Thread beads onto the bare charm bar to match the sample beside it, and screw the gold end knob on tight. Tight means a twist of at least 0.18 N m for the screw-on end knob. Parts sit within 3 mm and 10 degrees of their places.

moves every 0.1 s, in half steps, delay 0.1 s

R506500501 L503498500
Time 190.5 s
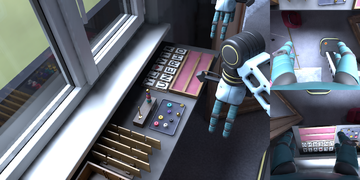C546 R571636457500600500451500413111t519434631i519566631m481566631r481434631e641613454 L549638353500600500549500587112t519566631i519434631m481434631r481566631e589617297

R506496501e498496497 L503494500
R506484501e498486497 L503482500e500484503
R504466499e498468497 L503466500e500468503
R504450499e497452490 L503448500e500452503
R504436499e495440469 L504436502e499442506
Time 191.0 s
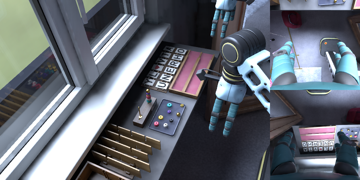C546 R571633457500600500451500413111t519434631i519566631m481566631r481434631e641608453 L549634353500600500549500587112t519566631i519434631m481434631r481566631e589612298

R504436499e495440469 L504434502e499440506
R504438499e495442474 L503438500e498442504
R506442501e498444491 L503442500e500444503
R506446501e500446500 L503444500e498446501
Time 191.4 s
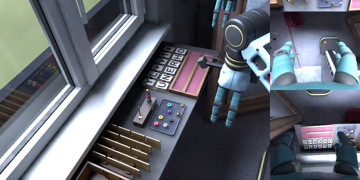C546 R571622457500600500451500413111t519434631i519566631m481566631r481434631e640598449 L549624353500600500549500587112t519566631i519434631m481434631r481566631e589602298

R506448501e500448503 L504446502e498448501
R506448501e501450504 L503446500e498448501
R506454501e503454520 L503452500e499450498
R506468501e503466528 L503466500e499460498
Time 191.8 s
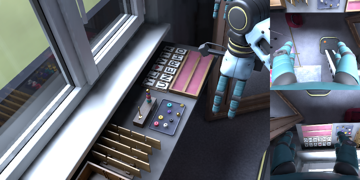C546 R571613457500600500451500413111t519434631i519566631m481566631r481434631e640589451 L549614353500600500549500587112t519566631i519434631m481434631r481566631e589593298

hold
hold
hold
hold
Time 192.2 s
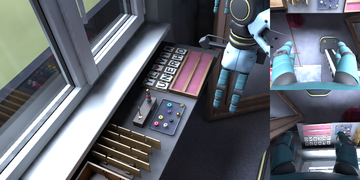C546 R571610457500600500451500413111t519434631i519566631m481566631r481434631e641587454 L549612353500600500549500587112t519566631i519434631m481434631r481566631e589591297

hold
hold
hold
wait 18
B504501502
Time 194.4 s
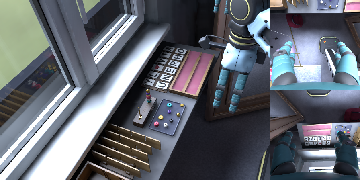C546 R571610457500600500451500413111t519434631i519566631m481566631r481434631e641587454 L549612353500600500549500587112t519566631i519434631m481434631r481566631e589591298

B511504505
B520508508
B529511511
B536513514
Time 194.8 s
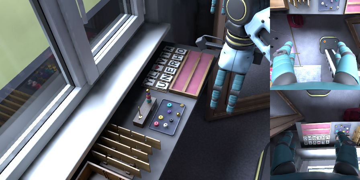C546 R564610456500600500453500412111t519434631i519566631m481566631r481434631e631587454 L544611352500600500547500588112t519566631i519434631m481434631r481566631e582591297

B542516517
B547518520
B551519521
B553520522
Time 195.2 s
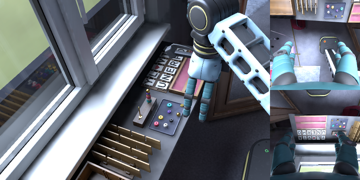C546 R540610452500600500458500409111t519434631i519566631m481566631r481434631e605587453 L525611347500600500542500591112t519566631i519434631m481434631r481566631e566591294

B554521522
B554521522
B551519521
B547518519
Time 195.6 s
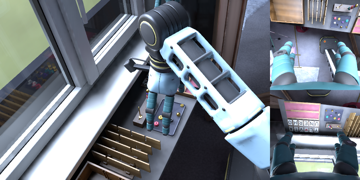C546 R510610445500600500464500407111t519434631i519566631m481566631r481434631e576587451 L502612339500600500536500593112t519566631i519434631m481434631r481566631e547591289

B542516517
B536513514
B529510512
B521508509
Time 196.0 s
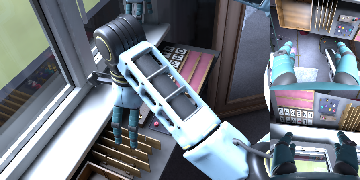C546 R488610439501600500468500405111t519434631i519566631m481566631r481434631e556587449 L485612333500600500532500595112t519566631i519434631m481434631r481566631e534591285

B512505505
hold
hold
hold
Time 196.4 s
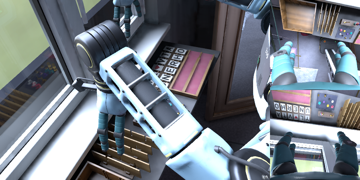C546 R483610437500600500469500405111t519434631i519566631m481566631r481434631e552587448 L482612331500600500530500595112t519566631i519434631m481434631r481566631e532591284

hold
hold
hold
hold
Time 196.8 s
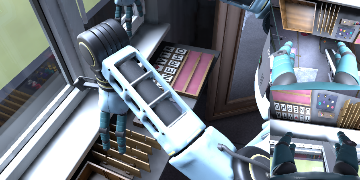C546 R483610437500600500469500405111t519434631i519566631m481566631r481434631e552587448 L481612331500600500530500595112t519566631i519434631m481434631r481566631e532591284

hold
hold
hold
hold
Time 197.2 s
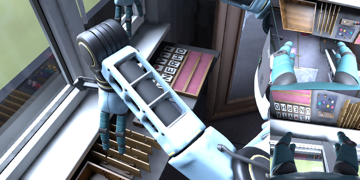C546 R483610437500600500469500405111t519434631i519566631m481566631r481434631e552587448 L482611331500600500530500595112t519566631i519434631m481434631r481566631e532591284

R516508508500492500500 L507508512501500502500t500490500i500510500m500510500r500490500
R531516515500480500500 L511518529502502506500t500488500i500512500m500512500r500488500
R554532530500462500500e528520629 L520536555503502510500t500491500i500509500m500509500r500491500
R578548542498446501500e550514649 L527552577505504514500t500490501i500516502m500516502r500484502
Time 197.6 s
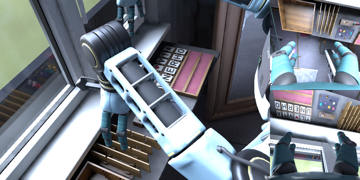C546 R486612439500600501479501402111t519434631i519566631m481566631r481434631e553589460 L483615335498600501531500595095t519555631i519444631m481444631r481556631e532591284

R597560550499436498500e572506648 L532564591507504517500t500498500i500503500m500503500r500497500
R606568553498428497500e586502633 L536570595509506518500t500486501i500521501m500521501r500479501
R608568552499426496500e586510613 L535572598509506518500t500502499i500496498m500496498r500504498
R605570552499426496500 L536576600510506517500
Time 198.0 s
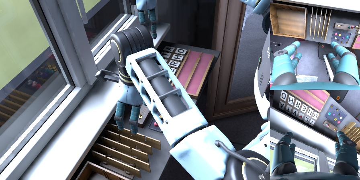C546 R502623448498600501519501402111t519434631i519566631m481566631r481434631e567590484 L487626351487599504534501594072t519546632i519457633m481457633r481543633e530593284

R605568552499426496500 L535576601510504517500i500490498m500490498r500510498
R604568553498426497500 L535574601510504517500
R604566553498424497500 L536574600510506517500i500498500m500498500r500502500
R604566553499424496500 L536574600509506518500e467496549
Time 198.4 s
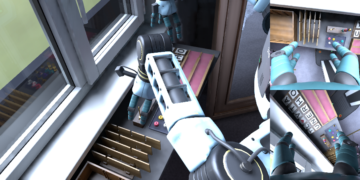C546 R519634457499600500558501419111t519434631i519566631m481566631r481434631e581598499 L492639368478597509536500593089t519553631i519448631m481448631r481552631e526594290

R601564552500426497500 L536574600509506518500
R596562549500430497500 L536574600510506520500
R577550537500444497500 L536574600511506519500
R556536526500460497500 L536574600511506519500
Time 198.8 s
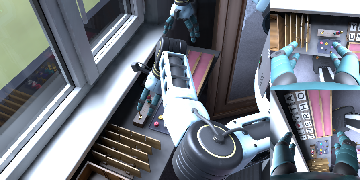C546 R535645465499600500586501448111t519434631i519566631m481566631r481434631e597605507 L498652385467594513539501592089t519553631i519447631m481447631r481553631e519594301

R531520515500478497500 L535574598510506517500
R515508507 L533570592510506517500e471512599
Re506494501 L527556574508506514500
L522540553506504511500
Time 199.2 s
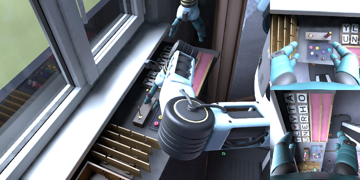C546 R539647467500600500590500457111t519434631i519566631m481566631r481434631e601607508 L503663401459589518542501591089t519553631i519447631m481447631r481553631e514595317

L514522529505502506500
hold
hold
hold
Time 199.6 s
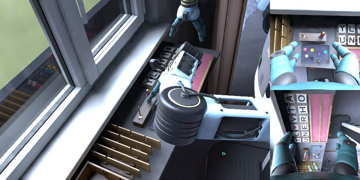C546 R539647467500600500590500457111t519434631i519566631m481566631r481434631e602606508 L504666405457588520542500591089t519553631i519447631m481447631r481553631e513596322

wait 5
R502498496 L500498497
hold
L502498496
hold
hold
hold
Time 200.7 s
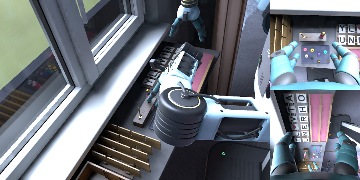C546 R539647467500600500590500457111t519434631i519566631m481566631r481434631e602606508 L504666405457588520542500591089t519553631i519447631m481447631r481553631e513596321

L502482499
L502468503500504500500t500494500i500506500m500506500r500494500
L508462514500524500500t500488493i500512494m500512494r500488494
L513470528500548500500t500488491i500512492m500512492r500488492
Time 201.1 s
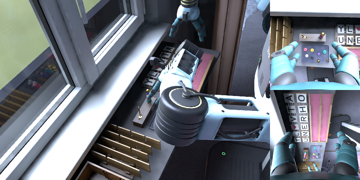C546 R539647467500600500590500457111t519434631i519566631m481566631r481434631e602606508 L505662405458588522546500589078t519546630i519452630m481452630r481548630e513595321

L519480539500568500500t500482483i500517484m500517484r500483484
L522490543500578500500t500486486i500515485m500515485r500485485
L524496547501584502500t500489489i500512487m500512487r500488487
L526500545503586500500t500493494i500509491m500509491r500491491
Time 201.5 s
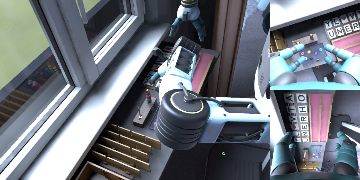C546 R539647467500600500590500457111t519434631i519566631m481566631r481434631e602606508 L508660413470588537578501562040t519527612i519471614m481471614r481529614e513596319

L526502543503586500500t500498499i500504498m500504498r500496498
L526508535502582499500t500491495i500514493m500514493r500486493
L523520531502566499500t500498498i500503498m500503498r500497498e492528513
L518536524502548499500t500490493i500515490m500515490r500485490e493524518
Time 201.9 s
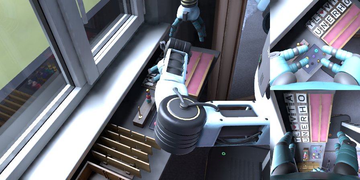C546 R539647467500600500590500457111t519434631i519566631m481566631r481434631e602606508 L513661420490588546598501519022t519520607i519481608m481481608r481519608e512601319

L512554516t500503501i500496501m500496501r500504501e493528518
L506566508503512500500t500503502e493532515
L503574500
L502578499i500496502m500496502r500504502
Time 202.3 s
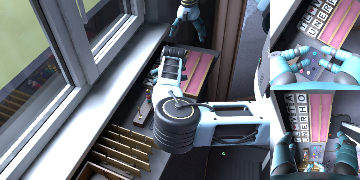C546 R539647467500600500590500457111t519434631i519566631m481566631r481434631e602606508 L514672423496588548600500508027t519522609i519479608m481479608r481521608e511605322

L502580496500500500500
L503578498
L502578496
L500576497
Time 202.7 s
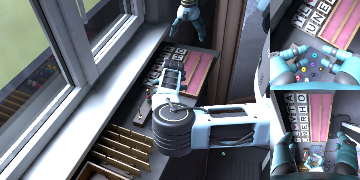C546 R539647467500600500590500457111t519434631i519566631m481566631r481434631e602606508 L514685423496588547600500508028t519522609i519478609m481478609r481522609e510612324

L500568497
L502556499
L503534498
hold
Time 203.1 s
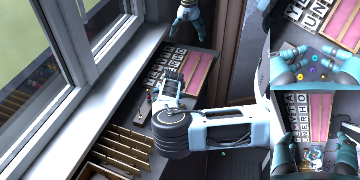C546 R539647467500600500590500457111t519434631i519566631m481566631r481434631e602606508 L514696423497588547600500508029t519522609i519478609m481478609r481522609e510618326

hold
L500500497
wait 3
L502506499
L500514500
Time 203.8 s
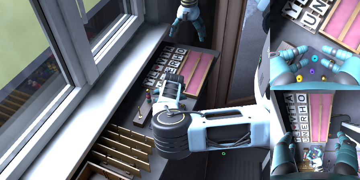C546 R539647467500600500590500457111t519434631i519566631m481566631r481434631e602606508 L514696422496588548600500508029t519522609i519478609m481478609r481522609e510618326

L499528498
L499536498
L500534497
L500526497
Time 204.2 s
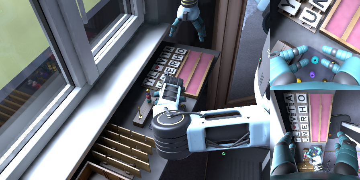C546 R539647467500600500590500457111t519434631i519566631m481566631r481434631e602606508 L513702423496588547600500508029t519522609i519478609m481478609r481522609e510621327

L503516498
hold
L500510497
Lm500500502r500501502
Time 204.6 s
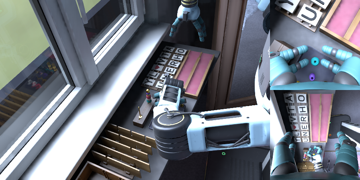C546 R539647467500600500590500457111t519434631i519566631m481566631r481434631e601606508 L514703423496588547600500508029t519522609i519478609m481477608r481522607e510622327

hold
Lr500501503
Lm500500503
Lr500502503
L500508497r500502503
L500504497m500499503r500502503
L500502497t500495500i500505500m500504501r500496501
hold
Lt500495500i500505500m500505500r500495500
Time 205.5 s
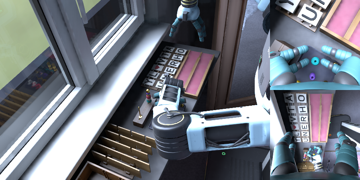C546 R539647467500600500590500457111t519434631i519566631m481566631r481434631e601606508 L513702422496588547600500508022t519519609i519481609m481480609r481520609e510622327

Lt500495500i500505500m500505500r500495500
Lt500495500i500505500m500505500
Lt500495500i500505500m500504501r500496501
Lt500495500i500505500m500499501r500501501
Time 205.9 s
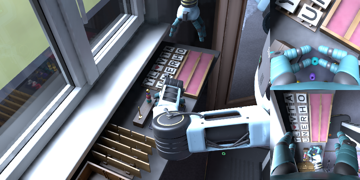C546 R539647467500600500590500457111t519434631i519566631m481566631r481434631e601606508 L514703422496588547600500508010t519513609i519486609m481485608r481516608e510622327

Lt500495500i500505500
Lt500495500i500505500
Lt500495500i500505500
Lt500496500i500505500
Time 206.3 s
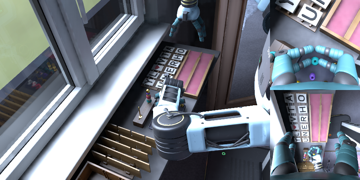C546 R539647467500600500590500457111t519434631i519566631m481566631r481434631e601606508 L514703422496588547600500508000t519507609i519492609m481484608r481516608e510622327

Lt500500499i500501499m500501500r500499500
Lt500499498i500502498m500504499r500497499
Li500502497r500496499
Lt500498498i500503497m500504498
Li500503498m500503499r500496499
Lt500498499
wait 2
L502486499e499488498
L500468497e498476494
L491448492500492500500m500503499
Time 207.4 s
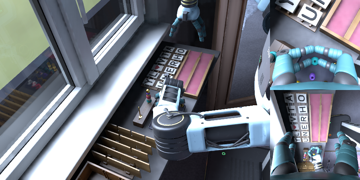C546 R539647467500600500590500457111t519434631i519566631m481566631r481434631e601606508 L514702422496588547600500508000t519506608i519493608m481486608r481514608e510620327

L480436483500480500500t500498499
L460436470500458500500
L445442459500436500500
L433446450501422502500
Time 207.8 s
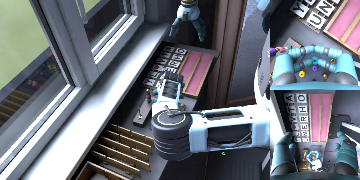C546 R539647467500600500590500457111t519434631i519566631m481566631r481434631e602606508 L509692419489588546597500523000t519506608i519493608m481486608r481514608e510615322

L428450443501416502500
L425448439501414502500
L422450438500412500500e504476485
L422452441500418500500
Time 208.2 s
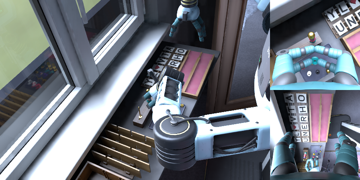C546 R539647467500600500590500457111t519434631i519566631m481566631r481434631e602606508 L496683409469588537576500566000t519506608i519493608m481486608r481514608e511612316

L422458448498426501500
L432472461498450501500
L442484476
L463492487
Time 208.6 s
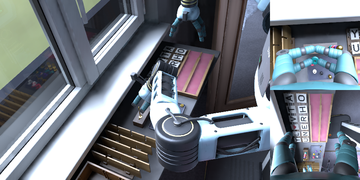C546 R539647467500600500590500457111t519434631i519566631m481566631r481434631e602606508 L483677401458588522545500589000t519506608i519493608m481486608r481514608e511609315

hold
L496498498
hold
hold
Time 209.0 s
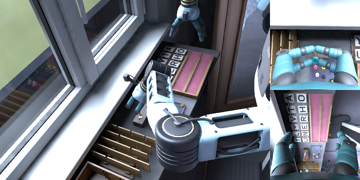C546 R539647467500600500590500457111t519434631i519566631m481566631r481434631e602606508 L480676400457588521544500590000t519506608i519493608m481486608r481514608e511609315

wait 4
L496498501
L492500503
L488502504
L491504504
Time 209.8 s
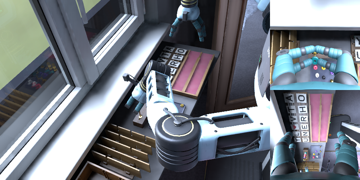C546 R539647467500600500590500457111t519434631i519566631m481566631r481434631e602606508 L479676401457588521544500590000t519506608i519493608m481486608r481514608e511610315

L494506502
L497508500
L499512498
L502514499
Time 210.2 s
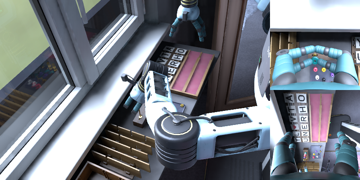C546 R539647467500600500590500457111t519434631i519566631m481566631r481434631e602606508 L478678401457588521544500590000t519506608i519493608m481486608r481514608e511610316

L502518499
L502524499
L502536499
L502550499
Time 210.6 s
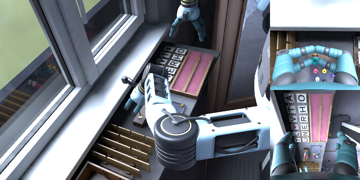C546 R539647467500600500590500457111t519434631i519566631m481566631r481434631e602606508 L478681401457588521544500590000t519506608i519493608m481486608r481514608e511612317

L502558499
L500560497
L502550499
L502536499
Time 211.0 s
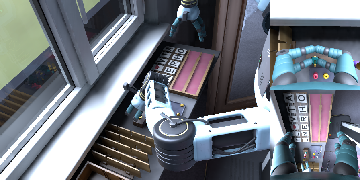C546 R539647467500600500590500457111t519434631i519566631m481566631r481434631e602606508 L477691401457588521544500590000t519506608i519493608m481486608r481514608e511617319

L503520498
hold
Lt500503500i500499499m500500499r500500499
Lt500511501i500491501m500495501r500505501
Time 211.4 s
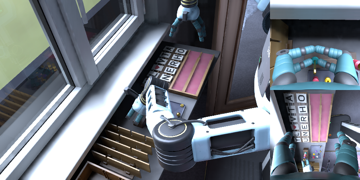C546 R539647467500600500590500457111t519434631i519566631m481566631r481434631e602606508 L478694401457588521544500590000t519506608i519493608m481486608r481514608e511619319

Lt500515501i500486501m500492501r500508501
Lt500513500i500487501
Lt500507500
hold
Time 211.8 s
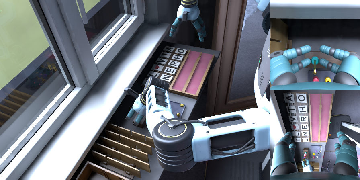C546 R539647467500600500590500457111t519434631i519566631m481566631r481434631e602606508 L478695401457588521544500590024t519521609i519480609m481480609r481521609e511619319

Lm500499500
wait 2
L516498491
L534496482t500499500i500501500m500501500r500499500
L565492467500498500500t500498498i500504498m500504498r500496498e504490472
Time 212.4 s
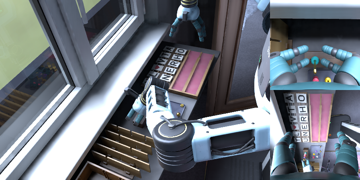C546 R539647467500600500590500457111t519434631i519566631m481566631r481434631e602606508 L479694401457588521544500590028t519522609i519478609m481478609r481522609e511618317

L591490458500494500500t500499500i500501500m500501500r500499500
L591490455500470500500
L578494460500444500500t500500501
L561498468500426500500
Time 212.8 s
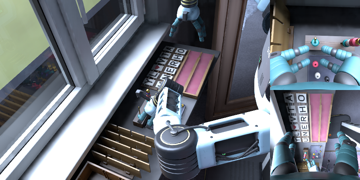C546 R539647467500600500590500457111t519434631i519566631m481566631r481434631e602606508 L492693394455588517535500594025t519521609i519480609m481480609r481520609e512618314

L551504475500422500500
L540512480500440500500
L530520487500464500500
L517518493
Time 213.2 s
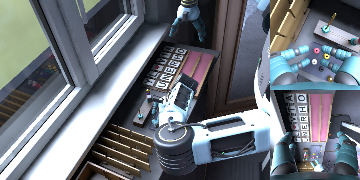C546 R539647467500600500590500457111t519434631i519566631m481566631r481434631e601606508 L500694390452588499496499600025t519521609i519479609m481480609r481520609e511623320

hold
hold
hold
hold
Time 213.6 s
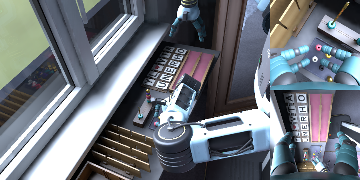C546 R539647467500600500590500457111t519434631i519566631m481566631r481434631e602606508 L502696389452588497493500600025t519521609i519479609m481480609r481520609e511624321

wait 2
L502504499
L502512499
L504524499
L504532499499498498500
L504532499
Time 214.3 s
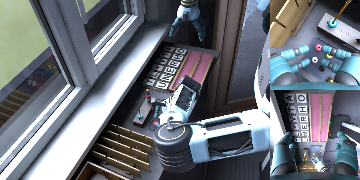C546 R539647467500600500590500457111t519434631i519566631m481566631r481434631e602606508 L502699389452588496492500600025t519521609i519479609m481480609r481520609e511625321

L502526499500500500500e500504510
Le500500503
hold
hold
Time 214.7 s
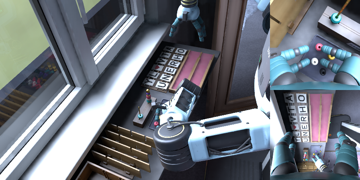C546 R539647467500600500590500457111t519434631i519566631m481566631r481434631e602606508 L502702389452588496492500600025t519521609i519479609m481480609r481520609e511626322

hold
Lt500495500i500505500m500504501r500496501
hold
Lt500495500i500505500m500505500r500495500
Lt500495500i500505500m500505500r500495500
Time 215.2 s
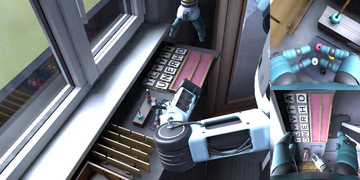C546 R539647467500600500590500457111t519434631i519566631m481566631r481434631e601606508 L502702389452588496492500600016t519516609i519484609m481484609r481517609e511626322

Lt500495500i500505500m500505500r500495500
Lt500495500i500505500m500499501r500501501
Lt500495500i500505500r500501500
Lt500495500i500505500
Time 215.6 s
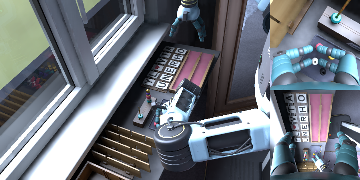C546 R539647467500600500590500457111t519434631i519566631m481566631r481434631e601606508 L502702389452588496492500600004t519510609i519489609m481485609r481516609e511626322

Lt500495500i500505500m500499500
Lt500496500i500505500
Lt500500499i500501499m500502500r500498500
Lt500499497i500502496m500504498r500496498
Li500502496
Lt500498498i500503497m500505498r500495498
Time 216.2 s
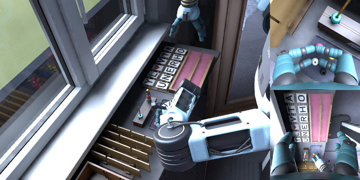C546 R539647467500600500590500457111t519434631i519566631m481566631r481434631e601606508 L502703389452588496492500600000t519506608i519493608m481485608r481515608e511626322

Li500503499
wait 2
L502490499
L502474499
L496454501r500496498
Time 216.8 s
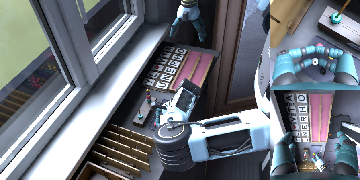C546 R539647467500600500590500457111t519434631i519566631m481566631r481434631e602606508 L502701389452588496492500600000t519506608i519494608m481486608r481515609e511625322

L488438504500506500500m500504498
L470430513500524500500
L452426523500546500500
L437426529500558500500
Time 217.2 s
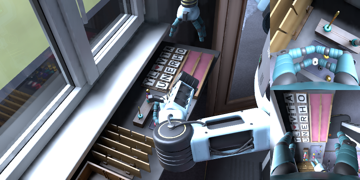C546 R539647467500600500590500457111t519434631i519566631m481566631r481434631e602606508 L498690392452588502504500600000t519506608i519494608m481486609r481515609e511619319

L432428533500562500500
L428436533501556502500
L429446532501548502500
L440464527501530502500
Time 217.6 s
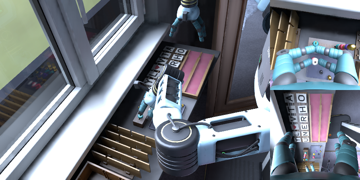C546 R539647467500600500590500457111t519434631i519566631m481566631r481434631e602606508 L486680398456588517537500593000t519506608i519494608m481486609r481515609e511613314

L454480522
L474492512
hold
L497498500
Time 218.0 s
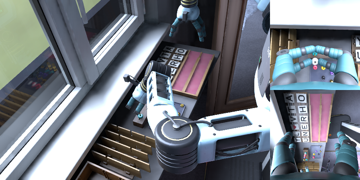C546 R539647467500600500590500457111t519434631i519566631m481566631r481434631e602606508 L480677401457588520543500590000t519506608i519494608m481486609r481515609e511612315

hold
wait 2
L502500499500502500500
hold
hold
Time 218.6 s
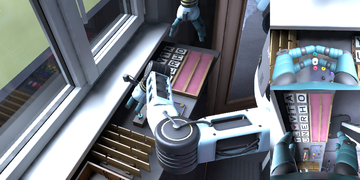C546 R539647467500600500590500457111t519434631i519566631m481566631r481434631e602606508 L479677401457588521543500590000t519506608i519494608m481486609r481515609e511612315

hold
L497498500
L494498502
L492500503
L494504502
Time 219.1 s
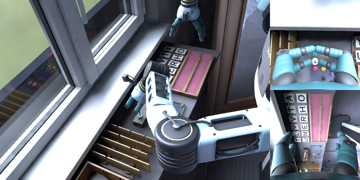C546 R539647467500600500590500457111t519434631i519566631m481566631r481434631e602606508 L478677401457588521543500590000t519506608i519494608m481486609r481515609e511612315

L496506501
L497508500
L499512498
L502514499
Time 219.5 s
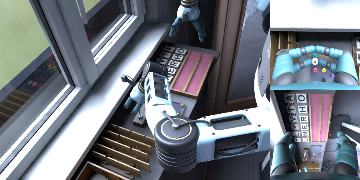C546 R539647467500600500590500457111t519434631i519566631m481566631r481434631e602606508 L478679401457588521543500590000t519506608i519494608m481486609r481515609e511613316

L502518499e499502506
L502520499
L502530499
L502542499
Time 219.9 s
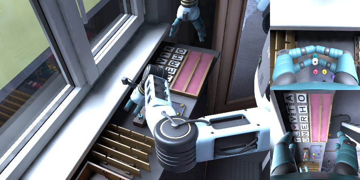C546 R539647467500600500590500457111t519434631i519566631m481566631r481434631e602606508 L478682401457588521543500590000t519506608i519494608m481486609r481515609e511614317

L502552499
L502554499
L500542497
L503530498
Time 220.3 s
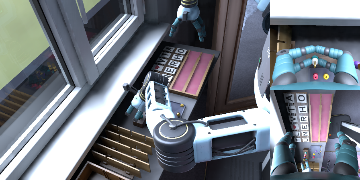C546 R539647467500600500590500457111t519434631i519566631m481566631r481434631e602606508 L477691401457588520543500590000t519506608i519494608m481486609r481515609e511618318

L503516498
hold
Lt500502501i500499500m500502499r500498499
Lt500509501i500492501m500497500r500502500
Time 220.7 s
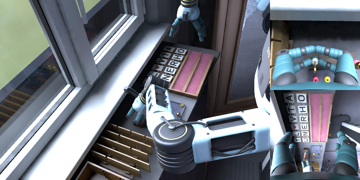C546 R539647467500600500590500457111t519434631i519566631m481566631r481434631e602606508 L478693401457588521543500590000t519507608i519493608m481486609r481515609e511619318

Lt500513501i500487501m500495500r500505500
Lm500495500r500505500
Lt500506500
hold
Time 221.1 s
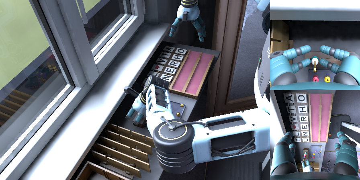C546 R539647467500600500590500457111t519434631i519566631m481566631r481434631e602606508 L478693401457588521543500590021t519519609i519481609m481481609r481520609e511619318

hold
Li500499500
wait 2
L514498492
L533496483t500501500i500499500m500499500r500501500
L561492468500498500500
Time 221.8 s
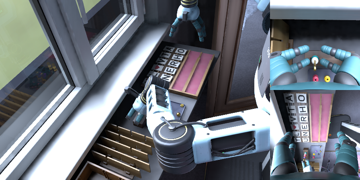C546 R539647467500600500590500457111t519434631i519566631m481566631r481434631e602606508 L480693400457588521543500590024t519520609i519480609m481480609r481520609e511619317

L581492458500494503500
L570492461501472512500
L547494470503450520500
L525494479503432528500e492518556
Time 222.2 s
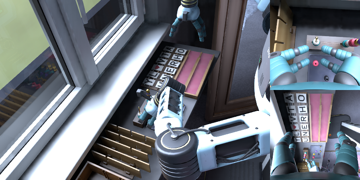C546 R539647467500600500590500457111t519434631i519566631m481566631r481434631e602606508 L491692394450585515531501595026t519521609i519479609m481479609r481521609e512620314

L515496484504426532500
L512498486503424535500
L510502487502430533500e500530587
L508512491501448524500e502520573
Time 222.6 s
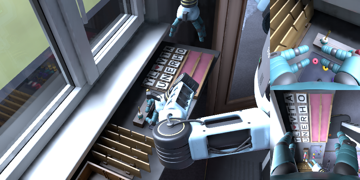C546 R539647467500600500590500457111t519434631i519566631m481566631r481434631e601606508 L492691391434574492489501599026t519521609i519479609m481479609r481521609e511624326

L508520494501468514500e503510555
L505518496
L503510498500494503500
hold
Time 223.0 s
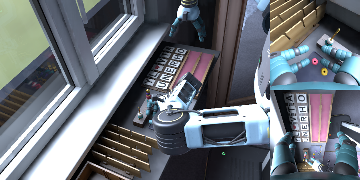C546 R539647467500600500590500457111t519434631i519566631m481566631r481434631e602606508 L493694390431570482475500597026t519521609i519479609m481479609r481521609e511626333

hold
L500498497
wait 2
L502506499
L502514499
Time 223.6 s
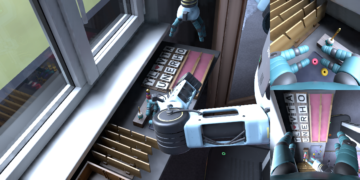C546 R539647467500600500590500457111t519434631i519566631m481566631r481434631e602606508 L493694390431570482475500597026t519521609i519479609m481479609r481521609e511626333

L502524499
L502532499
L502530499
L502526499
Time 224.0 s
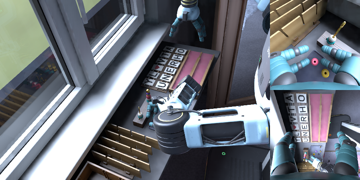C546 R539647467500600500590500457111t519434631i519566631m481566631r481434631e602606508 L493699390431570482475500597026t519521609i519479609m481479609r481521609e511628334

hold
hold
hold
Lt500495500i500505500m500505500r500495500
hold
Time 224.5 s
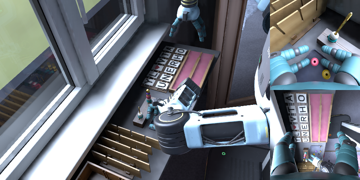C546 R539647467500600500590500457111t519434631i519566631m481566631r481434631e602606508 L493701390431570482475500597024t519520609i519480609m481480609r481520609e512629334

Lt500495500i500505500
Lt500495500i500505500m500505501r500496501
Lt500495500i500505500r500496501
Lt500495500i500505500m500499500r500501500
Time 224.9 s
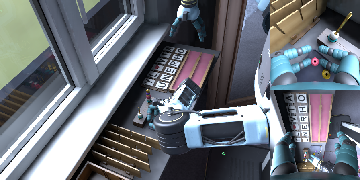C546 R539647467500600500590500457111t519434631i519566631m481566631r481434631e602606508 L493701390431570482475500597010t519513609i519486609m481484610r481516609e512629334

L500502497t500495500i500505500
Lt500495500i500505500
Lt500495500i500505500
Lt500496500i500505500
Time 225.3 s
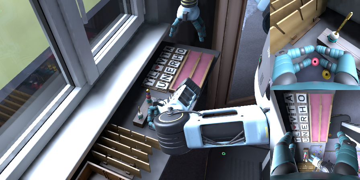C546 R539647467500600500590500457111t519434631i519566631m481566631r481434631e601606508 L493701390431570482475500597000t519507609i519492609m481483608r481517608e512629334

Lt500500499i500501498m500502499r500498499
Lt500499498i500503497m500504499r500496499
Lm500504498r500496498
Lt500498499i500503498m500504499r500496499
Lt500498499i500503498
hold
Lm500504498
Lr500496498
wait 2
L500486497
L499470498
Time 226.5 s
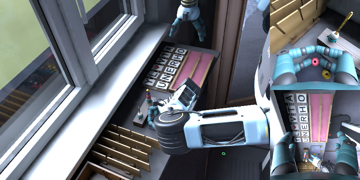C546 R539647467500600500590500457111t519434631i519566631m481566631r481434631e602606508 L493701390431570482475500597000t519506608i519493608m481485608r481516608e512629334

L496448501501504502500
L492432503501512502500
L487428510500534500500
L481432514500556500500
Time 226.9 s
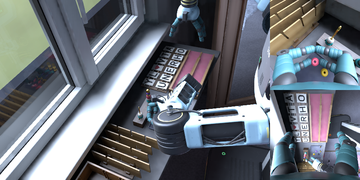C546 R539647467500600500590500457111t519434631i519566631m481566631r481434631e602606508 L492692391430570485479500598000t519506608i519493608m481485608r481516608e510623330

L476434518500572500500
L474434522501578502500
L468438524501574502500
L463446527501566502500
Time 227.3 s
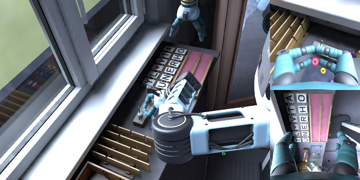C546 R539647467500600500590500457111t519434631i519566631m481566631r481434631e602606508 L488681395430570514519500598000t519506608i519493608m481485608r481515608e511613317

L461462524500546500500
L463476520e505478484
L474488512
L486494505
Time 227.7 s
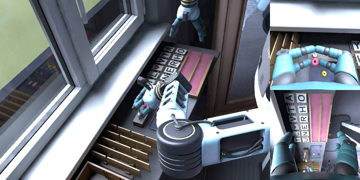C546 R539647467500600500590500457111t519434631i519566631m481566631r481434631e602606508 L481675400435570530543500590000t519506608i519493608m481485608r481515608e512608312

L496498501
hold
hold
hold
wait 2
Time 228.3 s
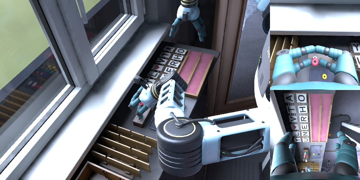C546 R539647467500600500590500457111t519434631i519566631m481566631r481434631e602606508 L480675400435570531543500590000t519506608i519493608m481485608r481515608e512608312

hold
L496500501
L491500504
L488500504
L488502504
L492506503
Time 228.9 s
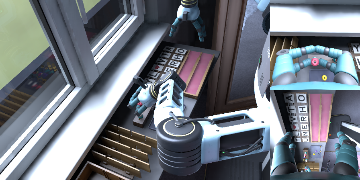C546 R539647467500600500590500457111t519434631i519566631m481566631r481434631e602606508 L478675401436570531543500590000t519506608i519493608m481485608r481515608e512608313

L497510502
L500512500
L502514499
L502518499
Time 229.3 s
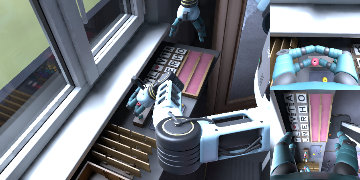C546 R539647467500600500590500457111t519434631i519566631m481566631r481434631e602606508 L478677401435570531543500590000t519506608i519493608m481485608r481515608e512610313

L502524499
L502536499
L502546499
L500544497
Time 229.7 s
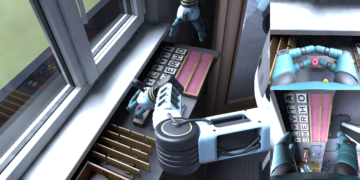C546 R539647467500600500590500457111t519434631i519566631m481566631r481434631e602606508 L478682401435570531543500590000t519506608i519493608m481485608r481515608e511613315

L500536497
L503520498
hold
Lt500503500i500499499m500502499r500498499
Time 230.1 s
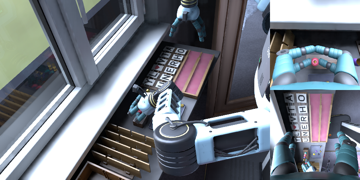C546 R539647467500600500590500457111t519434631i519566631m481566631r481434631e602606508 L477687401435570531543500590000t519506608i519493608m481485608r481515608e511616315

Lt500510501i500492500m500498500r500502500
Lt500514501i500487501m500495501r500505501
Li500488501m500495501
hold
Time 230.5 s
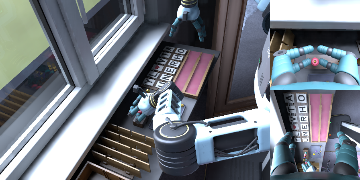C546 R539647467500600500590500457111t519434631i519566631m481566631r481434631e602606508 L478687401435570531543500590016t519517609i519485609m481482609r481518609e511616315

Lm500498500
hold
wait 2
L514498492
L531496485e501494492
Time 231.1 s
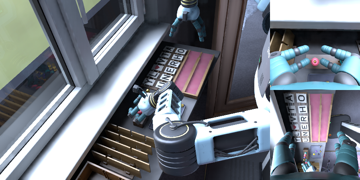C546 R539647467500600500590500457111t519434631i519566631m481566631r481434631e602606508 L478687401435570531543500590025t519520609i519479609m481479609r481520609e511616315

L560494473e503492480
L583492471500502500500t500499500i500501500m500501500r500499500
L600496491494518495500t500498498i500503498m500503498r500496498
L604502520487536490500t500499500i500501500m500501500r500499500
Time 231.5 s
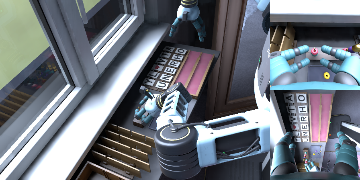C546 R539647467500600500590500457111t519434631i519566631m481566631r481434631e602606508 L488687398436570532544500590024t519520609i519480609m481480609r481520609e512615312

L603508548484550485500t500498499i500503499m500503499r500497499
L600510565483556483500t500501501i500500501m500500501r500500501e492480553
L601512572481560481500t500500501m500500501e492476563
L599512574481560481500e493470572
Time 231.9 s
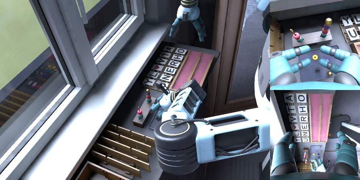C546 R539647467501600500590500457111t519434631i519566631m481566631r481434631e601606508 L505688406452578540567503574021t519519609i519482609m481481609r481518609e510612319

L597514570480560480500t500499500e496474572
L587516565483556480500e499478570
L564522547488542487500e502496556
L541524529494524492500
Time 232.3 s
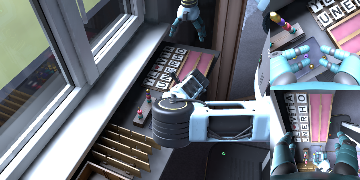C546 R539647467500600500590500457111t519434631i519566631m481566631r481434631e601606508 L521691418475587543588502548021t519518609i519481609m481481609r481518609e510609332

L521520512
L510510503
hold
hold
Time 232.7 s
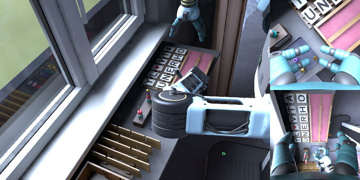C546 R539647467500600500590500457111t519434631i519566631m481566631r481434631e601606508 L525694420480588543591501542021t519518609i519481609m481481609r481518609e510610334

hold
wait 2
L502510499
L502522499
L500534497
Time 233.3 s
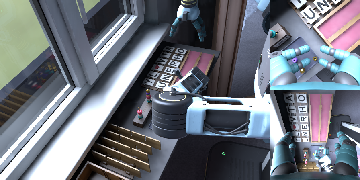C546 R539647467500600500590500457111t519434631i519566631m481566631r481434631e602606508 L525696421480588543591500542021t519518609i519481609m481481609r481518609e510611334

L498538497
L492528493
L486516491
L482504489
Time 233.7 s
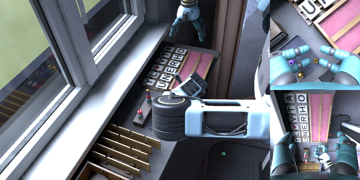C546 R539647467500600500590500457111t519434631i519566631m481566631r481434631e602606508 L524701420480588543591500542021t519518609i519481609m481481609r481518609e510615334

L479500488
L480498490
L483500490
L490500493
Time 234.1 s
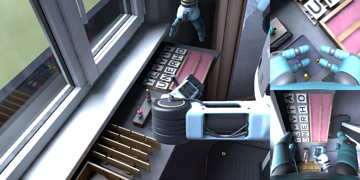C546 R539647467500600500590500457111t519434631i519566631m481566631r481434631e602606508 L520701419480588544591500542021t519518609i519481609m481481609r481518609e510614332

hold
hold
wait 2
Lr500501500
L500498497502496499500
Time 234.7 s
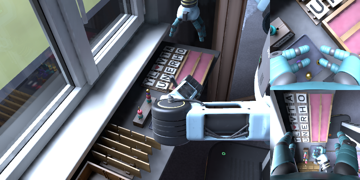C546 R539647467500600500590500457111t519434631i519566631m481566631r481434631e602606508 L519701418480588543591500542021t519518609i519481609m481481609r481518609e510614332

L499496498502488499500
L498494497500474500500
L496490495500454500500e501510519
L495488494500436500500
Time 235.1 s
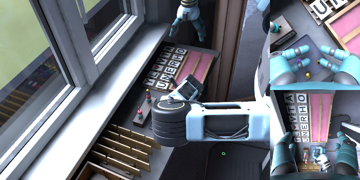C546 R539647467500600500590500457111t519434631i519566631m481566631r481434631e602606508 L519700418475588541585500553021t519518609i519481609m481481609r481519609e510615332

L496486491500426500500
L496486491501422502500
L497486490501420502500
L496486488498420501500
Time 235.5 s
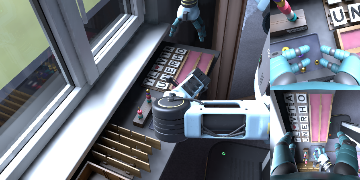C546 R539647467500600500590500457111t519434631i519566631m481566631r481434631e601606508 L517698416460588526553499585021t519518609i519481609m481481609r481519609e511619338

L499486488498420501500
L500488487498420501500
L504490485500420500500
L504490485500420500500
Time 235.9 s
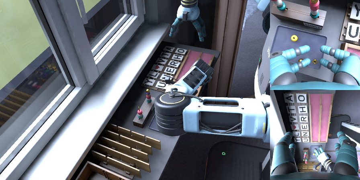C546 R539647467500600500590500457111t519434631i519566631m481566631r481434631e601606508 L517696414453588505509500600021t519518609i519481609m481481609r481519609e512624345

L507492485500420500500
L506492488498420501500
L508492487498422501500
L509496488498434501500e514514529
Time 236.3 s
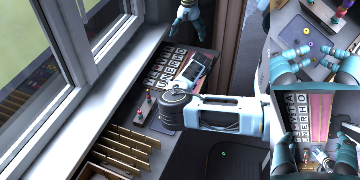C546 R539647467500600500590500457111t519434631i519566631m481566631r481434631e601606508 L518695411456588482462500593021t519518609i519481609m481481609r481519609e515628352

L508502491500454503500e511504524
L506506495501474502500e507496520
L504506499500488500500
L502502499
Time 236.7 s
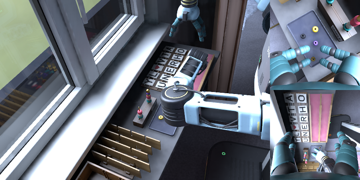C546 R539647467500600500590500457111t519434631i519566631m481566631r481434631e601606508 L519696410460588473444500583021t519518609i519481609m481481609r481519609e516628355

hold
hold
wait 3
L502502496501504502500
L503504498501508502500
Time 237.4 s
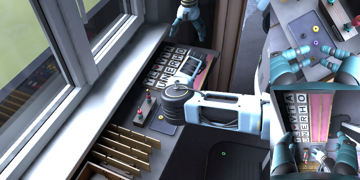C546 R539647467500600500590500457111t519434631i519566631m481566631r481434631e601606508 L519696410461588473444500583021t519518609i519481609m481481609r481519609e517628355

L503510498500516500500
L503516498500522500500
L503520498500524500500
L503522498500522500500
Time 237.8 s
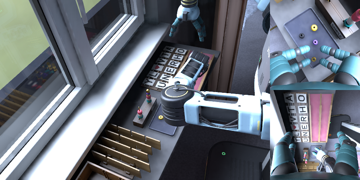C546 R539647467500600500590500457111t519434631i519566631m481566631r481434631e601606508 L519698410457588477453500588021t519518609i519481609m481481609r481519609e516628354

L503524498
L503524498
L502518496
hold
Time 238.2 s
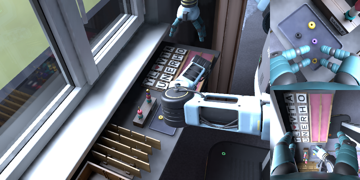C546 R539647467500600500590500457111t519434631i519566631m481566631r481434631e601606508 L519702410456588480458500591021t519518609i519481609m481481609r481519609e516629354

hold
hold
Lt500495500i500505500m500505500r500495500
hold
Lt500495500i500505500
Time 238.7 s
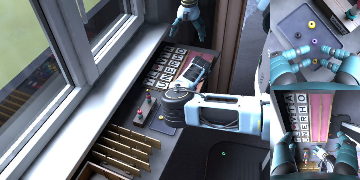C546 R539647467500600500590500457111t519434631i519566631m481566631r481434631e601606508 L520702410457588480458500591016t519516609i519483609m481484608r481517608e516630354

Lt500495500i500505500m500504501r500496501
Lt500495500i500505500m500504501r500496501
Lt500495500i500505500m500504501r500496501
Lt500495500i500505500m500499501r500501501
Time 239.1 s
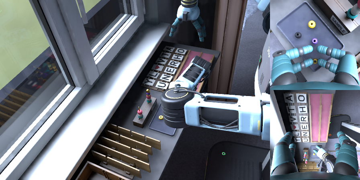C546 R539647467500600500590500457111t519434631i519566631m481566631r481434631e601606508 L520702410457588480458500591004t519509609i519489609m481488609r481512609e516630354

Lt500495500i500505500
Lt500500499i500501500m500501500r500499500
Lt500500498i500502497m500504498r500496498
Lt500499498i500503497m500505498r500495498
Li500503497
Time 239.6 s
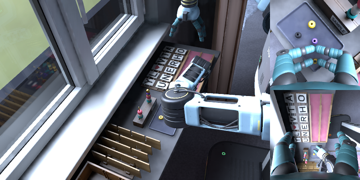C546 R539647467500600500590500457111t519434631i519566631m481566631r481434631e601606508 L520702410457588480458500591000t519506608i519493608m481489608r481511608e516630354

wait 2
L500488497
L499472498501502502500
L488450494501508502500
L473436490500516500500
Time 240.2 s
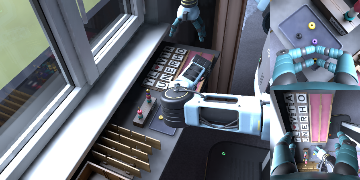C546 R539647467500600500590500457111t519434631i519566631m481566631r481434631e601606508 L519699410456588481460500592000t519506608i519493608m481490608r481510608e515627353

L447434482500536500500
L425440476500554500500
L410444472500566500500
L405446468498570501500
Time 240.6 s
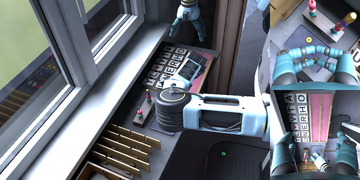C546 R539647467500600500590500457111t519434631i519566631m481566631r481434631e601606508 L508688407453588493485500599000t519506608i519493608m481490608r481510608e511618341

L405448468498572501500
L405448468501572502500
L404452471501566502500
L405458476501558502500
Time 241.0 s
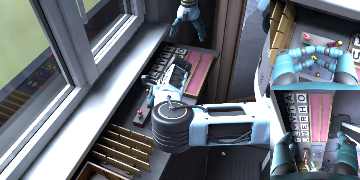C546 R539647467500600500590500457111t519434631i519566631m481566631r481434631e602606508 L492680402454588513527500596000t519506608i519493608m481490608r481510608e510611322

L418470483501540502500
L437484492
L463492497
hold
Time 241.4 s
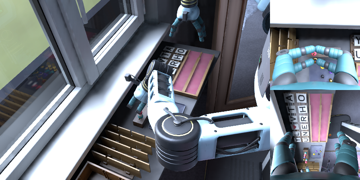C546 R539647467500600500590500457111t519434631i519566631m481566631r481434631e602606508 L480676401457588521543500590000t519506608i519493608m481490608r481510608e511609315

hold
hold
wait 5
L499500498
L494500499
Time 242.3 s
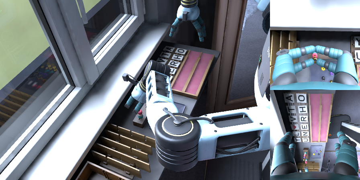C546 R539647467500600500590500457111t519434631i519566631m481566631r481434631e602606508 L479676401457588521543500590000t519506608i519493608m481490608r481510608e511609315

L493500500
L494502502
L496506501
L498510501
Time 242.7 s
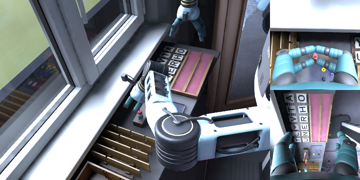C546 R539647467500600500590500457111t519434631i519566631m481566631r481434631e602606508 L478677401457588521543500590000t519506608i519493608m481490608r481510608e511610316

L500512500
L502516499
L500520497
L500526497
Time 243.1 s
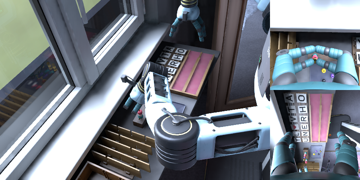C546 R539647467500600500590500457111t519434631i519566631m481566631r481434631e602606508 L477679401457588521543500590000t519506608i519493608m481490608r481510608e511611316

L502530499
L503530498
L503522498
hold
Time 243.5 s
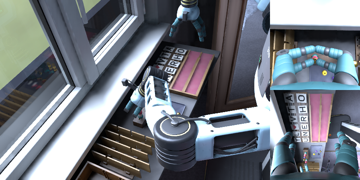C546 R539647467500600500590500457111t519434631i519566631m481566631r481434631e602606508 L477684401457588521543500590000t519506608i519493608m481490608r481510608e511614317

Lt500502500i500499499m500500499r500500499
Lt500508500i500493500m500495500r500504500
Lt500511501i500489501m500492501r500507501
Lt500509501r500507501
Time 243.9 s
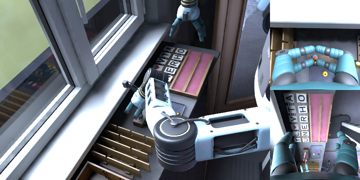C546 R539647467500600500590500457111t519434631i519566631m481566631r481434631e602606508 L478685401457588521543500590005t519511608i519490608m481488608r481512608e511614317

hold
hold
hold
hold
hold
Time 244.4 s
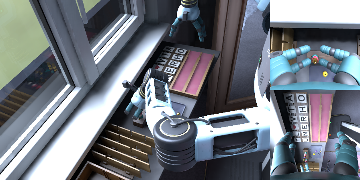C546 R539647467500600500590500457111t519434631i519566631m481566631r481434631e602606508 L478685401457588521543500590020t519518609i519482609m481482609r481518609e511614317

L516496491
L535496484t500502500i500498500m500498500r500502500
L567494473e505488476
L594498473500502500500r500501500
L606512499500510500500
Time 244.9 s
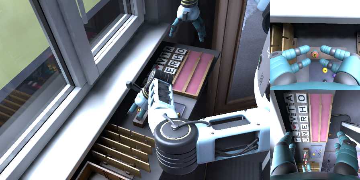C546 R539647467500600500590500457111t519434631i519566631m481566631r481434631e602606508 L484684399456587521543500590023t519520609i519481609m481481609r481519609e512612313

L607530533499520498500
L598542562499526498500
L587546567499526498500
L566546553499518498500
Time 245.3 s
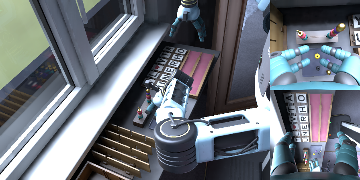C546 R539647467500600500590500457111t519434631i519566631m481566631r481434631e601605508 L502689404459588525553500585023t519520609i519480609m481480609r481519609e510616321

L541542532500512500500
L519528513
hold
L503502500
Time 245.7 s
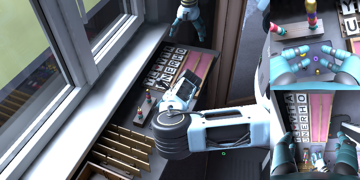C546 R539647467500600500590500457111t519434631i519566631m481566631r481434631e602605508 L508696410461588528558501581023t519520609i519480609m481480609r481519609e510620327

hold
hold
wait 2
L500506497
L502514499
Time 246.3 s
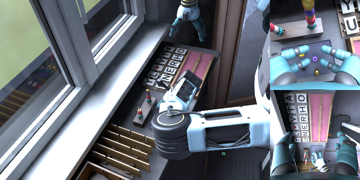C546 R539647467500600500590500457111t519434631i519566631m481566631r481434631e602605508 L508696411461588528558500581023t519520609i519480609m481480609r481519609e510620327

L502524499
L502532499
L502532499
L502526499
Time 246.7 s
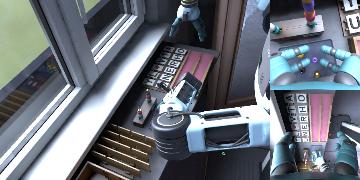C546 R539647467500600500590500457111t519434631i519566631m481566631r481434631e602606508 L508700411461588528558500581023t519520609i519480609m481480609r481519609e510623328

hold
hold
hold
Lt500495500i500505500m500504501r500496501
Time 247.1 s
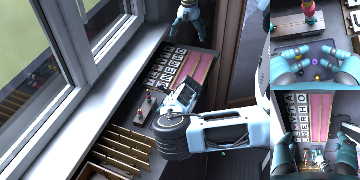C546 R539647467500600500590500457111t519434631i519566631m481566631r481434631e602605508 L508702411461588528558500581023t519520609i519480609m481481609r481519608e510624328

hold
Lt500495500i500505500m500504501r500496501
L500502497t500495500i500505500m500505501r500496501
Lt500495500i500505500m500505500r500495500
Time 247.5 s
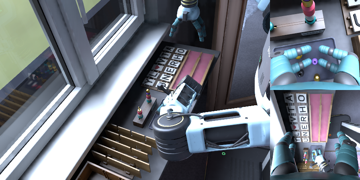C546 R539647467500600500590500457111t519434631i519566631m481566631r481434631e602606508 L509702411461588528558500581012t519514609i519486609m481485609r481515609e510624328

Lt500495500i500505500m500500501r500500501
Lt500495500i500505500m500499500r500501500
Lt500495500i500505500
Lt500495500i500505500
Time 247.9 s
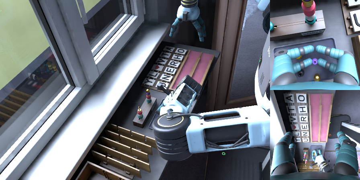C546 R539647467500600500590500457111t519434631i519566631m481566631r481434631e602606508 L508702411461588528558500581000t519507609i519492609m481486608r481514608e510624328

Lt500500499i500501499m500501500r500499500
Lt500499498i500502498m500503499r500496499
Li500503497m500504499
Lt500498498m500504498r500496498
hold
Lt500498499
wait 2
L502488499
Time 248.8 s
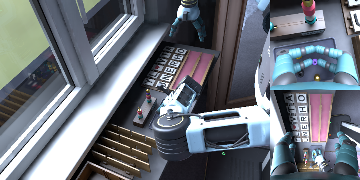C546 R539647467500600500590500457111t519434631i519566631m481566631r481434631e602606508 L508703411461588528558500581000t519506608i519493608m481487608r481513608e510624328

L500474497e496478495
L492450496500498500500
L482436489500496500500
L457428479500490500500
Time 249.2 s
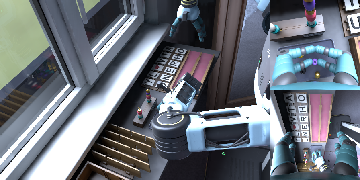C546 R539647467500600500590500457111t519434631i519566631m481566631r481434631e602606508 L507696410461588527558500582000t519506608i519493608m481487608r481513608e510619326

L435428469500484500500
L417428462500480500500
L412430461500480500500
L408438463500482500500
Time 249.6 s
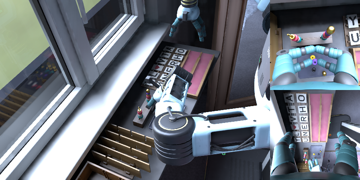C546 R539647467500600500590500457111t519434631i519566631m481566631r481434631e602606508 L495684404458588524549500587000t519506608i519493608m481487608r481513608e511613319

L410448469500484500500
L424466481
L444482492
L468492497
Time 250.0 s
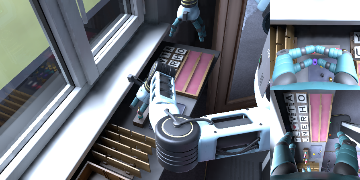C546 R539647467500600500590500457111t519434631i519566631m481566631r481434631e602606508 L481677400457588521543500590000t519506608i519493608m481487608r481513608e511610315

hold
hold
hold
hold
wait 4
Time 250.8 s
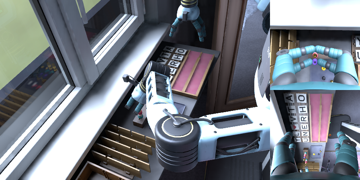C546 R539647467500600500590500457111t519434631i519566631m481566631r481434631e602606508 L479677400457588521543500590000t519506608i519493608m481487608r481513608e511610315

L497498502
L492498503
L491500504
L494504505
L497506502
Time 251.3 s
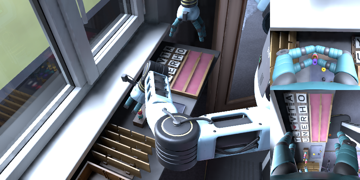C546 R539647467500600500590500457111t519434631i519566631m481566631r481434631e602606508 L478677401457588521543500590000t519506608i519493608m481487608r481513608e511610316

L498508501
L499512498
L500516497
L502518499
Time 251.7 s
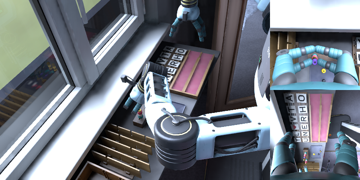C546 R539647467500600500590500457111t519434631i519566631m481566631r481434631e602606508 L477679402457588521543500590000t519506608i519493608m481487608r481513608e511612317

L502518499
L502520499e499504508
L502520499
L502514499
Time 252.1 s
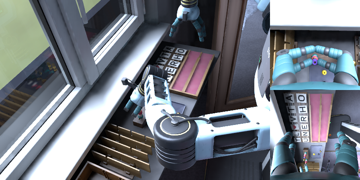C546 R539647467500600500590500457111t519434631i519566631m481566631r481434631e602606508 L477683402457588521543500590000t519506608i519493608m481487608r481513608e511612317

Lt500499499
Lt500502499i500499499m500502499r500499499
Lt500508501i500492501m500497501r500503501
Lt500512501i500488501m500495501r500505501
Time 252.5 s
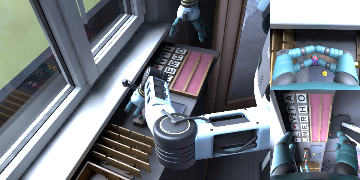C546 R539647467500600500590500457111t519434631i519566631m481566631r481434631e602606508 L477684402457588521543500590001t519509608i519491608m481486608r481514608e511613318

Lt500510501m500494501r500505501
hold
Lm500498500
hold
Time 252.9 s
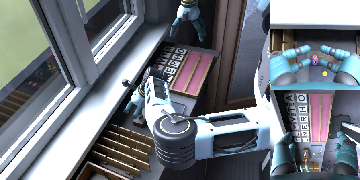C546 R539647467500600500590500457111t519434631i519566631m481566631r481434631e602606508 L477684402457588521543500590021t519519609i519481609m481481609r481519609e511613318

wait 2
L516498491
L534496482t500501500i500499500
L567494470500498500500
L589496462502490499500
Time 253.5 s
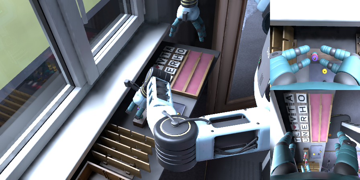C546 R539647467500600500590499457111t519434631i519566631m481566631r481434631e602606508 L482683399457588521543500590023t519519609i519481609m481481609r481519609e511612315

L581500465504458489500
L559506472509420478500
L540512480510392470500e491516542
L537516485511380467500
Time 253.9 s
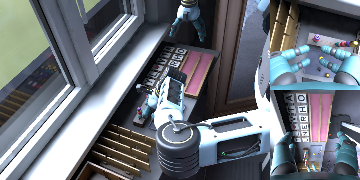C546 R539647467500600500590500457111t519434631i519566631m481566631r481434631e601606508 L494684394460591510508493599023t519520609i519480609m481481609r481519609e511614315

L539516489511378467500
L546518491511378467500
L548518494511378467500
L549518496512378469500
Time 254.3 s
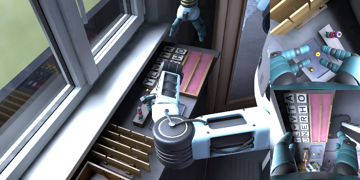C546 R539647467500600500590500457111t519434631i519566631m481566631r481434631e602606508 L501687393478597493439492579023t519520609i519480609m481481609r481519609e510619321

L552516499511378474500
L553514501510378480500
L555514504508376487500e503526508
L556514508505376494500e503522510
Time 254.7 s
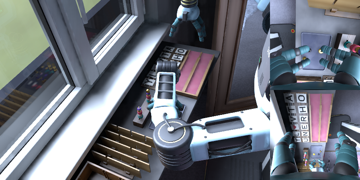C546 R539647467500600500590500457111t519434631i519566631m481566631r481434631e602606508 L510690393497600491402499517023t519520609i519480609m481481609r481519609e511625322

L555514514502374499500
L555512517502374499500
L553512521502374499500
L548512522502378499500
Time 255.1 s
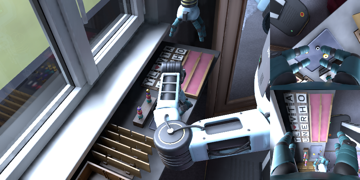C546 R539647467500600500590500457111t519434631i519566631m481566631r481434631e602606508 L519693396504600493416500446023t519520609i519480609m481481609r481519609e511629324

L536510518500400497500
L524506512499426498500
L514506509500446500500
L513506508500456500500
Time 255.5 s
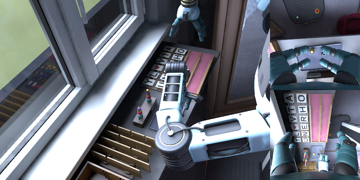C546 R539647467500600500590500457111t519434631i519566631m481566631r481434631e602606508 L524694399508600495452500412023t519520609i519480609m481481609r481519609e512633326

L516504511503460500500e524570502
L513510508502466499500e542604499
L514522505500476500500e546604501
L510526500e534568502
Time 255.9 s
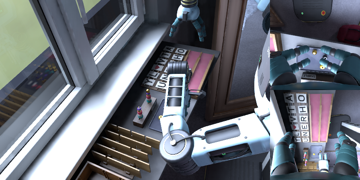C546 R539647467500600500590500457111t519434631i519566631m481566631r481434631e602606508 L527696401509600498471500404023t519520609i519480609m481481609r481519609e517645326

hold
hold
hold
hold
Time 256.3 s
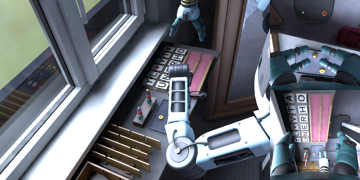C546 R539647467500600500590500457111t519434631i519566631m481566631r481434631e602606508 L527698401509600497473500404023t519520609i519480609m481481609r481519609e519650326

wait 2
L502506499
L500514500
L500526500
L498532501
L500532500
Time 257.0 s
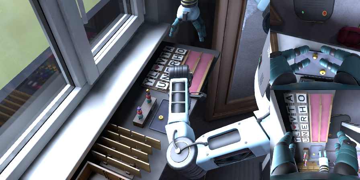C546 R539647467500600500590500457111t519434631i519566631m481566631r481434631e602606508 L527701401509600497473500404023t519520609i519480609m481481609r481519609e520651326

L500524500
L502514499
L500506497
hold
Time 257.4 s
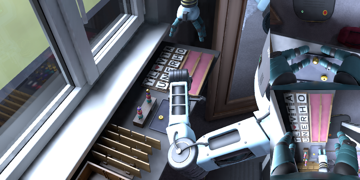C546 R539647467500600500590500457111t519434631i519566631m481566631r481434631e602606508 L527705402509600497473500404023t519520609i519480609m481481609r481519609e521652327

L500502497r500501500
Lt500495500i500505500m500505501r500495501
hold
Lt500495500i500505500
Lt500495500i500505500m500505500r500495500
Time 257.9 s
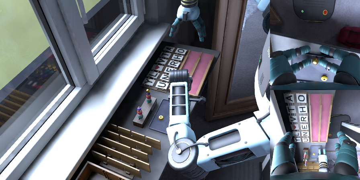C546 R539647467500600500590500457111t519434631i519566631m481566631r481434631e601606508 L527705402508600498473500404015t519515609i519484609m481485609r481515609e521652326

Lt500495500i500505500m500499500r500501500
Lt500495500i500505500m500499500r500501500
Lt500495500i500505500
Lt500495500i500505500
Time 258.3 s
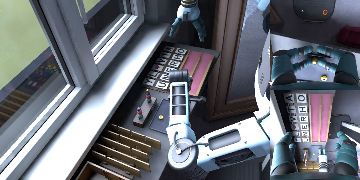C546 R539647467500600500590500457111t519434631i519566631m481566631r481434631e601606508 L527705402508600498473500404004t519509609i519490609m481485609r481515609e521652326

Lt500495500i500505500
Lt500500499i500501499m500501500r500499500
Lt500499498i500502497m500504498r500496498
Li500503497
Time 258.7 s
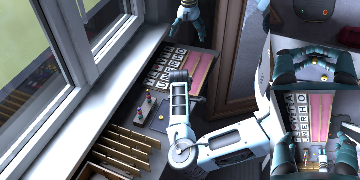C546 R539647467500600500590500457111t519434631i519566631m481566631r481434631e601606508 L527705402508600497473500404000t519506609i519493609m481485609r481515609e521652326

Lt500498498m500505498r500495498
Lt500498499i500503498
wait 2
L502486499r500496498
L499468498502498499500
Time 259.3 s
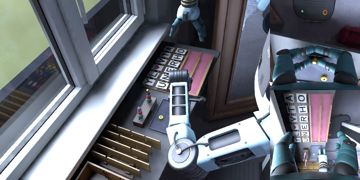C546 R539647467500600500590500457111t519434631i519566631m481566631r481434631e602606508 L527705401509600497473500404000t519506608i519493608m481486608r481514608e521652326

L485446496502494499500m500504498
L464432495500490500500
L434428491500484500500
L407432489500478500500
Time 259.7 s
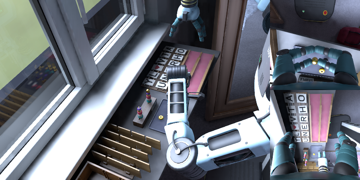C546 R539647467500600500590500457111t519434631i519566631m481566631r481434631e602606508 L523696401509600498477500403000t519506608i519493608m481486609r481514609e518648326

L391434486500474500500
L383436487500472500500
L382442488500472500500
L387450492500472500500
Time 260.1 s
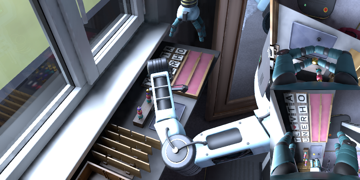C546 R539647467500600500590500457111t519434631i519566631m481566631r481434631e602606508 L505685399510600499492500400000t519506608i519493608m481486609r481514609e515641326

L407466499500476503500
L432480503500482503500
L461492504500488503500
hold
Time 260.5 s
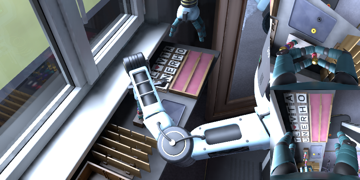C546 R539647467500600500590500457111t519434631i519566631m481566631r481434631e602606508 L490680399510599500505500400000t519506608i519493608m481486609r481514609e513637329

hold
hold
hold
hold
L500502497
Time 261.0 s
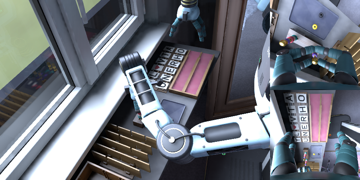C546 R539647467500600500590500457111t519434631i519566631m481566631r481434631e602606508 L488680399509600501507500400000t519506608i519493608m481486609r481514609e513637329

L500506497
L500510497
L502510499
L502510499
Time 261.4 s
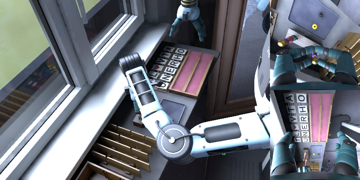C546 R539647467500600500590500457111t519434631i519566631m481566631r481434631e602606508 L488681399509600501507500400000t519506608i519493608m481486609r481514609e514637329

L502508499
L502508499
hold
L502504499
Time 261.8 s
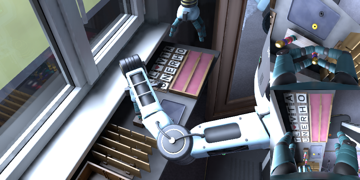C546 R539647467500600500590500457111t519434631i519566631m481566631r481434631e602606508 L488682399509600501507500400000t519506608i519493608m481486609r481514609e514638329

hold
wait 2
L500500490500550500500t500497498i500505497m500506497r500494497
L499500481500600500500
L495500476500636500500
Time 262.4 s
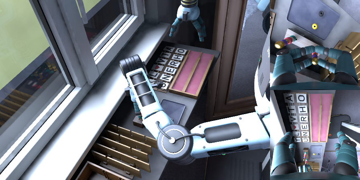C546 R539647467500600500590500457111t519434631i519566631m481566631r481434631e602606508 L488683398509600499493500400000t519506608i519494608m481487608r481513608e513637329

L491498477500648500500
L486498481500652500500
L481498484500652500500
L479500488500652500500
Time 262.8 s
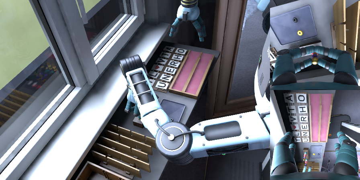C546 R539647467500600500590500457111t519434631i519566631m481566631r481434631e602606508 L486683395505600493419500441000t519506608i519494608m481487608r481513608e512633328

L478500494498652501500
L479500498500652503500
L478498504501652502500
L482498509500652500500
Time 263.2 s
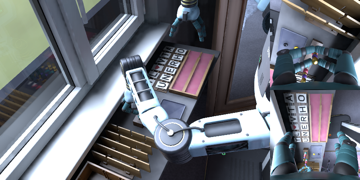C546 R539647467500600500590500457111t519434631i519566631m481566631r481434631e602606508 L482683394498600491403500526000t519506608i519494608m481487608r481513609e511630328

L482498513500652500500
L487500517500652503500
L491498519501652502500
L498498521501652502500
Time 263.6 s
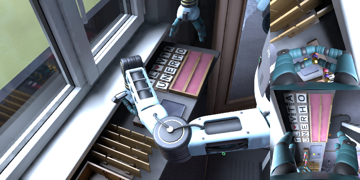C546 R539647467500600500590500457111t519434631i519566631m481566631r481434631e602606508 L479683397492600496460500591000t519506608i519494608m481487608r481513609e511627327

L501498522501652502500
L507500520501652502500
L511498519501652502500
L517498517500652500500
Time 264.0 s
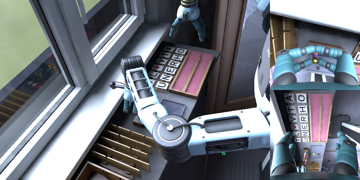C546 R539647467500600500590500457111t519434631i519566631m481566631r481434631e602606508 L479683401492600504546500589000t519506608i519494608m481487608r481513609e511626327

L519498513500652500500
L523500508500652500500m500506496r500494496
L524500502500652500500
L525498497500652500500
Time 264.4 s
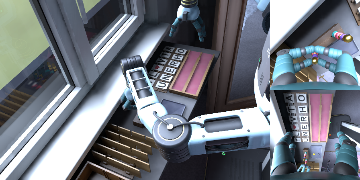C546 R539647467500600500590500457111t519434631i519566631m481566631r481434631e602606508 L482683403498600509598500520000t519506608i519494608m481487608r481513609e511625327

L525498494502652499500
L522498489502652499500
L519498486500644500500
L513498488500602500500
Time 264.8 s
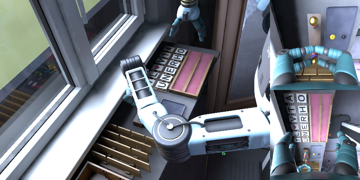C546 R539647467500600500590500457111t519434631i519566631m481566631r481434631e602606508 L486683402506600508577500436000t519506608i519494608m481487608r481513609e511625327

L507498492500556500500
hold
hold
hold
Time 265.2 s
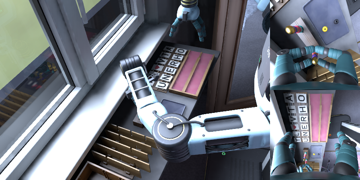C546 R539647467500600500590500457111t519434631i519566631m481566631r481434631e602606508 L487683401508600505550501414000t519506608i519494608m481487608r481513609e511625327

hold
Lt500499498i500503497m500505497r500495497
Lt500504500i500497500m500501499r500499499
Lt500511501i500490501m500496500r500503500
Lt500512501i500488501m500495500r500505500
Lr500505500
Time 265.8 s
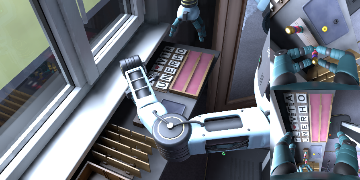C546 R539647467500600500590500457111t519434631i519566631m481566631r481434631e602606508 L487682401508600505550500414012t519515609i519486609m481484609r481516609e511625327

Lr500503500
hold
hold
L498500501500472500500
L493500508500426500500
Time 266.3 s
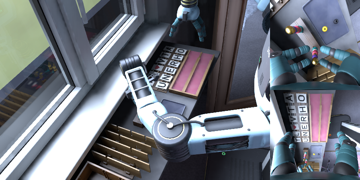C546 R539647467500600500590500457111t519434631i519566631m481566631r481434631e602606508 L487682401508600505551500414021t519519609i519481609m481481609r481519609e511625327

L488500511500382500500
L484498512500358500500
L480498507500350500500
L478498504503348500500
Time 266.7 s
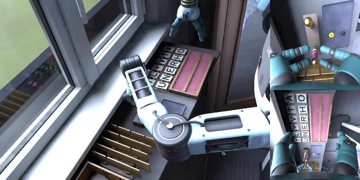C546 R539647467500600500590500457111t519434631i519566631m481566631r481434631e602606508 L485683403503600508593500464021t519519609i519481609m481481609r481519609e511625327

L478498497501348502500
L478500491501348502500
L479500485500348500500
L483500483500348500500
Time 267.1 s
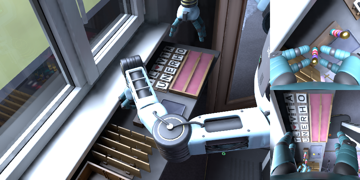C546 R539647467500600500590500457111t519434631i519566631m481566631r481434631e602606508 L481683403495600508587500550021t519519609i519481609m481481609r481519609e511626327

L487498480500348500500
L492498476501348502500
L498498474501348502500
L503500473500348500500
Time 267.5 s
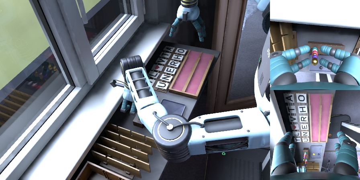C546 R539647467500600500590500457111t519434631i519566631m481566631r481434631e602606508 L478683400491600502515500599021t519519609i519481609m481481609r481519609e511626327

L508500474500348500500
L512500476500348500500
L517498480500348500500
L521498485500348500500
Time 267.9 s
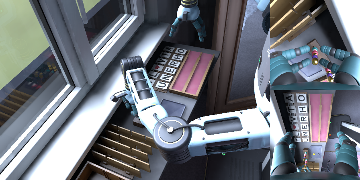C546 R539647467500600500590500457111t519434631i519566631m481566631r481434631e602606508 L479683395493600495432499574021t519519609i519481609m481481609r481519609e511628327

L524498489499348498500
L525500494499348498500
L526500498499348498500
L525500504500348500500
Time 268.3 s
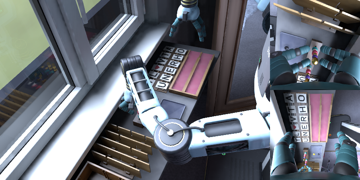C546 R539647467500600500590500457111t519434631i519566631m481566631r481434631e602606508 L483682394500600491400500493021t519519609i519481609m481481609r481519609e512631328

L524500509500348500500
L521500515502348499500
L517498520502348499500
L511498522502348499500
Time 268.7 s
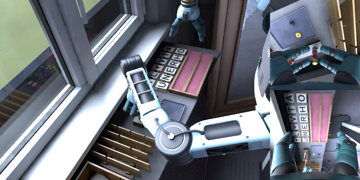C546 R539647467500600500590500457111t519434631i519566631m481566631r481434631e602606508 L487683396507600495443500418021t519519609i519481609m481481609r481519609e513634328

L506500518500374497500
L503500510502422499500
hold
L502498499500490500500
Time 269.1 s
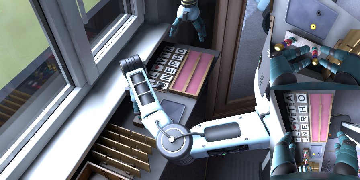C546 R539647467500600500590500457111t519434631i519566631m481566631r481434631e602606508 L488683399509600501505500400021t519519609i519481609m481481609r481519609e513637329

hold
hold
L502500499t500495500i500505500m500505500r500495500
hold
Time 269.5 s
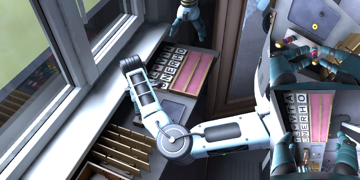C546 R539647467500600500590500457111t519434631i519566631m481566631r481434631e602606508 L488683399509600501508500400019t519518609i519482609m481482609r481518609e513637329

L503500498500502500500t500495500i500505500r500495500
Lt500499500i500501500m500500501r500499500
Lt500500499i500501498m500502498r500498498
L500500497500510500500t500498498i500503497m500505497r500496497
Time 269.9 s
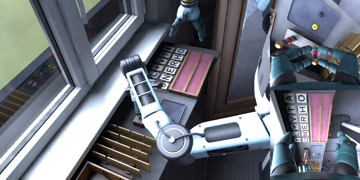C546 R539647467500600500590500457111t519434631i519566631m481566631r481434631e602606508 L488683399509600501507500400011t519514609i519486608m481485609r481515609e513637329

L500500490501552502500t500497498i500505497m500506496r500494496
L497500482501598502500
L495498476500632500500t500498499i500503499m500506497r500494497
L489498476500646500500
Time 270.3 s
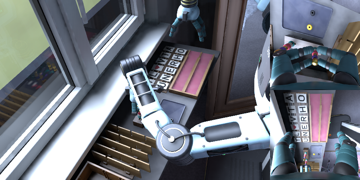C546 R539647467500600500590500457111t519434631i519566631m481566631r481434631e602606508 L488683397508600497463500407004t519511607i519491606m481486608r481514608e513635328

L485498479500652500500
L481500484498652501500
L479498488498652501500
L478498494498652501500
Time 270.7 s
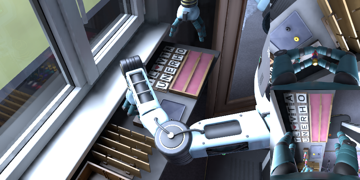C546 R539647467500600500590500457111t519434631i519566631m481566631r481434631e602606508 L484683394503600491404500471003t519510606i519491606m481486608r481514608e512631328

L477498499500652500500
L476500505500652500500
L478498511501652502500
L483498515501652502500
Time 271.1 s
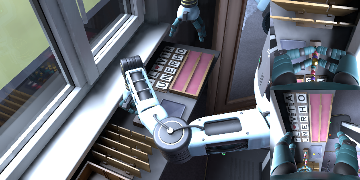C546 R539647467500600500590500457111t519434631i519566631m481566631r481434631e602606508 L480683395495600492417500556003t519510606i519491606m481486608r481514608e511628328

L487498517501652502500
L491500522501652502500
L497500522501652502500
L502498523501652502500
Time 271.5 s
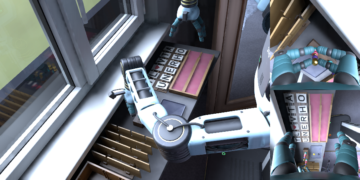C546 R539647467500600500590500457111t519434631i519566631m481566631r481434631e602606508 L478683399491600499492500600003t519510606i519491606m481487608r481514608e511626327

L507498522501652502500
L513500520501652502500
L517500517500652500500
L522500513500652500500
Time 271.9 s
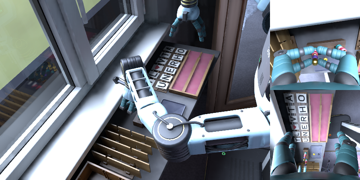C546 R539647467500600500590500457111t519434631i519566631m481566631r481434631e602606508 L480683403494600507573500568003t519510606i519491606m481487608r481514608e511625327

L524498509500652500500
L525498504500652500500
L525500497502652499500
L526500491502652499500
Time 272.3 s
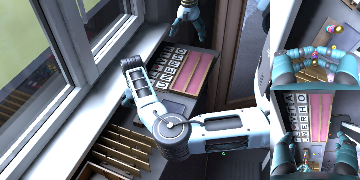C546 R539647467500600500590500457111t519434631i519566631m481566631r481434631e602606508 L484683404501600509599500486003t519510606i519491606m481487608r481514608e511625327

L524500485502652499500
L520500483500644500500
L515500487500602500500
L507500492500554500500
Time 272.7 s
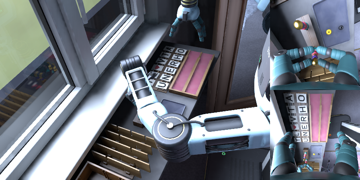C546 R539647467500600500590500457111t519434631i519566631m481566631r481434631e602606508 L487683402507600506557501418003t519510606i519491606m481487608r481514608e511624327

hold
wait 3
Lt500501500i500499500m500504497r500495497
Lt500504502i500496502m500501499r500499499
Lt500507502i500492503m500497500r500503500
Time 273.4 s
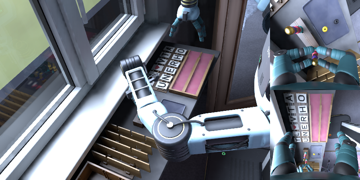C546 R539647467500600500590500457111t519434631i519566631m481566631r481434631e602606508 L487683401508600505551500414004t519511606i519491606m481486608r481514608e511624327

Lt500507502i500491503m500495501r500504501
Lr500504501
L503498498
L498498501500474500500
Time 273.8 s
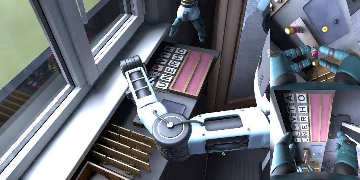C546 R539647467500600500590500457111t519434631i519566631m481566631r481434631e602606508 L487683401508600505551500414019t519518609i519482609m481482609r481518609e511624327

L493498508500426500500
L486498511500382500500
L481498511500358500500
L479498508501350502500
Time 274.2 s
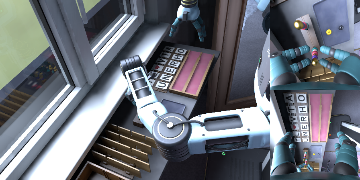C546 R539647467500600500590500457111t519434631i519566631m481566631r481434631e602606508 L486683403505600507583500444021t519518609i519482609m481481609r481519609e511625327

L478498504501348502500
L478498497503348500500
L478500491503348500500
L479500485501348502500
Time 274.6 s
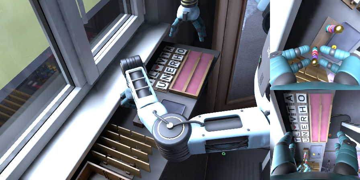C546 R539647467500600500590500457111t519434631i519566631m481566631r481434631e602606508 L481683404497600509596500529021t519518609i519482609m481481609r481519609e511625327

L484500482500348500500
L487498480500348500500
L492498476500348500500
L497498475500348500500
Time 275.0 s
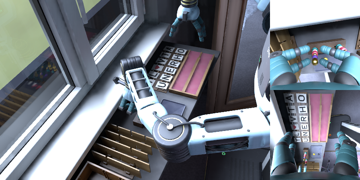C546 R539647467500600500590500457111t519434631i519566631m481566631r481434631e602606508 L478683401492600504537500593021t519518609i519482609m481481609r481519609e511626327

L503500473500348500500
L508500474500348500500
L513500478498348501500
L517500480500348500500
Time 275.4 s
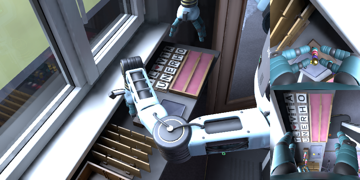C546 R539647467500600500590500457111t519434631i519566631m481566631r481434631e602606508 L479683396492600496450499587021t519518609i519481609m481481609r481519609e511627327

L523498483500348500500
L523498488500348500500
L525498494499348498500
L526500501499348498500
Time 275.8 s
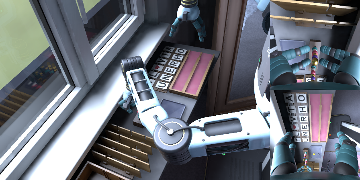C546 R539647467500600500590500457111t519434631i519566631m481566631r481434631e602606508 L482683394498600492401499515021t519518609i519481609m481481609r481519609e512630327

L526500505499348498500
L524500509499348498500
L521500515502348499500
L516500518502348499500e508528507
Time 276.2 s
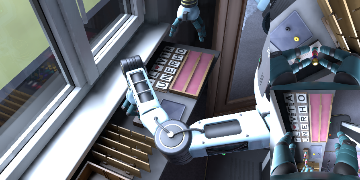C546 R539647467500600500590500457111t519434631i519566631m481566631r481434631e602606508 L486683395506600493426500432021t519518609i519481609m481481609r481519609e512633328

L511500522502348499500
L506498518500374500500
L503498510500422500500
hold
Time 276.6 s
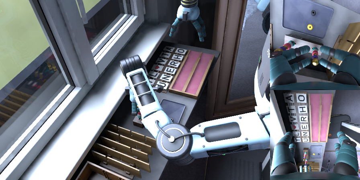C546 R539647467500600500590500457111t519434631i519566631m481566631r481434631e602606508 L488683399509600500499500400021t519518609i519481609m481481609r481519609e513637329

hold
hold
hold
L503498498t500495500i500505500m500505500r500495500
hold
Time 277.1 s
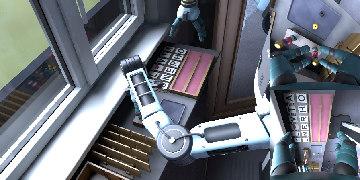C546 R539647467500600500590500457111t519434631i519566631m481566631r481434631e602606508 L488683399509600501507500400020t519518609i519482609m481481609r481519609e514637329

Lt500495500i500505500m500505500r500495500
L502498496500502500500t500499500i500501500m500501499r500499499
Lt500499499i500502498m500503498r500497497
L502500496500510500500t500498498i500504497m500505496r500494496
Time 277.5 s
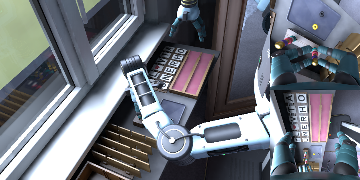C546 R539647467500600500590500457111t519434631i519566631m481566631r481434631e602606508 L488683399509600501507500400011t519513609i519486609m481485609r481515609e514637329

L500500490500550500500i500505497m500506496r500494496
L497500482500598500500i500503498
L493498478500632500500
L489498476500646500500
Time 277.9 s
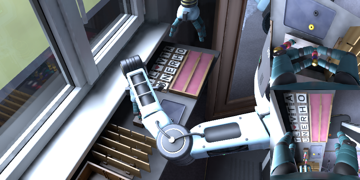C546 R539647467500600500590500457111t519434631i519566631m481566631r481434631e602606508 L488683397509600498472500404005t519511607i519490606m481486608r481514608e513635328

L485498479500650500500
L483500483500652500500
L479498488500652500500
L478498494498652501500
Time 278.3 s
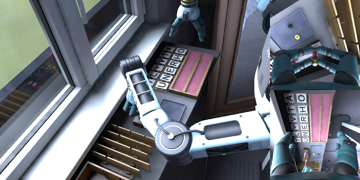C546 R539647467500600500590500457111t519434631i519566631m481566631r481434631e602606508 L485683394504600492408500460004t519511607i519491606m481486608r481514608e512632328

L476498501500652503500
L476500505501652502500
L478498511501652502500
L482498513500652500500
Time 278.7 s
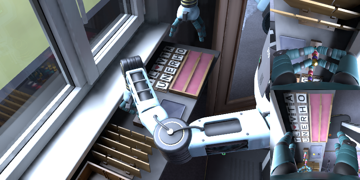C546 R539647467500600500590500457111t519434631i519566631m481566631r481434631e602606508 L481683394496600492411500546004t519511607i519491606m481486608r481514608e511629327

L486498518501652502500
L491498522501652502500
L497498522501652502500
L502498523501652502500
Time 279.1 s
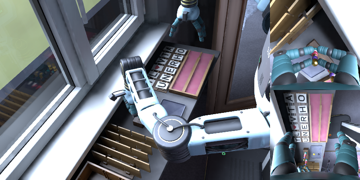C546 R539647467500600500590500457111t519434631i519566631m481566631r481434631e602606508 L478683398491600498481500598004t519511607i519491606m481486608r481514608e511627327

L508498521501652502500
L513498520501652502500
L517498517500652500500
L522500513500652500500
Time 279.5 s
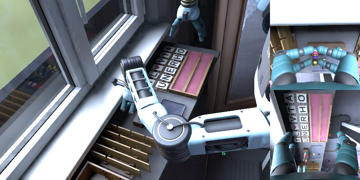C546 R539647467500600500590500457111t519434631i519566631m481566631r481434631e602606508 L479683402493600506565500576004t519511607i519491606m481486608r481514608e511626327

L526500508500652500500
L527498503502652499500
L526498498502652499500
L525498494500652500500
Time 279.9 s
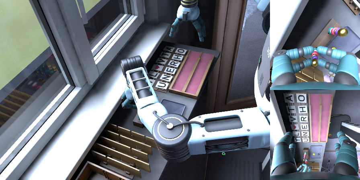C546 R539647467500600500590500457111t519434631i519566631m481566631r481434631e602606508 L483683404500600509600500497004t519511607i519491606m481486608r481514608e511625327

L523498488500652500500
L520498483500644500500
L514500485500602500500
L508500491500554500500
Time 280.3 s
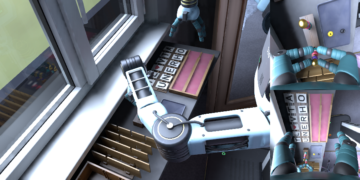C546 R539647467500600500590500457111t519434631i519566631m481566631r481434631e602606508 L487683402507600506563501422004t519511607i519491606m481486608r481514608e511625327

hold
hold
hold
hold
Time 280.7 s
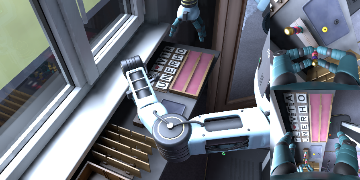C546 R539647467500600500590500457111t519434631i519566631m481566631r481434631e602606508 L488683402508600505551500414005t519511607i519490606m481486608r481514608e511625327

Li500499500m500504497r500496497
Lt500503501i500496502m500501499r500499499
Lt500506502i500492503m500497500r500503500
Lt500507502i500492503m500495501r500505501
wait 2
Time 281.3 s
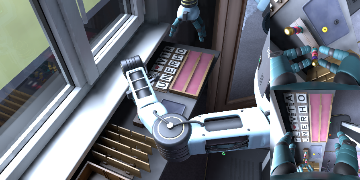C546 R539647467500600500590500457111t519434631i519566631m481566631r481434631e602606508 L488683402508600505551500414019t519518609i519483608m481482609r481518609e511625327

L498498501500474500500
L492498506500426500500
L486498511500384500500
L480500510500360500500
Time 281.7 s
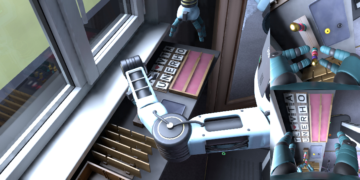C546 R539647467500600500590500457111t519434631i519566631m481566631r481434631e602606508 L486683403506600507577500436021t519519609i519482609m481481609r481519609e511625327

L478498507502350499500
L477498502503348500500
L478498497501348502500
L480498493501348502500
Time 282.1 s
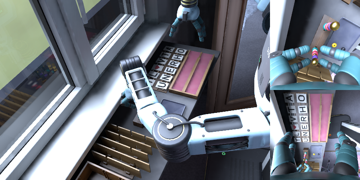C546 R539647467500600500590500457111t519434631i519566631m481566631r481434631e602606508 L482683404499600509598500518021t519519609i519482609m481481609r481519609e511626327

L481500487500348500500
L483500483500348500500
L487500480500348500500
L492498476501348502500
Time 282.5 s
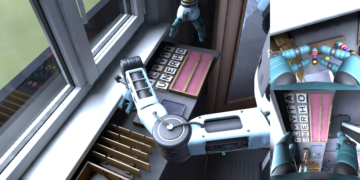C546 R539647467500600500590500457111t519434631i519566631m481566631r481434631e602606508 L479683401492600504547500588021t519519609i519482609m481481609r481519609e511626327

L498498474501348502500
L503498473500348500500
L507500475500348500500
L513500478499348498500
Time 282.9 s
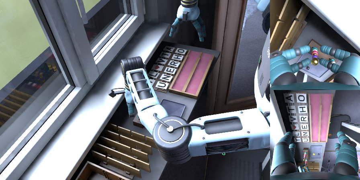C546 R539647467500600500590500457111t519434631i519566631m481566631r481434631e602606508 L478683397491600497461499592021t519519609i519482609m481481609r481519609e511627327

L517500480499348498500
L523498483499348498500
L523498488500348500500
L525500494500348500500
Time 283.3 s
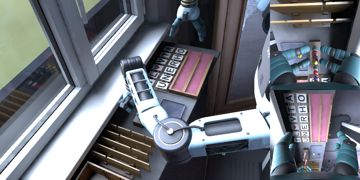C546 R539647467500600500590500457111t519434631i519566631m481566631r481434631e602606508 L482683394497600492404500527021t519519609i519482609m481481609r481519609e511630327

L524500499499346498500
L526500505499346498500
L524500509499348498500
L521498515500348500500
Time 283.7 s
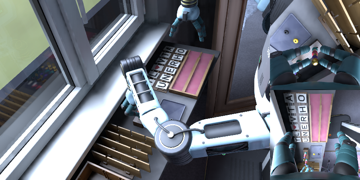C546 R539647467500600500590500457111t519434631i519566631m481566631r481434631e602606508 L486683395505600493419500441021t519519609i519482609m481481609r481519609e512633328

L516498518500348500500
L511498522502348499500
L506500518502374499500
L503500510502422499500
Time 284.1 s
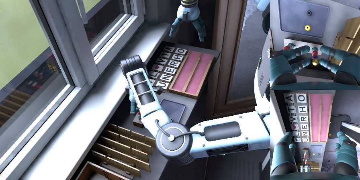C546 R539647467500600500590500457111t519434631i519566631m481566631r481434631e602606508 L488683399509600499493500400021t519519609i519482609m481481609r481519609e513636329

hold
hold
hold
hold
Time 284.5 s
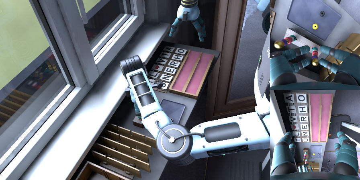C546 R539647467500600500590500457111t519434631i519566631m481566631r481434631e602606508 L488683399509600501508500400021t519519609i519482609m481481609r481519609e513637329

L503498498t500495500i500505500m500505500r500495500
R500498497t500502500i500499500m500499500r500501500
Rt500504501i500494502m500494502r500506502 L503498498500502500500t500495500i500505500m500505500r500495500
R499500496t500504500i500496500m500496500r500504500 L503498498t500499500i500501500m500501500r500499500
R499500496t500501501i500498501m500498501r500502501 L503498498500502500500t500499499i500502499m500502498r500497498
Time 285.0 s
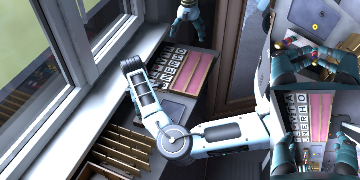C546 R539647467500600500590500457108t519438632i519562632m481562632r481438632e601606508 L488683399509600501507500400011t519513609i519487609m481485609r481515610e513637328

R499500496t500504501i500493502m500493502r500507502 L502500496500510500500t500498498i500504497m500505496r500495496
R499500496t500503499i500497499m500497499r500503499 L500500490500552500500t500497498m500506496r500494496
Rt500502499i500499499m500499499r500501499 L497498482500598500500t500497498i500505497m500507496r500493496
R499500496t500502499i500500498m500500498r500500498 L493498478500632500500t500498499m500506497
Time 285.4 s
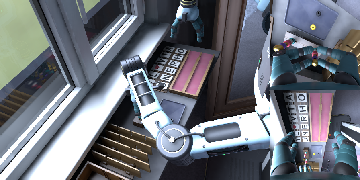C546 R538647466500600500590500457101t519441631i519558632m481558632r481442632e601606508 L488683398509600499482500402004t519511607i519490606m481486608r481514608e513636328

Rt500504500i500498499m500498499r500502499 L489498476500646500500
Ri500497499m500497499r500503499 L485498479500650500500i500501500
R499500496t500504500i500496500m500496500r500504500 L481498481500652500500
Rt500504500i500495500m500495500r500505500 L479498488500652503500
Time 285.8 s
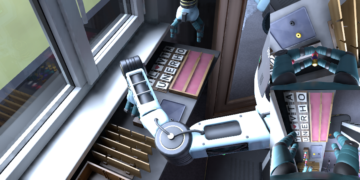C546 R538648466500600500590500457094t519445631i519556631m481556631r481444631e600606508 L486683394505600492413501450001t519510606i519492605m481486608r481513608e512632328

Rt500504500i500495500m500495500r500505500 L475498493500652503500
R499500496t500504500i500495500m500495500r500505500 L476498501500652503500
Rt500504500i500495500m500495500r500505500 L476498505500652500500
Rt500504500i500495500m500495500r500505500 L480500510500652500500
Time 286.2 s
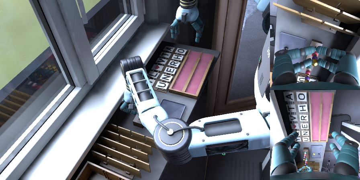C546 R538648466500600500590500457083t519450631i519550631m481550631r481450631e600606508 L481683394497600491407500537001t519510606i519493605m481486608r481513609e511629327

R499500496t500504500i500495500m500495500r500505500 L482500513500652500500
Rt500504499i500495499m500495499r500505499 L486498518501652502500
R498500497t500504498i500495497m500495497r500505497 L491498522501652502500
Rt500505494i500495493m500495493r500505493 L498498524501652502500
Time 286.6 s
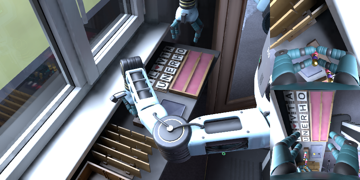C546 R537648465500600500590500457072t519456630i519544630m481544630r481456630e599606508 L478683397492600497470500595001t519510606i519493605m481486608r481513609e511627327

Rt500506491i500495491m500495491r500505491 L502498523501652502500
R499500496t500505491i500495491m500495491r500505491 L508498524501652502500
Rt500505492i500494492m500494492r500506492 L513498520500652500500
Rt500506493i500494493m500493493r500507493 L517498517500652500500
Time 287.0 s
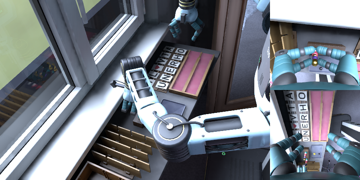C546 R537648465500600500590500457058t519463620i519537620m481537620r481463620e599606507 L479683402492600505556500583001t519510606i519493605m481486608r481513609e511626327

R500500497t500507494i500493494m500493494r500507494 L522498513502652499500
R499500496t500507494i500493494m500493494r500507494 L526498508502652499500
Rt500505495i500494495m500495495r500505495 L527500503502652499500
R499498496t500504496m500496496r500504496 L526500498500652500500
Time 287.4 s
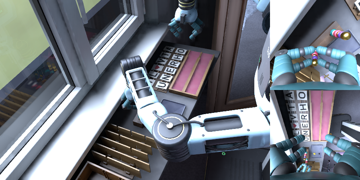C546 R536648465500600500590500457040t519472612i519529613m481529613r481471613e598606507 L483683404499600509600500508001t519510606i519493605m481486608r481513609e511625327

Rt500503497i500497497m500497497r500503497 L525500494500652500500
R499500496i500497498m500497498r500503498 L523498488500652500500
Ri500498499m500498499r500502499 L520498483500644500500
Rt500503499i500495498m500495498r500505498 L514498485500602500500
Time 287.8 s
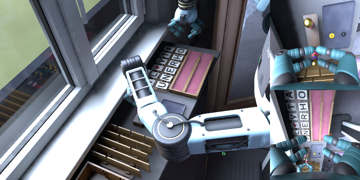C546 R536648465500600500590500457034t519475609i519525610m481525610r481475610e598606507 L487683402506600506570500428001t519510606i519493605m481486608r481513609e511625327

Rt500501500i500499500m500499500r500501500 L508498491502554499500
Ri500500499m500500499
Rr500499500
Rt500499500m500501500
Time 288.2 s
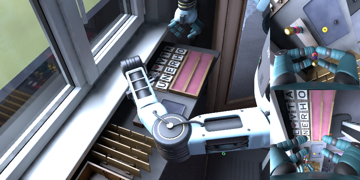C546 R536648464500600500590500457032t519476609i519524609m481524609r481476610e598606507 L488683402508600505551501414001t519510606i519493605m481486608r481513609e511625327

hold
Lt500501501i500499501m500505497r500495497
Lt500504502i500495502m500501499r500499499
Lt500507502i500491503m500497500r500504500
Lt500507502i500490503m500495501r500505501
Lt500505501r500505500
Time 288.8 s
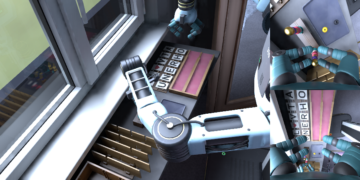C546 R536648464500600500590500457032t519475609i519524609m481524609r481476609e598606507 L488683402508600505551500414014t519516608i519485608m481484609r481516609e511625327

Lr500503500
R495502494498500501500t500501499i500498499m500498499r500502499 L498500501500474500500m500499500r500501500
R485508486497500502500t500503499i500495498m500495498r500505498 L492500506500426500500
R467520472494500505500t500503500i500497500m500497500r500502500 L486500511500382500500
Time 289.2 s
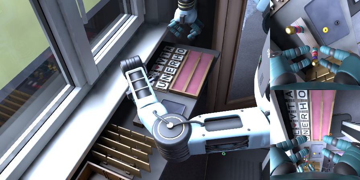C546 R535649464500600499590500457030t519477608i519523608m481523609r481478609e597606507 L487683402507600506563500422021t519518609i519482609m481481609r481519609e511625327

R446532453490500507500i500498499m500498499r500502499 L481500511500358500500
R428544439488500507500t500504501i500497501m500496501r500504501 L478498507500352500500
R417550432486500508500t500505501i500496501 L477498502500350500500
R412554428484500509500t500505500i500496501m500496501r500504501e423516467 L478498497501348502500
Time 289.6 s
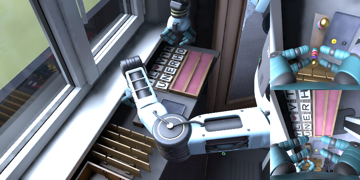C546 R524656455498600493590499457021t519481609i519519609m481519609r481481609e587608504 L483683404501600509600500496021t519518609i519482609m481481609r481519609e511625327

R411554427483500510500t500505499i500495500m500495500r500505500 L478498491501348502500
R413554425481500511500t500505500i500495500m500495500r500505500 L481498487501348502500
R415552429484500512500t500505500i500495500m500495500r500505500 L483500483500348500500
R425546439486500511500t500505500i500495500m500495500r500505500 L487500480500348500500
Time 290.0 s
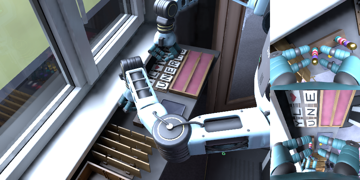C546 R509665442493598483590499457010t519487609i519514609m481513609r481487609e574611497 L479683402493600506566500575021t519518609i519482609m481481609r481519609e511625327

R442536451489500508500t500501500i500499500m500499500r500501500 L492500476500348500500
R463522467t500502499i500497498m500497498r500503498 L498498474501348502500
R483510483496502505500t500500501i500499500m500499500r500501500 L504498475500346500500
Rt500502499i500498499m500497499r500503499 L509498476500346500500
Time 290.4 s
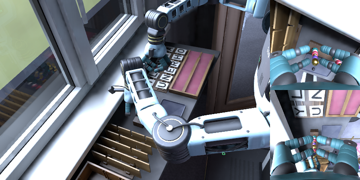C546 R501670436491597478590499457004t519490609i519511608m481510608r481490608e568615492 L478684398491600499482499598021t519518609i519482609m481481609r481519609e511627327

Rt500503498i500496498m500496498r500504498 L513498478500348500500
Rt500501500i500501501m500501501r500500501 L519498481498348501500
Rt500499501i500500501m500501501r500499501 L521500485499348498500
L524500489499348498500
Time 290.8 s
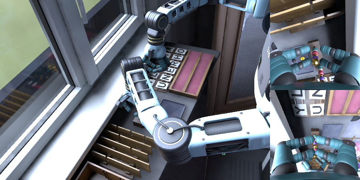C546 R501670436490597478590500457002t519491609i519510608m481509608r481491608e569615492 L481683394495600493412499547021t519518609i519482609m481481609r481519609e511628327

Ri500500501 L526500495499348498500
L527500500499348498500
L526498505499348498500
L523498511500348500500
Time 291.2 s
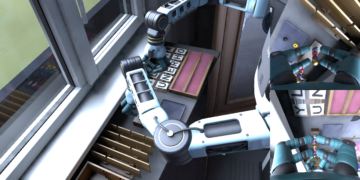C546 R501670436490597478590500457003t519491609i519510609m481509609r481491609e569615492 L485683394504600492408500460021t519518609i519482609m481481609r481519609e512631328

L519498516500348500500
L516500518500348500500
L511500522500348500500
L507500520502374499500
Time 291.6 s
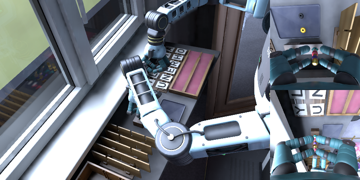C546 R501670436490597478590500457003t519490609i519510609m481509609r481491609e569615492 L488683397508600497474500404021t519518609i519482609m481481609r481519609e513635328

L504500512502422499500
hold
hold
L503498498500498500500
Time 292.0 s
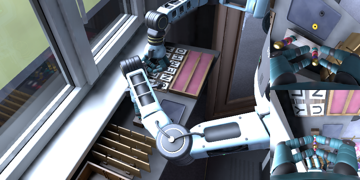C546 R501670436490597478590500457003t519490609i519510609m481509609r481491609e569615492 L488683399509600501507500400021t519518609i519482609m481481609r481519609e513636329

hold
hold
Lt500495500i500505500m500505500r500495500
R500500497 L503498500500502500500
R496502491498496501500 Lt500495500i500505500m500505500r500495500
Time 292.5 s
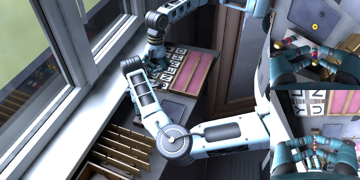C546 R501670436490597478590500457003t519490609i519510609m481509609r481491609e569615492 L488683399509600501508500400014t519515609i519485609m481484609r481516609e513636328

R486506481498490501500 L504498499500502500500t500499500i500501500m500501500r500499500
R469512461500480500500e459500461 L503498498500502500500t500499499i500502498m500503498r500497498
R452518441500472500500 L502500496500508500500t500498498i500504497m500505496r500495496
R442522428501468502500 L500500490500542500500t500497497i500505496m500506495r500494495
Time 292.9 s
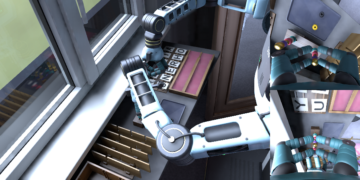C546 R496672430492597476594499466003t519490609i519510609m481509609r481491609e563615487 L489683399509600501506500400009t519513608i519488608m481486609r481514609e513636328

R441524427501468502500 L498500484500582500500t500497498i500505497m500507496r500493496
R452518438500474503500 L496498481500610500500i500503499
R467512455500480503500 L493498480500620500500t500499500
R484506475 L490498483500624500500
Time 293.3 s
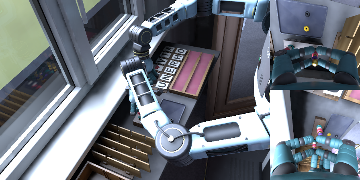C546 R487675419496597475598499482003t519490609i519510609m481509609r481491609e554618474 L488684396508600496453500412001t519510606i519492605m481487608r481514608e513634328

L488498484500626500500
L486498488500626500500
L483498490498624501500
L481498494500624503500
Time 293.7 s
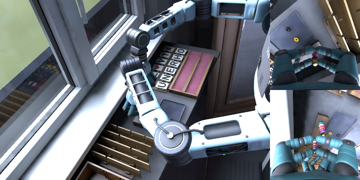C546 R486676418496597475599500484003t519490609i519510609m481509609r481491609e553618472 L485684394504600491406501466001t519510606i519492605m481487608r481514608e512631327

L480498497501618502500
L487498500500584500500
L494498499500546500500
L500498500
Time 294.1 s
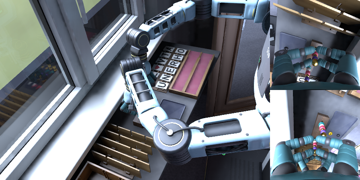C546 R486676418496597475599500484003t519490609i519510609m481509609r481491609e553618473 L482684393499600491402500520001t519510606i519492605m481487608r481514608e511629327

hold
hold
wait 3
R502500503 L504498502
hold
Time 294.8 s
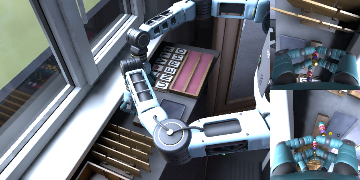C546 R486676418496597475599500484003t519490609i519510609m481509609r481491609e553618473 L482683393498600491402500521001t519510606i519492605m481487608r481514608e511629327

hold
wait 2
Lt500501501i500499501m500505497r500495497
Lt500504502i500495502m500501499r500499499
Lt500507502i500491503m500497500r500503500
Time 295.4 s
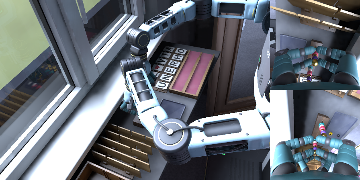C546 R486676418496597475599500484003t519490609i519510609m481509609r481491609e554618473 L482683394498600491402500521004t519511607i519491606m481486609r481514609e511629327

Lt500507502i500491503m500496501r500504501
L502498499m500496500r500504500
hold
R500500497500498500500 L502498499501498502500m500499500r500501500
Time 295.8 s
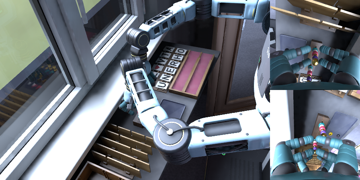C546 R486676418496597475599500484003t519490609i519510609m481509609r481491609e554618473 L482683394498600491402500521019t519518609i519483609m481482609r481518609e511629327

R498506491500494500500 L503498498506496501500
R493516480500486500500 L504500495512492499500
R486528468500476500500 L504502492519486499500
R484532462500472500500 L506504491526480498500
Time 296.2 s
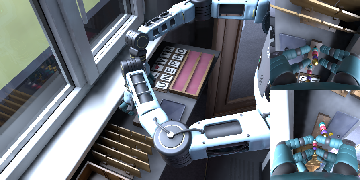C546 R485678416498597475600500491003t519490609i519510609m481509609r481491609e552620469 L482683393499600496401499517019t519518609i519482609m481482609r481518609e512630324

R486530461501472502500 L506504488532476496500
R489522466501480502500 L508504487534476495500
R496516471 L506502488532476496500
R498512474 L506502491528480497500t500495500i500505500m500505500r500495500
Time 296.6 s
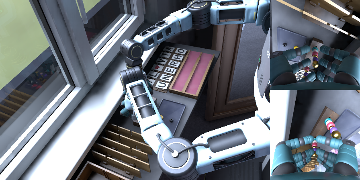C546 R483683410502597475600499504003t519490609i519510609m481509609r481491609e549623460 L483684392499599515400499503019t519518609i519482609m481482609r481518609e514633313

R501508477 L505500494520484497500
R503506480 L505500496513490498500t500495500i500505500m500505500r500495500
L503500500507496500500t500495500i500505500m500505500r500495500
Lt500499500i500501500m500501500r500499500
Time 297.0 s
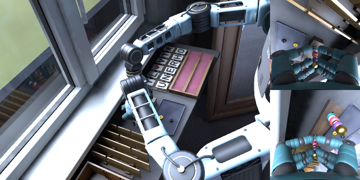C546 R483684406501597475600500504003t519490609i519510609m481509609r481491609e548623458 L483685391499597525400500496007t519512609i519488609m481488609r481513609e516635308

Lt500495496i500508495m500508495r500492495
L502498503t500499500i500502500m500502500r500498500
L502498503t500495498i500507496m500507496r500493496
L502498503t500501502i500499502m500499502r500501502
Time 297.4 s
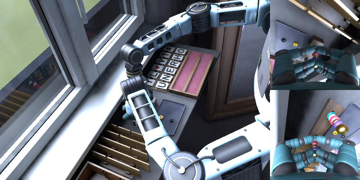C546 R483684406501597475600500504003t519490609i519510609m481509609r481491609e548623458 L483685391499597525400500496000t519508608i519493607m481492607r481508607e516635308

L502498503i500498502
hold
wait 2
R503498498 L501500504
R504498492500498500500 L502500509
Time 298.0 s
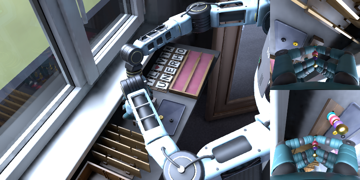C546 R483684406501597475600500504003t519490609i519510609m481509609r481491609e548623458 L483684392499597525400500496002t519509609i519491609m481491609r481509609e516635309

R503498490 L503498510
R503500490 L503498510
R504500489 L502498509
R504498489 L503498510
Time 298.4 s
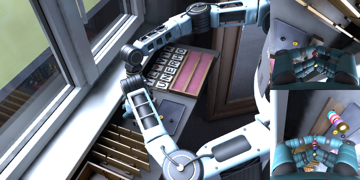C546 R483684405501597475600500505003t519490609i519510609m481510609r481490609e548623457 L483685393499597525400500496002t519509609i519491609m481491609r481510609e516635310

R504498489498502501500m500499501 L501498512500502500500
R504498489500506500500 L500498510500506500500
R507500490500510500500r500502500e499492498 L500498510500512500500
R507500490500514500500 L499498508498516501500
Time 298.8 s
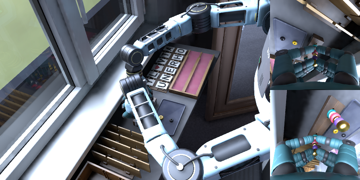C546 R483684405501597475600500501003t519490609i519510609m481511610r481489610e548623457 L483685393500597525400500498002t519509609i519491609m481490609r481510609e516635310

R510500490500520500500m500497500 L499498508498520501500r500498500
R510500490501522502500m500497499r500504499 L499498508498524501500m500502500
R510500490501524502500 L497498510500526500500
R510500490501526502500m500497499 L497498510500526500500
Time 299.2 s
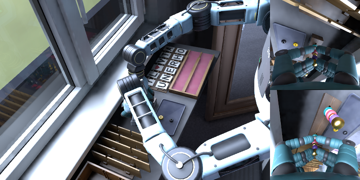C546 R484684404497597475599500489003t519490609i519510609m481511610r481488610e549622460 L482685393503597525401500511002t519509609i519491609m481489610r481510609e515635311

R510500490502526499500r500505498 L498500511500526500500m500503500r500497500
R509500488502526499500m500496499 L498500511498526501500m500504499
R509500488502526499500r500506498 L498500511498528501500
R509500488500526500500 L498500511498528501500m500505498
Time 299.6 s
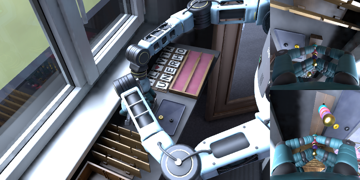C546 R484684404493597476596500473003t519490609i519510609m481510610r481488611e550622462 L481684394507597524403500526002t519509609i519491609m481488610r481510610e515634313

R507502490500526500500m500496498r500507497 L498500511498528501500m500506498r500497499
R507502490500524500500r500508496 L500500513498526501500
R507502490502524499500m500495498 L500500513498526501500m500507497r500496498
R508500487502524499500m500495498r500509495 L501500512500526500500m500508497
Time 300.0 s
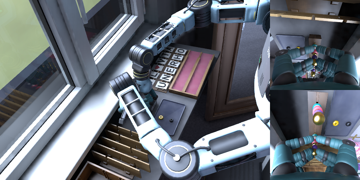C546 R485684404489597477591500459003t519490609i519510609m481510610r481488611e550622464 L480684394510597523409500541002t519509609i519491609m481488611r481510610e514634316

R508500487502524499500 L501500512500524500500m500508496
R506500488500522500500r500510494 L501500512498524501500m500509496
R506500488500522500500 L502500513498522501500r500495498
R505500486500520500500m500495497r500511494e497494492 L502500513498522501500m500510495
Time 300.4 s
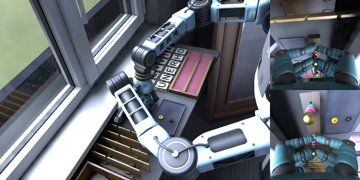C546 R486684403486597478584500446003t519490609i519510609m481510610r481488611e550621465 L480684395513597521415500553002t519509609i519491609m481488611r481510610e513633318

R505500486502520499500r500511493e497490490 L502500513498522501500m500511494r500495497
R505500486502520499500m500494497r500512493 L502500513498522501500e497502527
R505500486502518499500r500512492 L502500513498520501500m500512493e498502524
R503500488501518502500r500513492 L504500512500518500500r500495497
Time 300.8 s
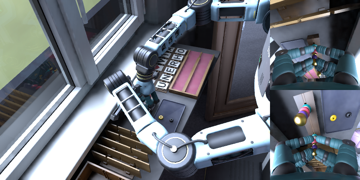C546 R486684403484597480577500436003t519490609i519510609m481510609r481488611e550620465 L479684395516597519423500564002t519509609i519491609m481488611r481510610e513633320

R503500488501516502500m500494497r500513491 L504500512500516500500m500513492
R503500488502514499500r500514491 L504500512498516501500
R503500488502514499500 L504500512498516501500m500514491r500494497
R503500488502514499500m500494497r500515490 L504500512498516501500
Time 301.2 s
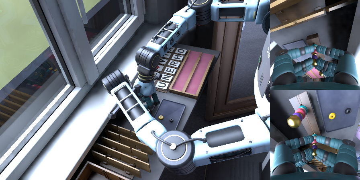C546 R487684402482597482571500429003t519490609i519510609m481510609r481488611e550620466 L479684395518597518429500571002t519509609i519491609m481488611r481510610e513633322

R503500488500514500500 L504500512498516501500m500515490
R503498488500512500500r500515489 L507500512498514501500
R502498489502512499500m500493497e494494485 L507500512498514501500m500516489r500494496
R500500487502512499500r500516488e495492484 L507498512500514503500r500493496
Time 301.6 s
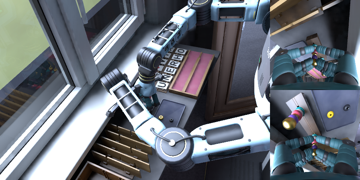C546 R487684402481597483564500423003t519490609i519510609m481510609r481488611e550619466 L479684396520597516435500576002t519509609i519491609m481488611r481510609e512633324

R500500487502512499500 L507500512501514502500e499498518
R500500487500512500500 L507500512500514500500m500517488
R500500487500512500500r500516487 L507500512498514501500
R500498487500512500500 L505498514498514501500m500518487r500492496
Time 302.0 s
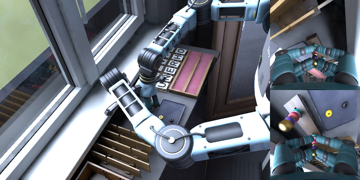C546 R487685402480597485558499418003t519490609i519510609m481509609r481489610e550619465 L479684396521597515442500581002t519509609i519491609m481488611r481511610e512632326

R500498487503512500500 L507500512498514501500m500518486
R502498489503512500500r500517487 L507500512498514501500r500491495
R502498489502512499500 L507500512498514501500m500519485
R499498488500512500500r500517486e494494485 L507500512500514503500
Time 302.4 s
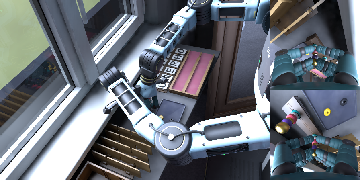C546 R487685401478597487551500414003t519490609i519510609m481509609r481490610e550619465 L478684396522597513448500586002t519509609i519491609m481488611r481511610e512632328

R499498488500512500500m500493498e491494482 L508498514501512502500m500519485r500491495
R499498488502510499500e493492480 L510498513501512502500m500519484
R499498488502510499500e494496482 L510498513500512500500r500490495
R499496488502510499500m500494498 L510498513498514501500
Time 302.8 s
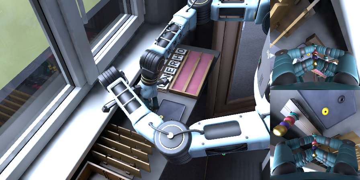C546 R488685401478597488545499411003t519490609i519510609m481509609r481490609e550618464 L478684396523597512455500589002t519509609i519491609m481488611r481511609e512631329

R499498488501512502500r500516486 L511498514498514501500m500520483
R499498488503510500500 L511498514498514501500
R497496490502510499500 L511498514498512501500m500520482
R497496490502510499500m500495498 L511498514498512501500r500490495
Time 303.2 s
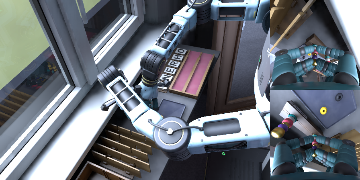C546 R488685401477597490538500408003t519490609i519510609m481508609r481490609e550617464 L478685397524597510461500592002t519509609i519491609m481489610r481510609e512631331

Rr500516486
L511498512m500521481
Lr500489494
Lm500521480
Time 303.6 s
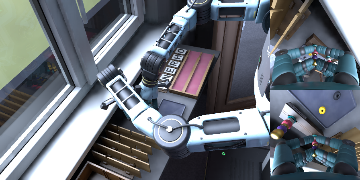C546 R488685401476597491535500406003t519490609i519510609m481508609r481490609e549617463 L478684397524597509465500594002t519509609i519491609m481489610r481510609e512631332

Rm500496498
hold
R497496492500496500500 L513498510
R498496494500494500500 L512498509500496503500m500520480
R498496497500492500500 L512498506500494503500
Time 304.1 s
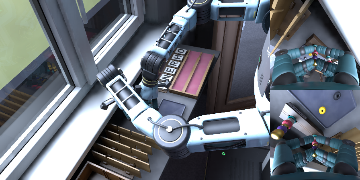C546 R488685401476597490535499406003t519490609i519510609m481509609r481491609e550617464 L478685397524597509464500593002t519509609i519491609m481490609r481510609e512631331

R499496498502490499500 L510498503500492503500r500489494
R502496499502490499500m500496499 L507498502498492501500
R502496499502490499500 L507498502498492501500
R502498499t500498500i500502500m500498499r500512488 L505498504t500502500i500498500m500517481r500491493
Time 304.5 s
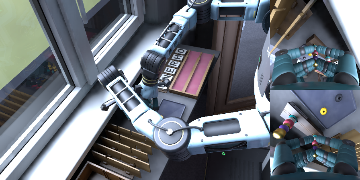C546 R488684401477597489540499408003t519490609i519510609m481509609r481494607e550617465 L477685396523597510460500592002t519509609i519491609m481495606r481508609e512631330

R502498499r500510489 L506498505500496500500m500512484r500494495
Rm500499499r500508491 L506496505i500498500m500501497r500500499
R503498498m500499500r500507493 L505496504m500494503r500504503
Rr500504495 L502498503m500492505r500506504
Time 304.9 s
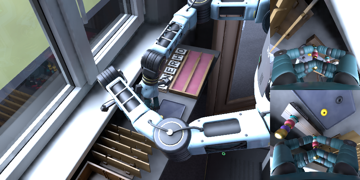C546 R489684402477597489541499409006t519489609i519511609m481510608r481496604e550617465 L477684396523597511458500591006t519511609i519489609m481496604r481506606e512631330

R503498500m500500501r500503497 L501498502m500491506r500506504
R503498500r500501499 L500500500m500492505
R504498502r500499500 L500500500m500493505r500502501
R507498502r500496502 L499498498
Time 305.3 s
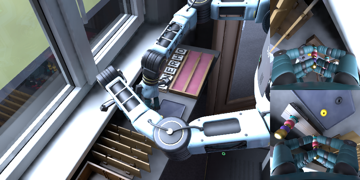C546 R489684402477597489541500409006t519489609i519512609m481510609r481497603e550617465 L477685396523597511458500591007t519511609i519489609m481487610r481512609e512631330

R510498503m500501500r500493505 L498498497m500500501
R511500504r500493505 L495498496m500502499
R511500504r500495504 L495498496m500503498
L496498498
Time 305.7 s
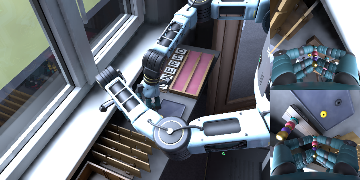C546 R490684402477597489541500409006t519489609i519512609m481511609r481490608e551617466 L476684396523597510458500591007t519511609i519489609m481487610r481512609e512630330

hold
hold
hold
R504488502 L499492498
R510476503t500494500i500506500m500506500r500494500 L498480497t500507500i500494500m500494500r500505500
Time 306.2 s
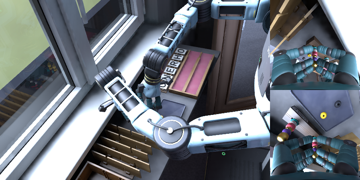C546 R491684402478597489541500409006t519489609i519512609m481511609r481489609e551617466 L475684395522597511458500591007t519511609i519489609m481488609r481512609e512630330

R522454506500496500500t500484502i500516502m500516502r500484502 L496460491500498500500t500519502i500484502m500485502r500515502
R539436509500492500500t500475511i500525511m500526511r500474511 L494440482500496500500t500526511i500474511m500475511r500525511
R558424512500486500500t500481509 L498424464500488500500t500518510r500521510
R574420513500482500500t500489506e528454549 L505416449500482500500t500510506i500487507
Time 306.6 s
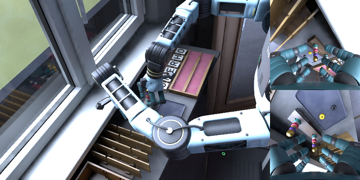C546 R496675404478597488545500411050t519466618i519532618m481533618r481468617e553613472 L474676393522597511456500590052t519535618i519467618m481468618r481532618e511627327

R579426513500480500500t500496502e531460549 L510420443500478500500
R574434510502480499500e529462539 L511430447499480498500
R559450509502484499500e524480532 L510448460499484498500
R540466508500488497500i500501500e515484517 L507464472499488498500
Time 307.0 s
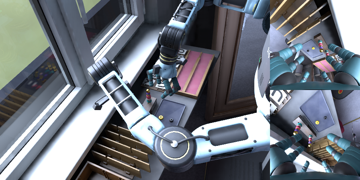C546 R508664406478597487554501416059t519462620i519537620m481538620r481462620e558606479 L475664384520597514446499584060t519538620i519463620m481463620r481538620e511624317

R522480503e507496510
Re502498503
L502496499
hold
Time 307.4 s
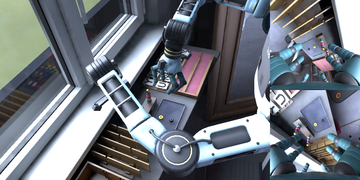C546 R511661406479597486557500418059t519462620i519538620m481538620r481462620e559605481 L476661382520597514443500582060t519538620i519463620m481463620r481538620e512623316

L503498500
hold
hold
hold
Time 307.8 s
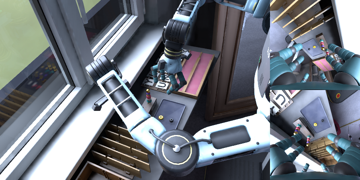C546 R511661406480597486557500418059t519462620i519538620m481538620r481462620e559605481 L476661382520597514443500582060t519538620i519463620m481463620r481538620e512623316

hold
hold
hold
hold
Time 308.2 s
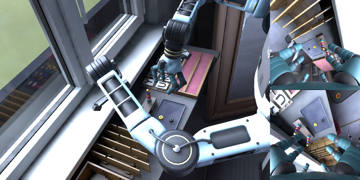C546 R511661406480597486557500418059t519462620i519538620m481538620r481462620e559605481 L476661382520597514443500582060t519538620i519463620m481463620r481538620e512623316

done
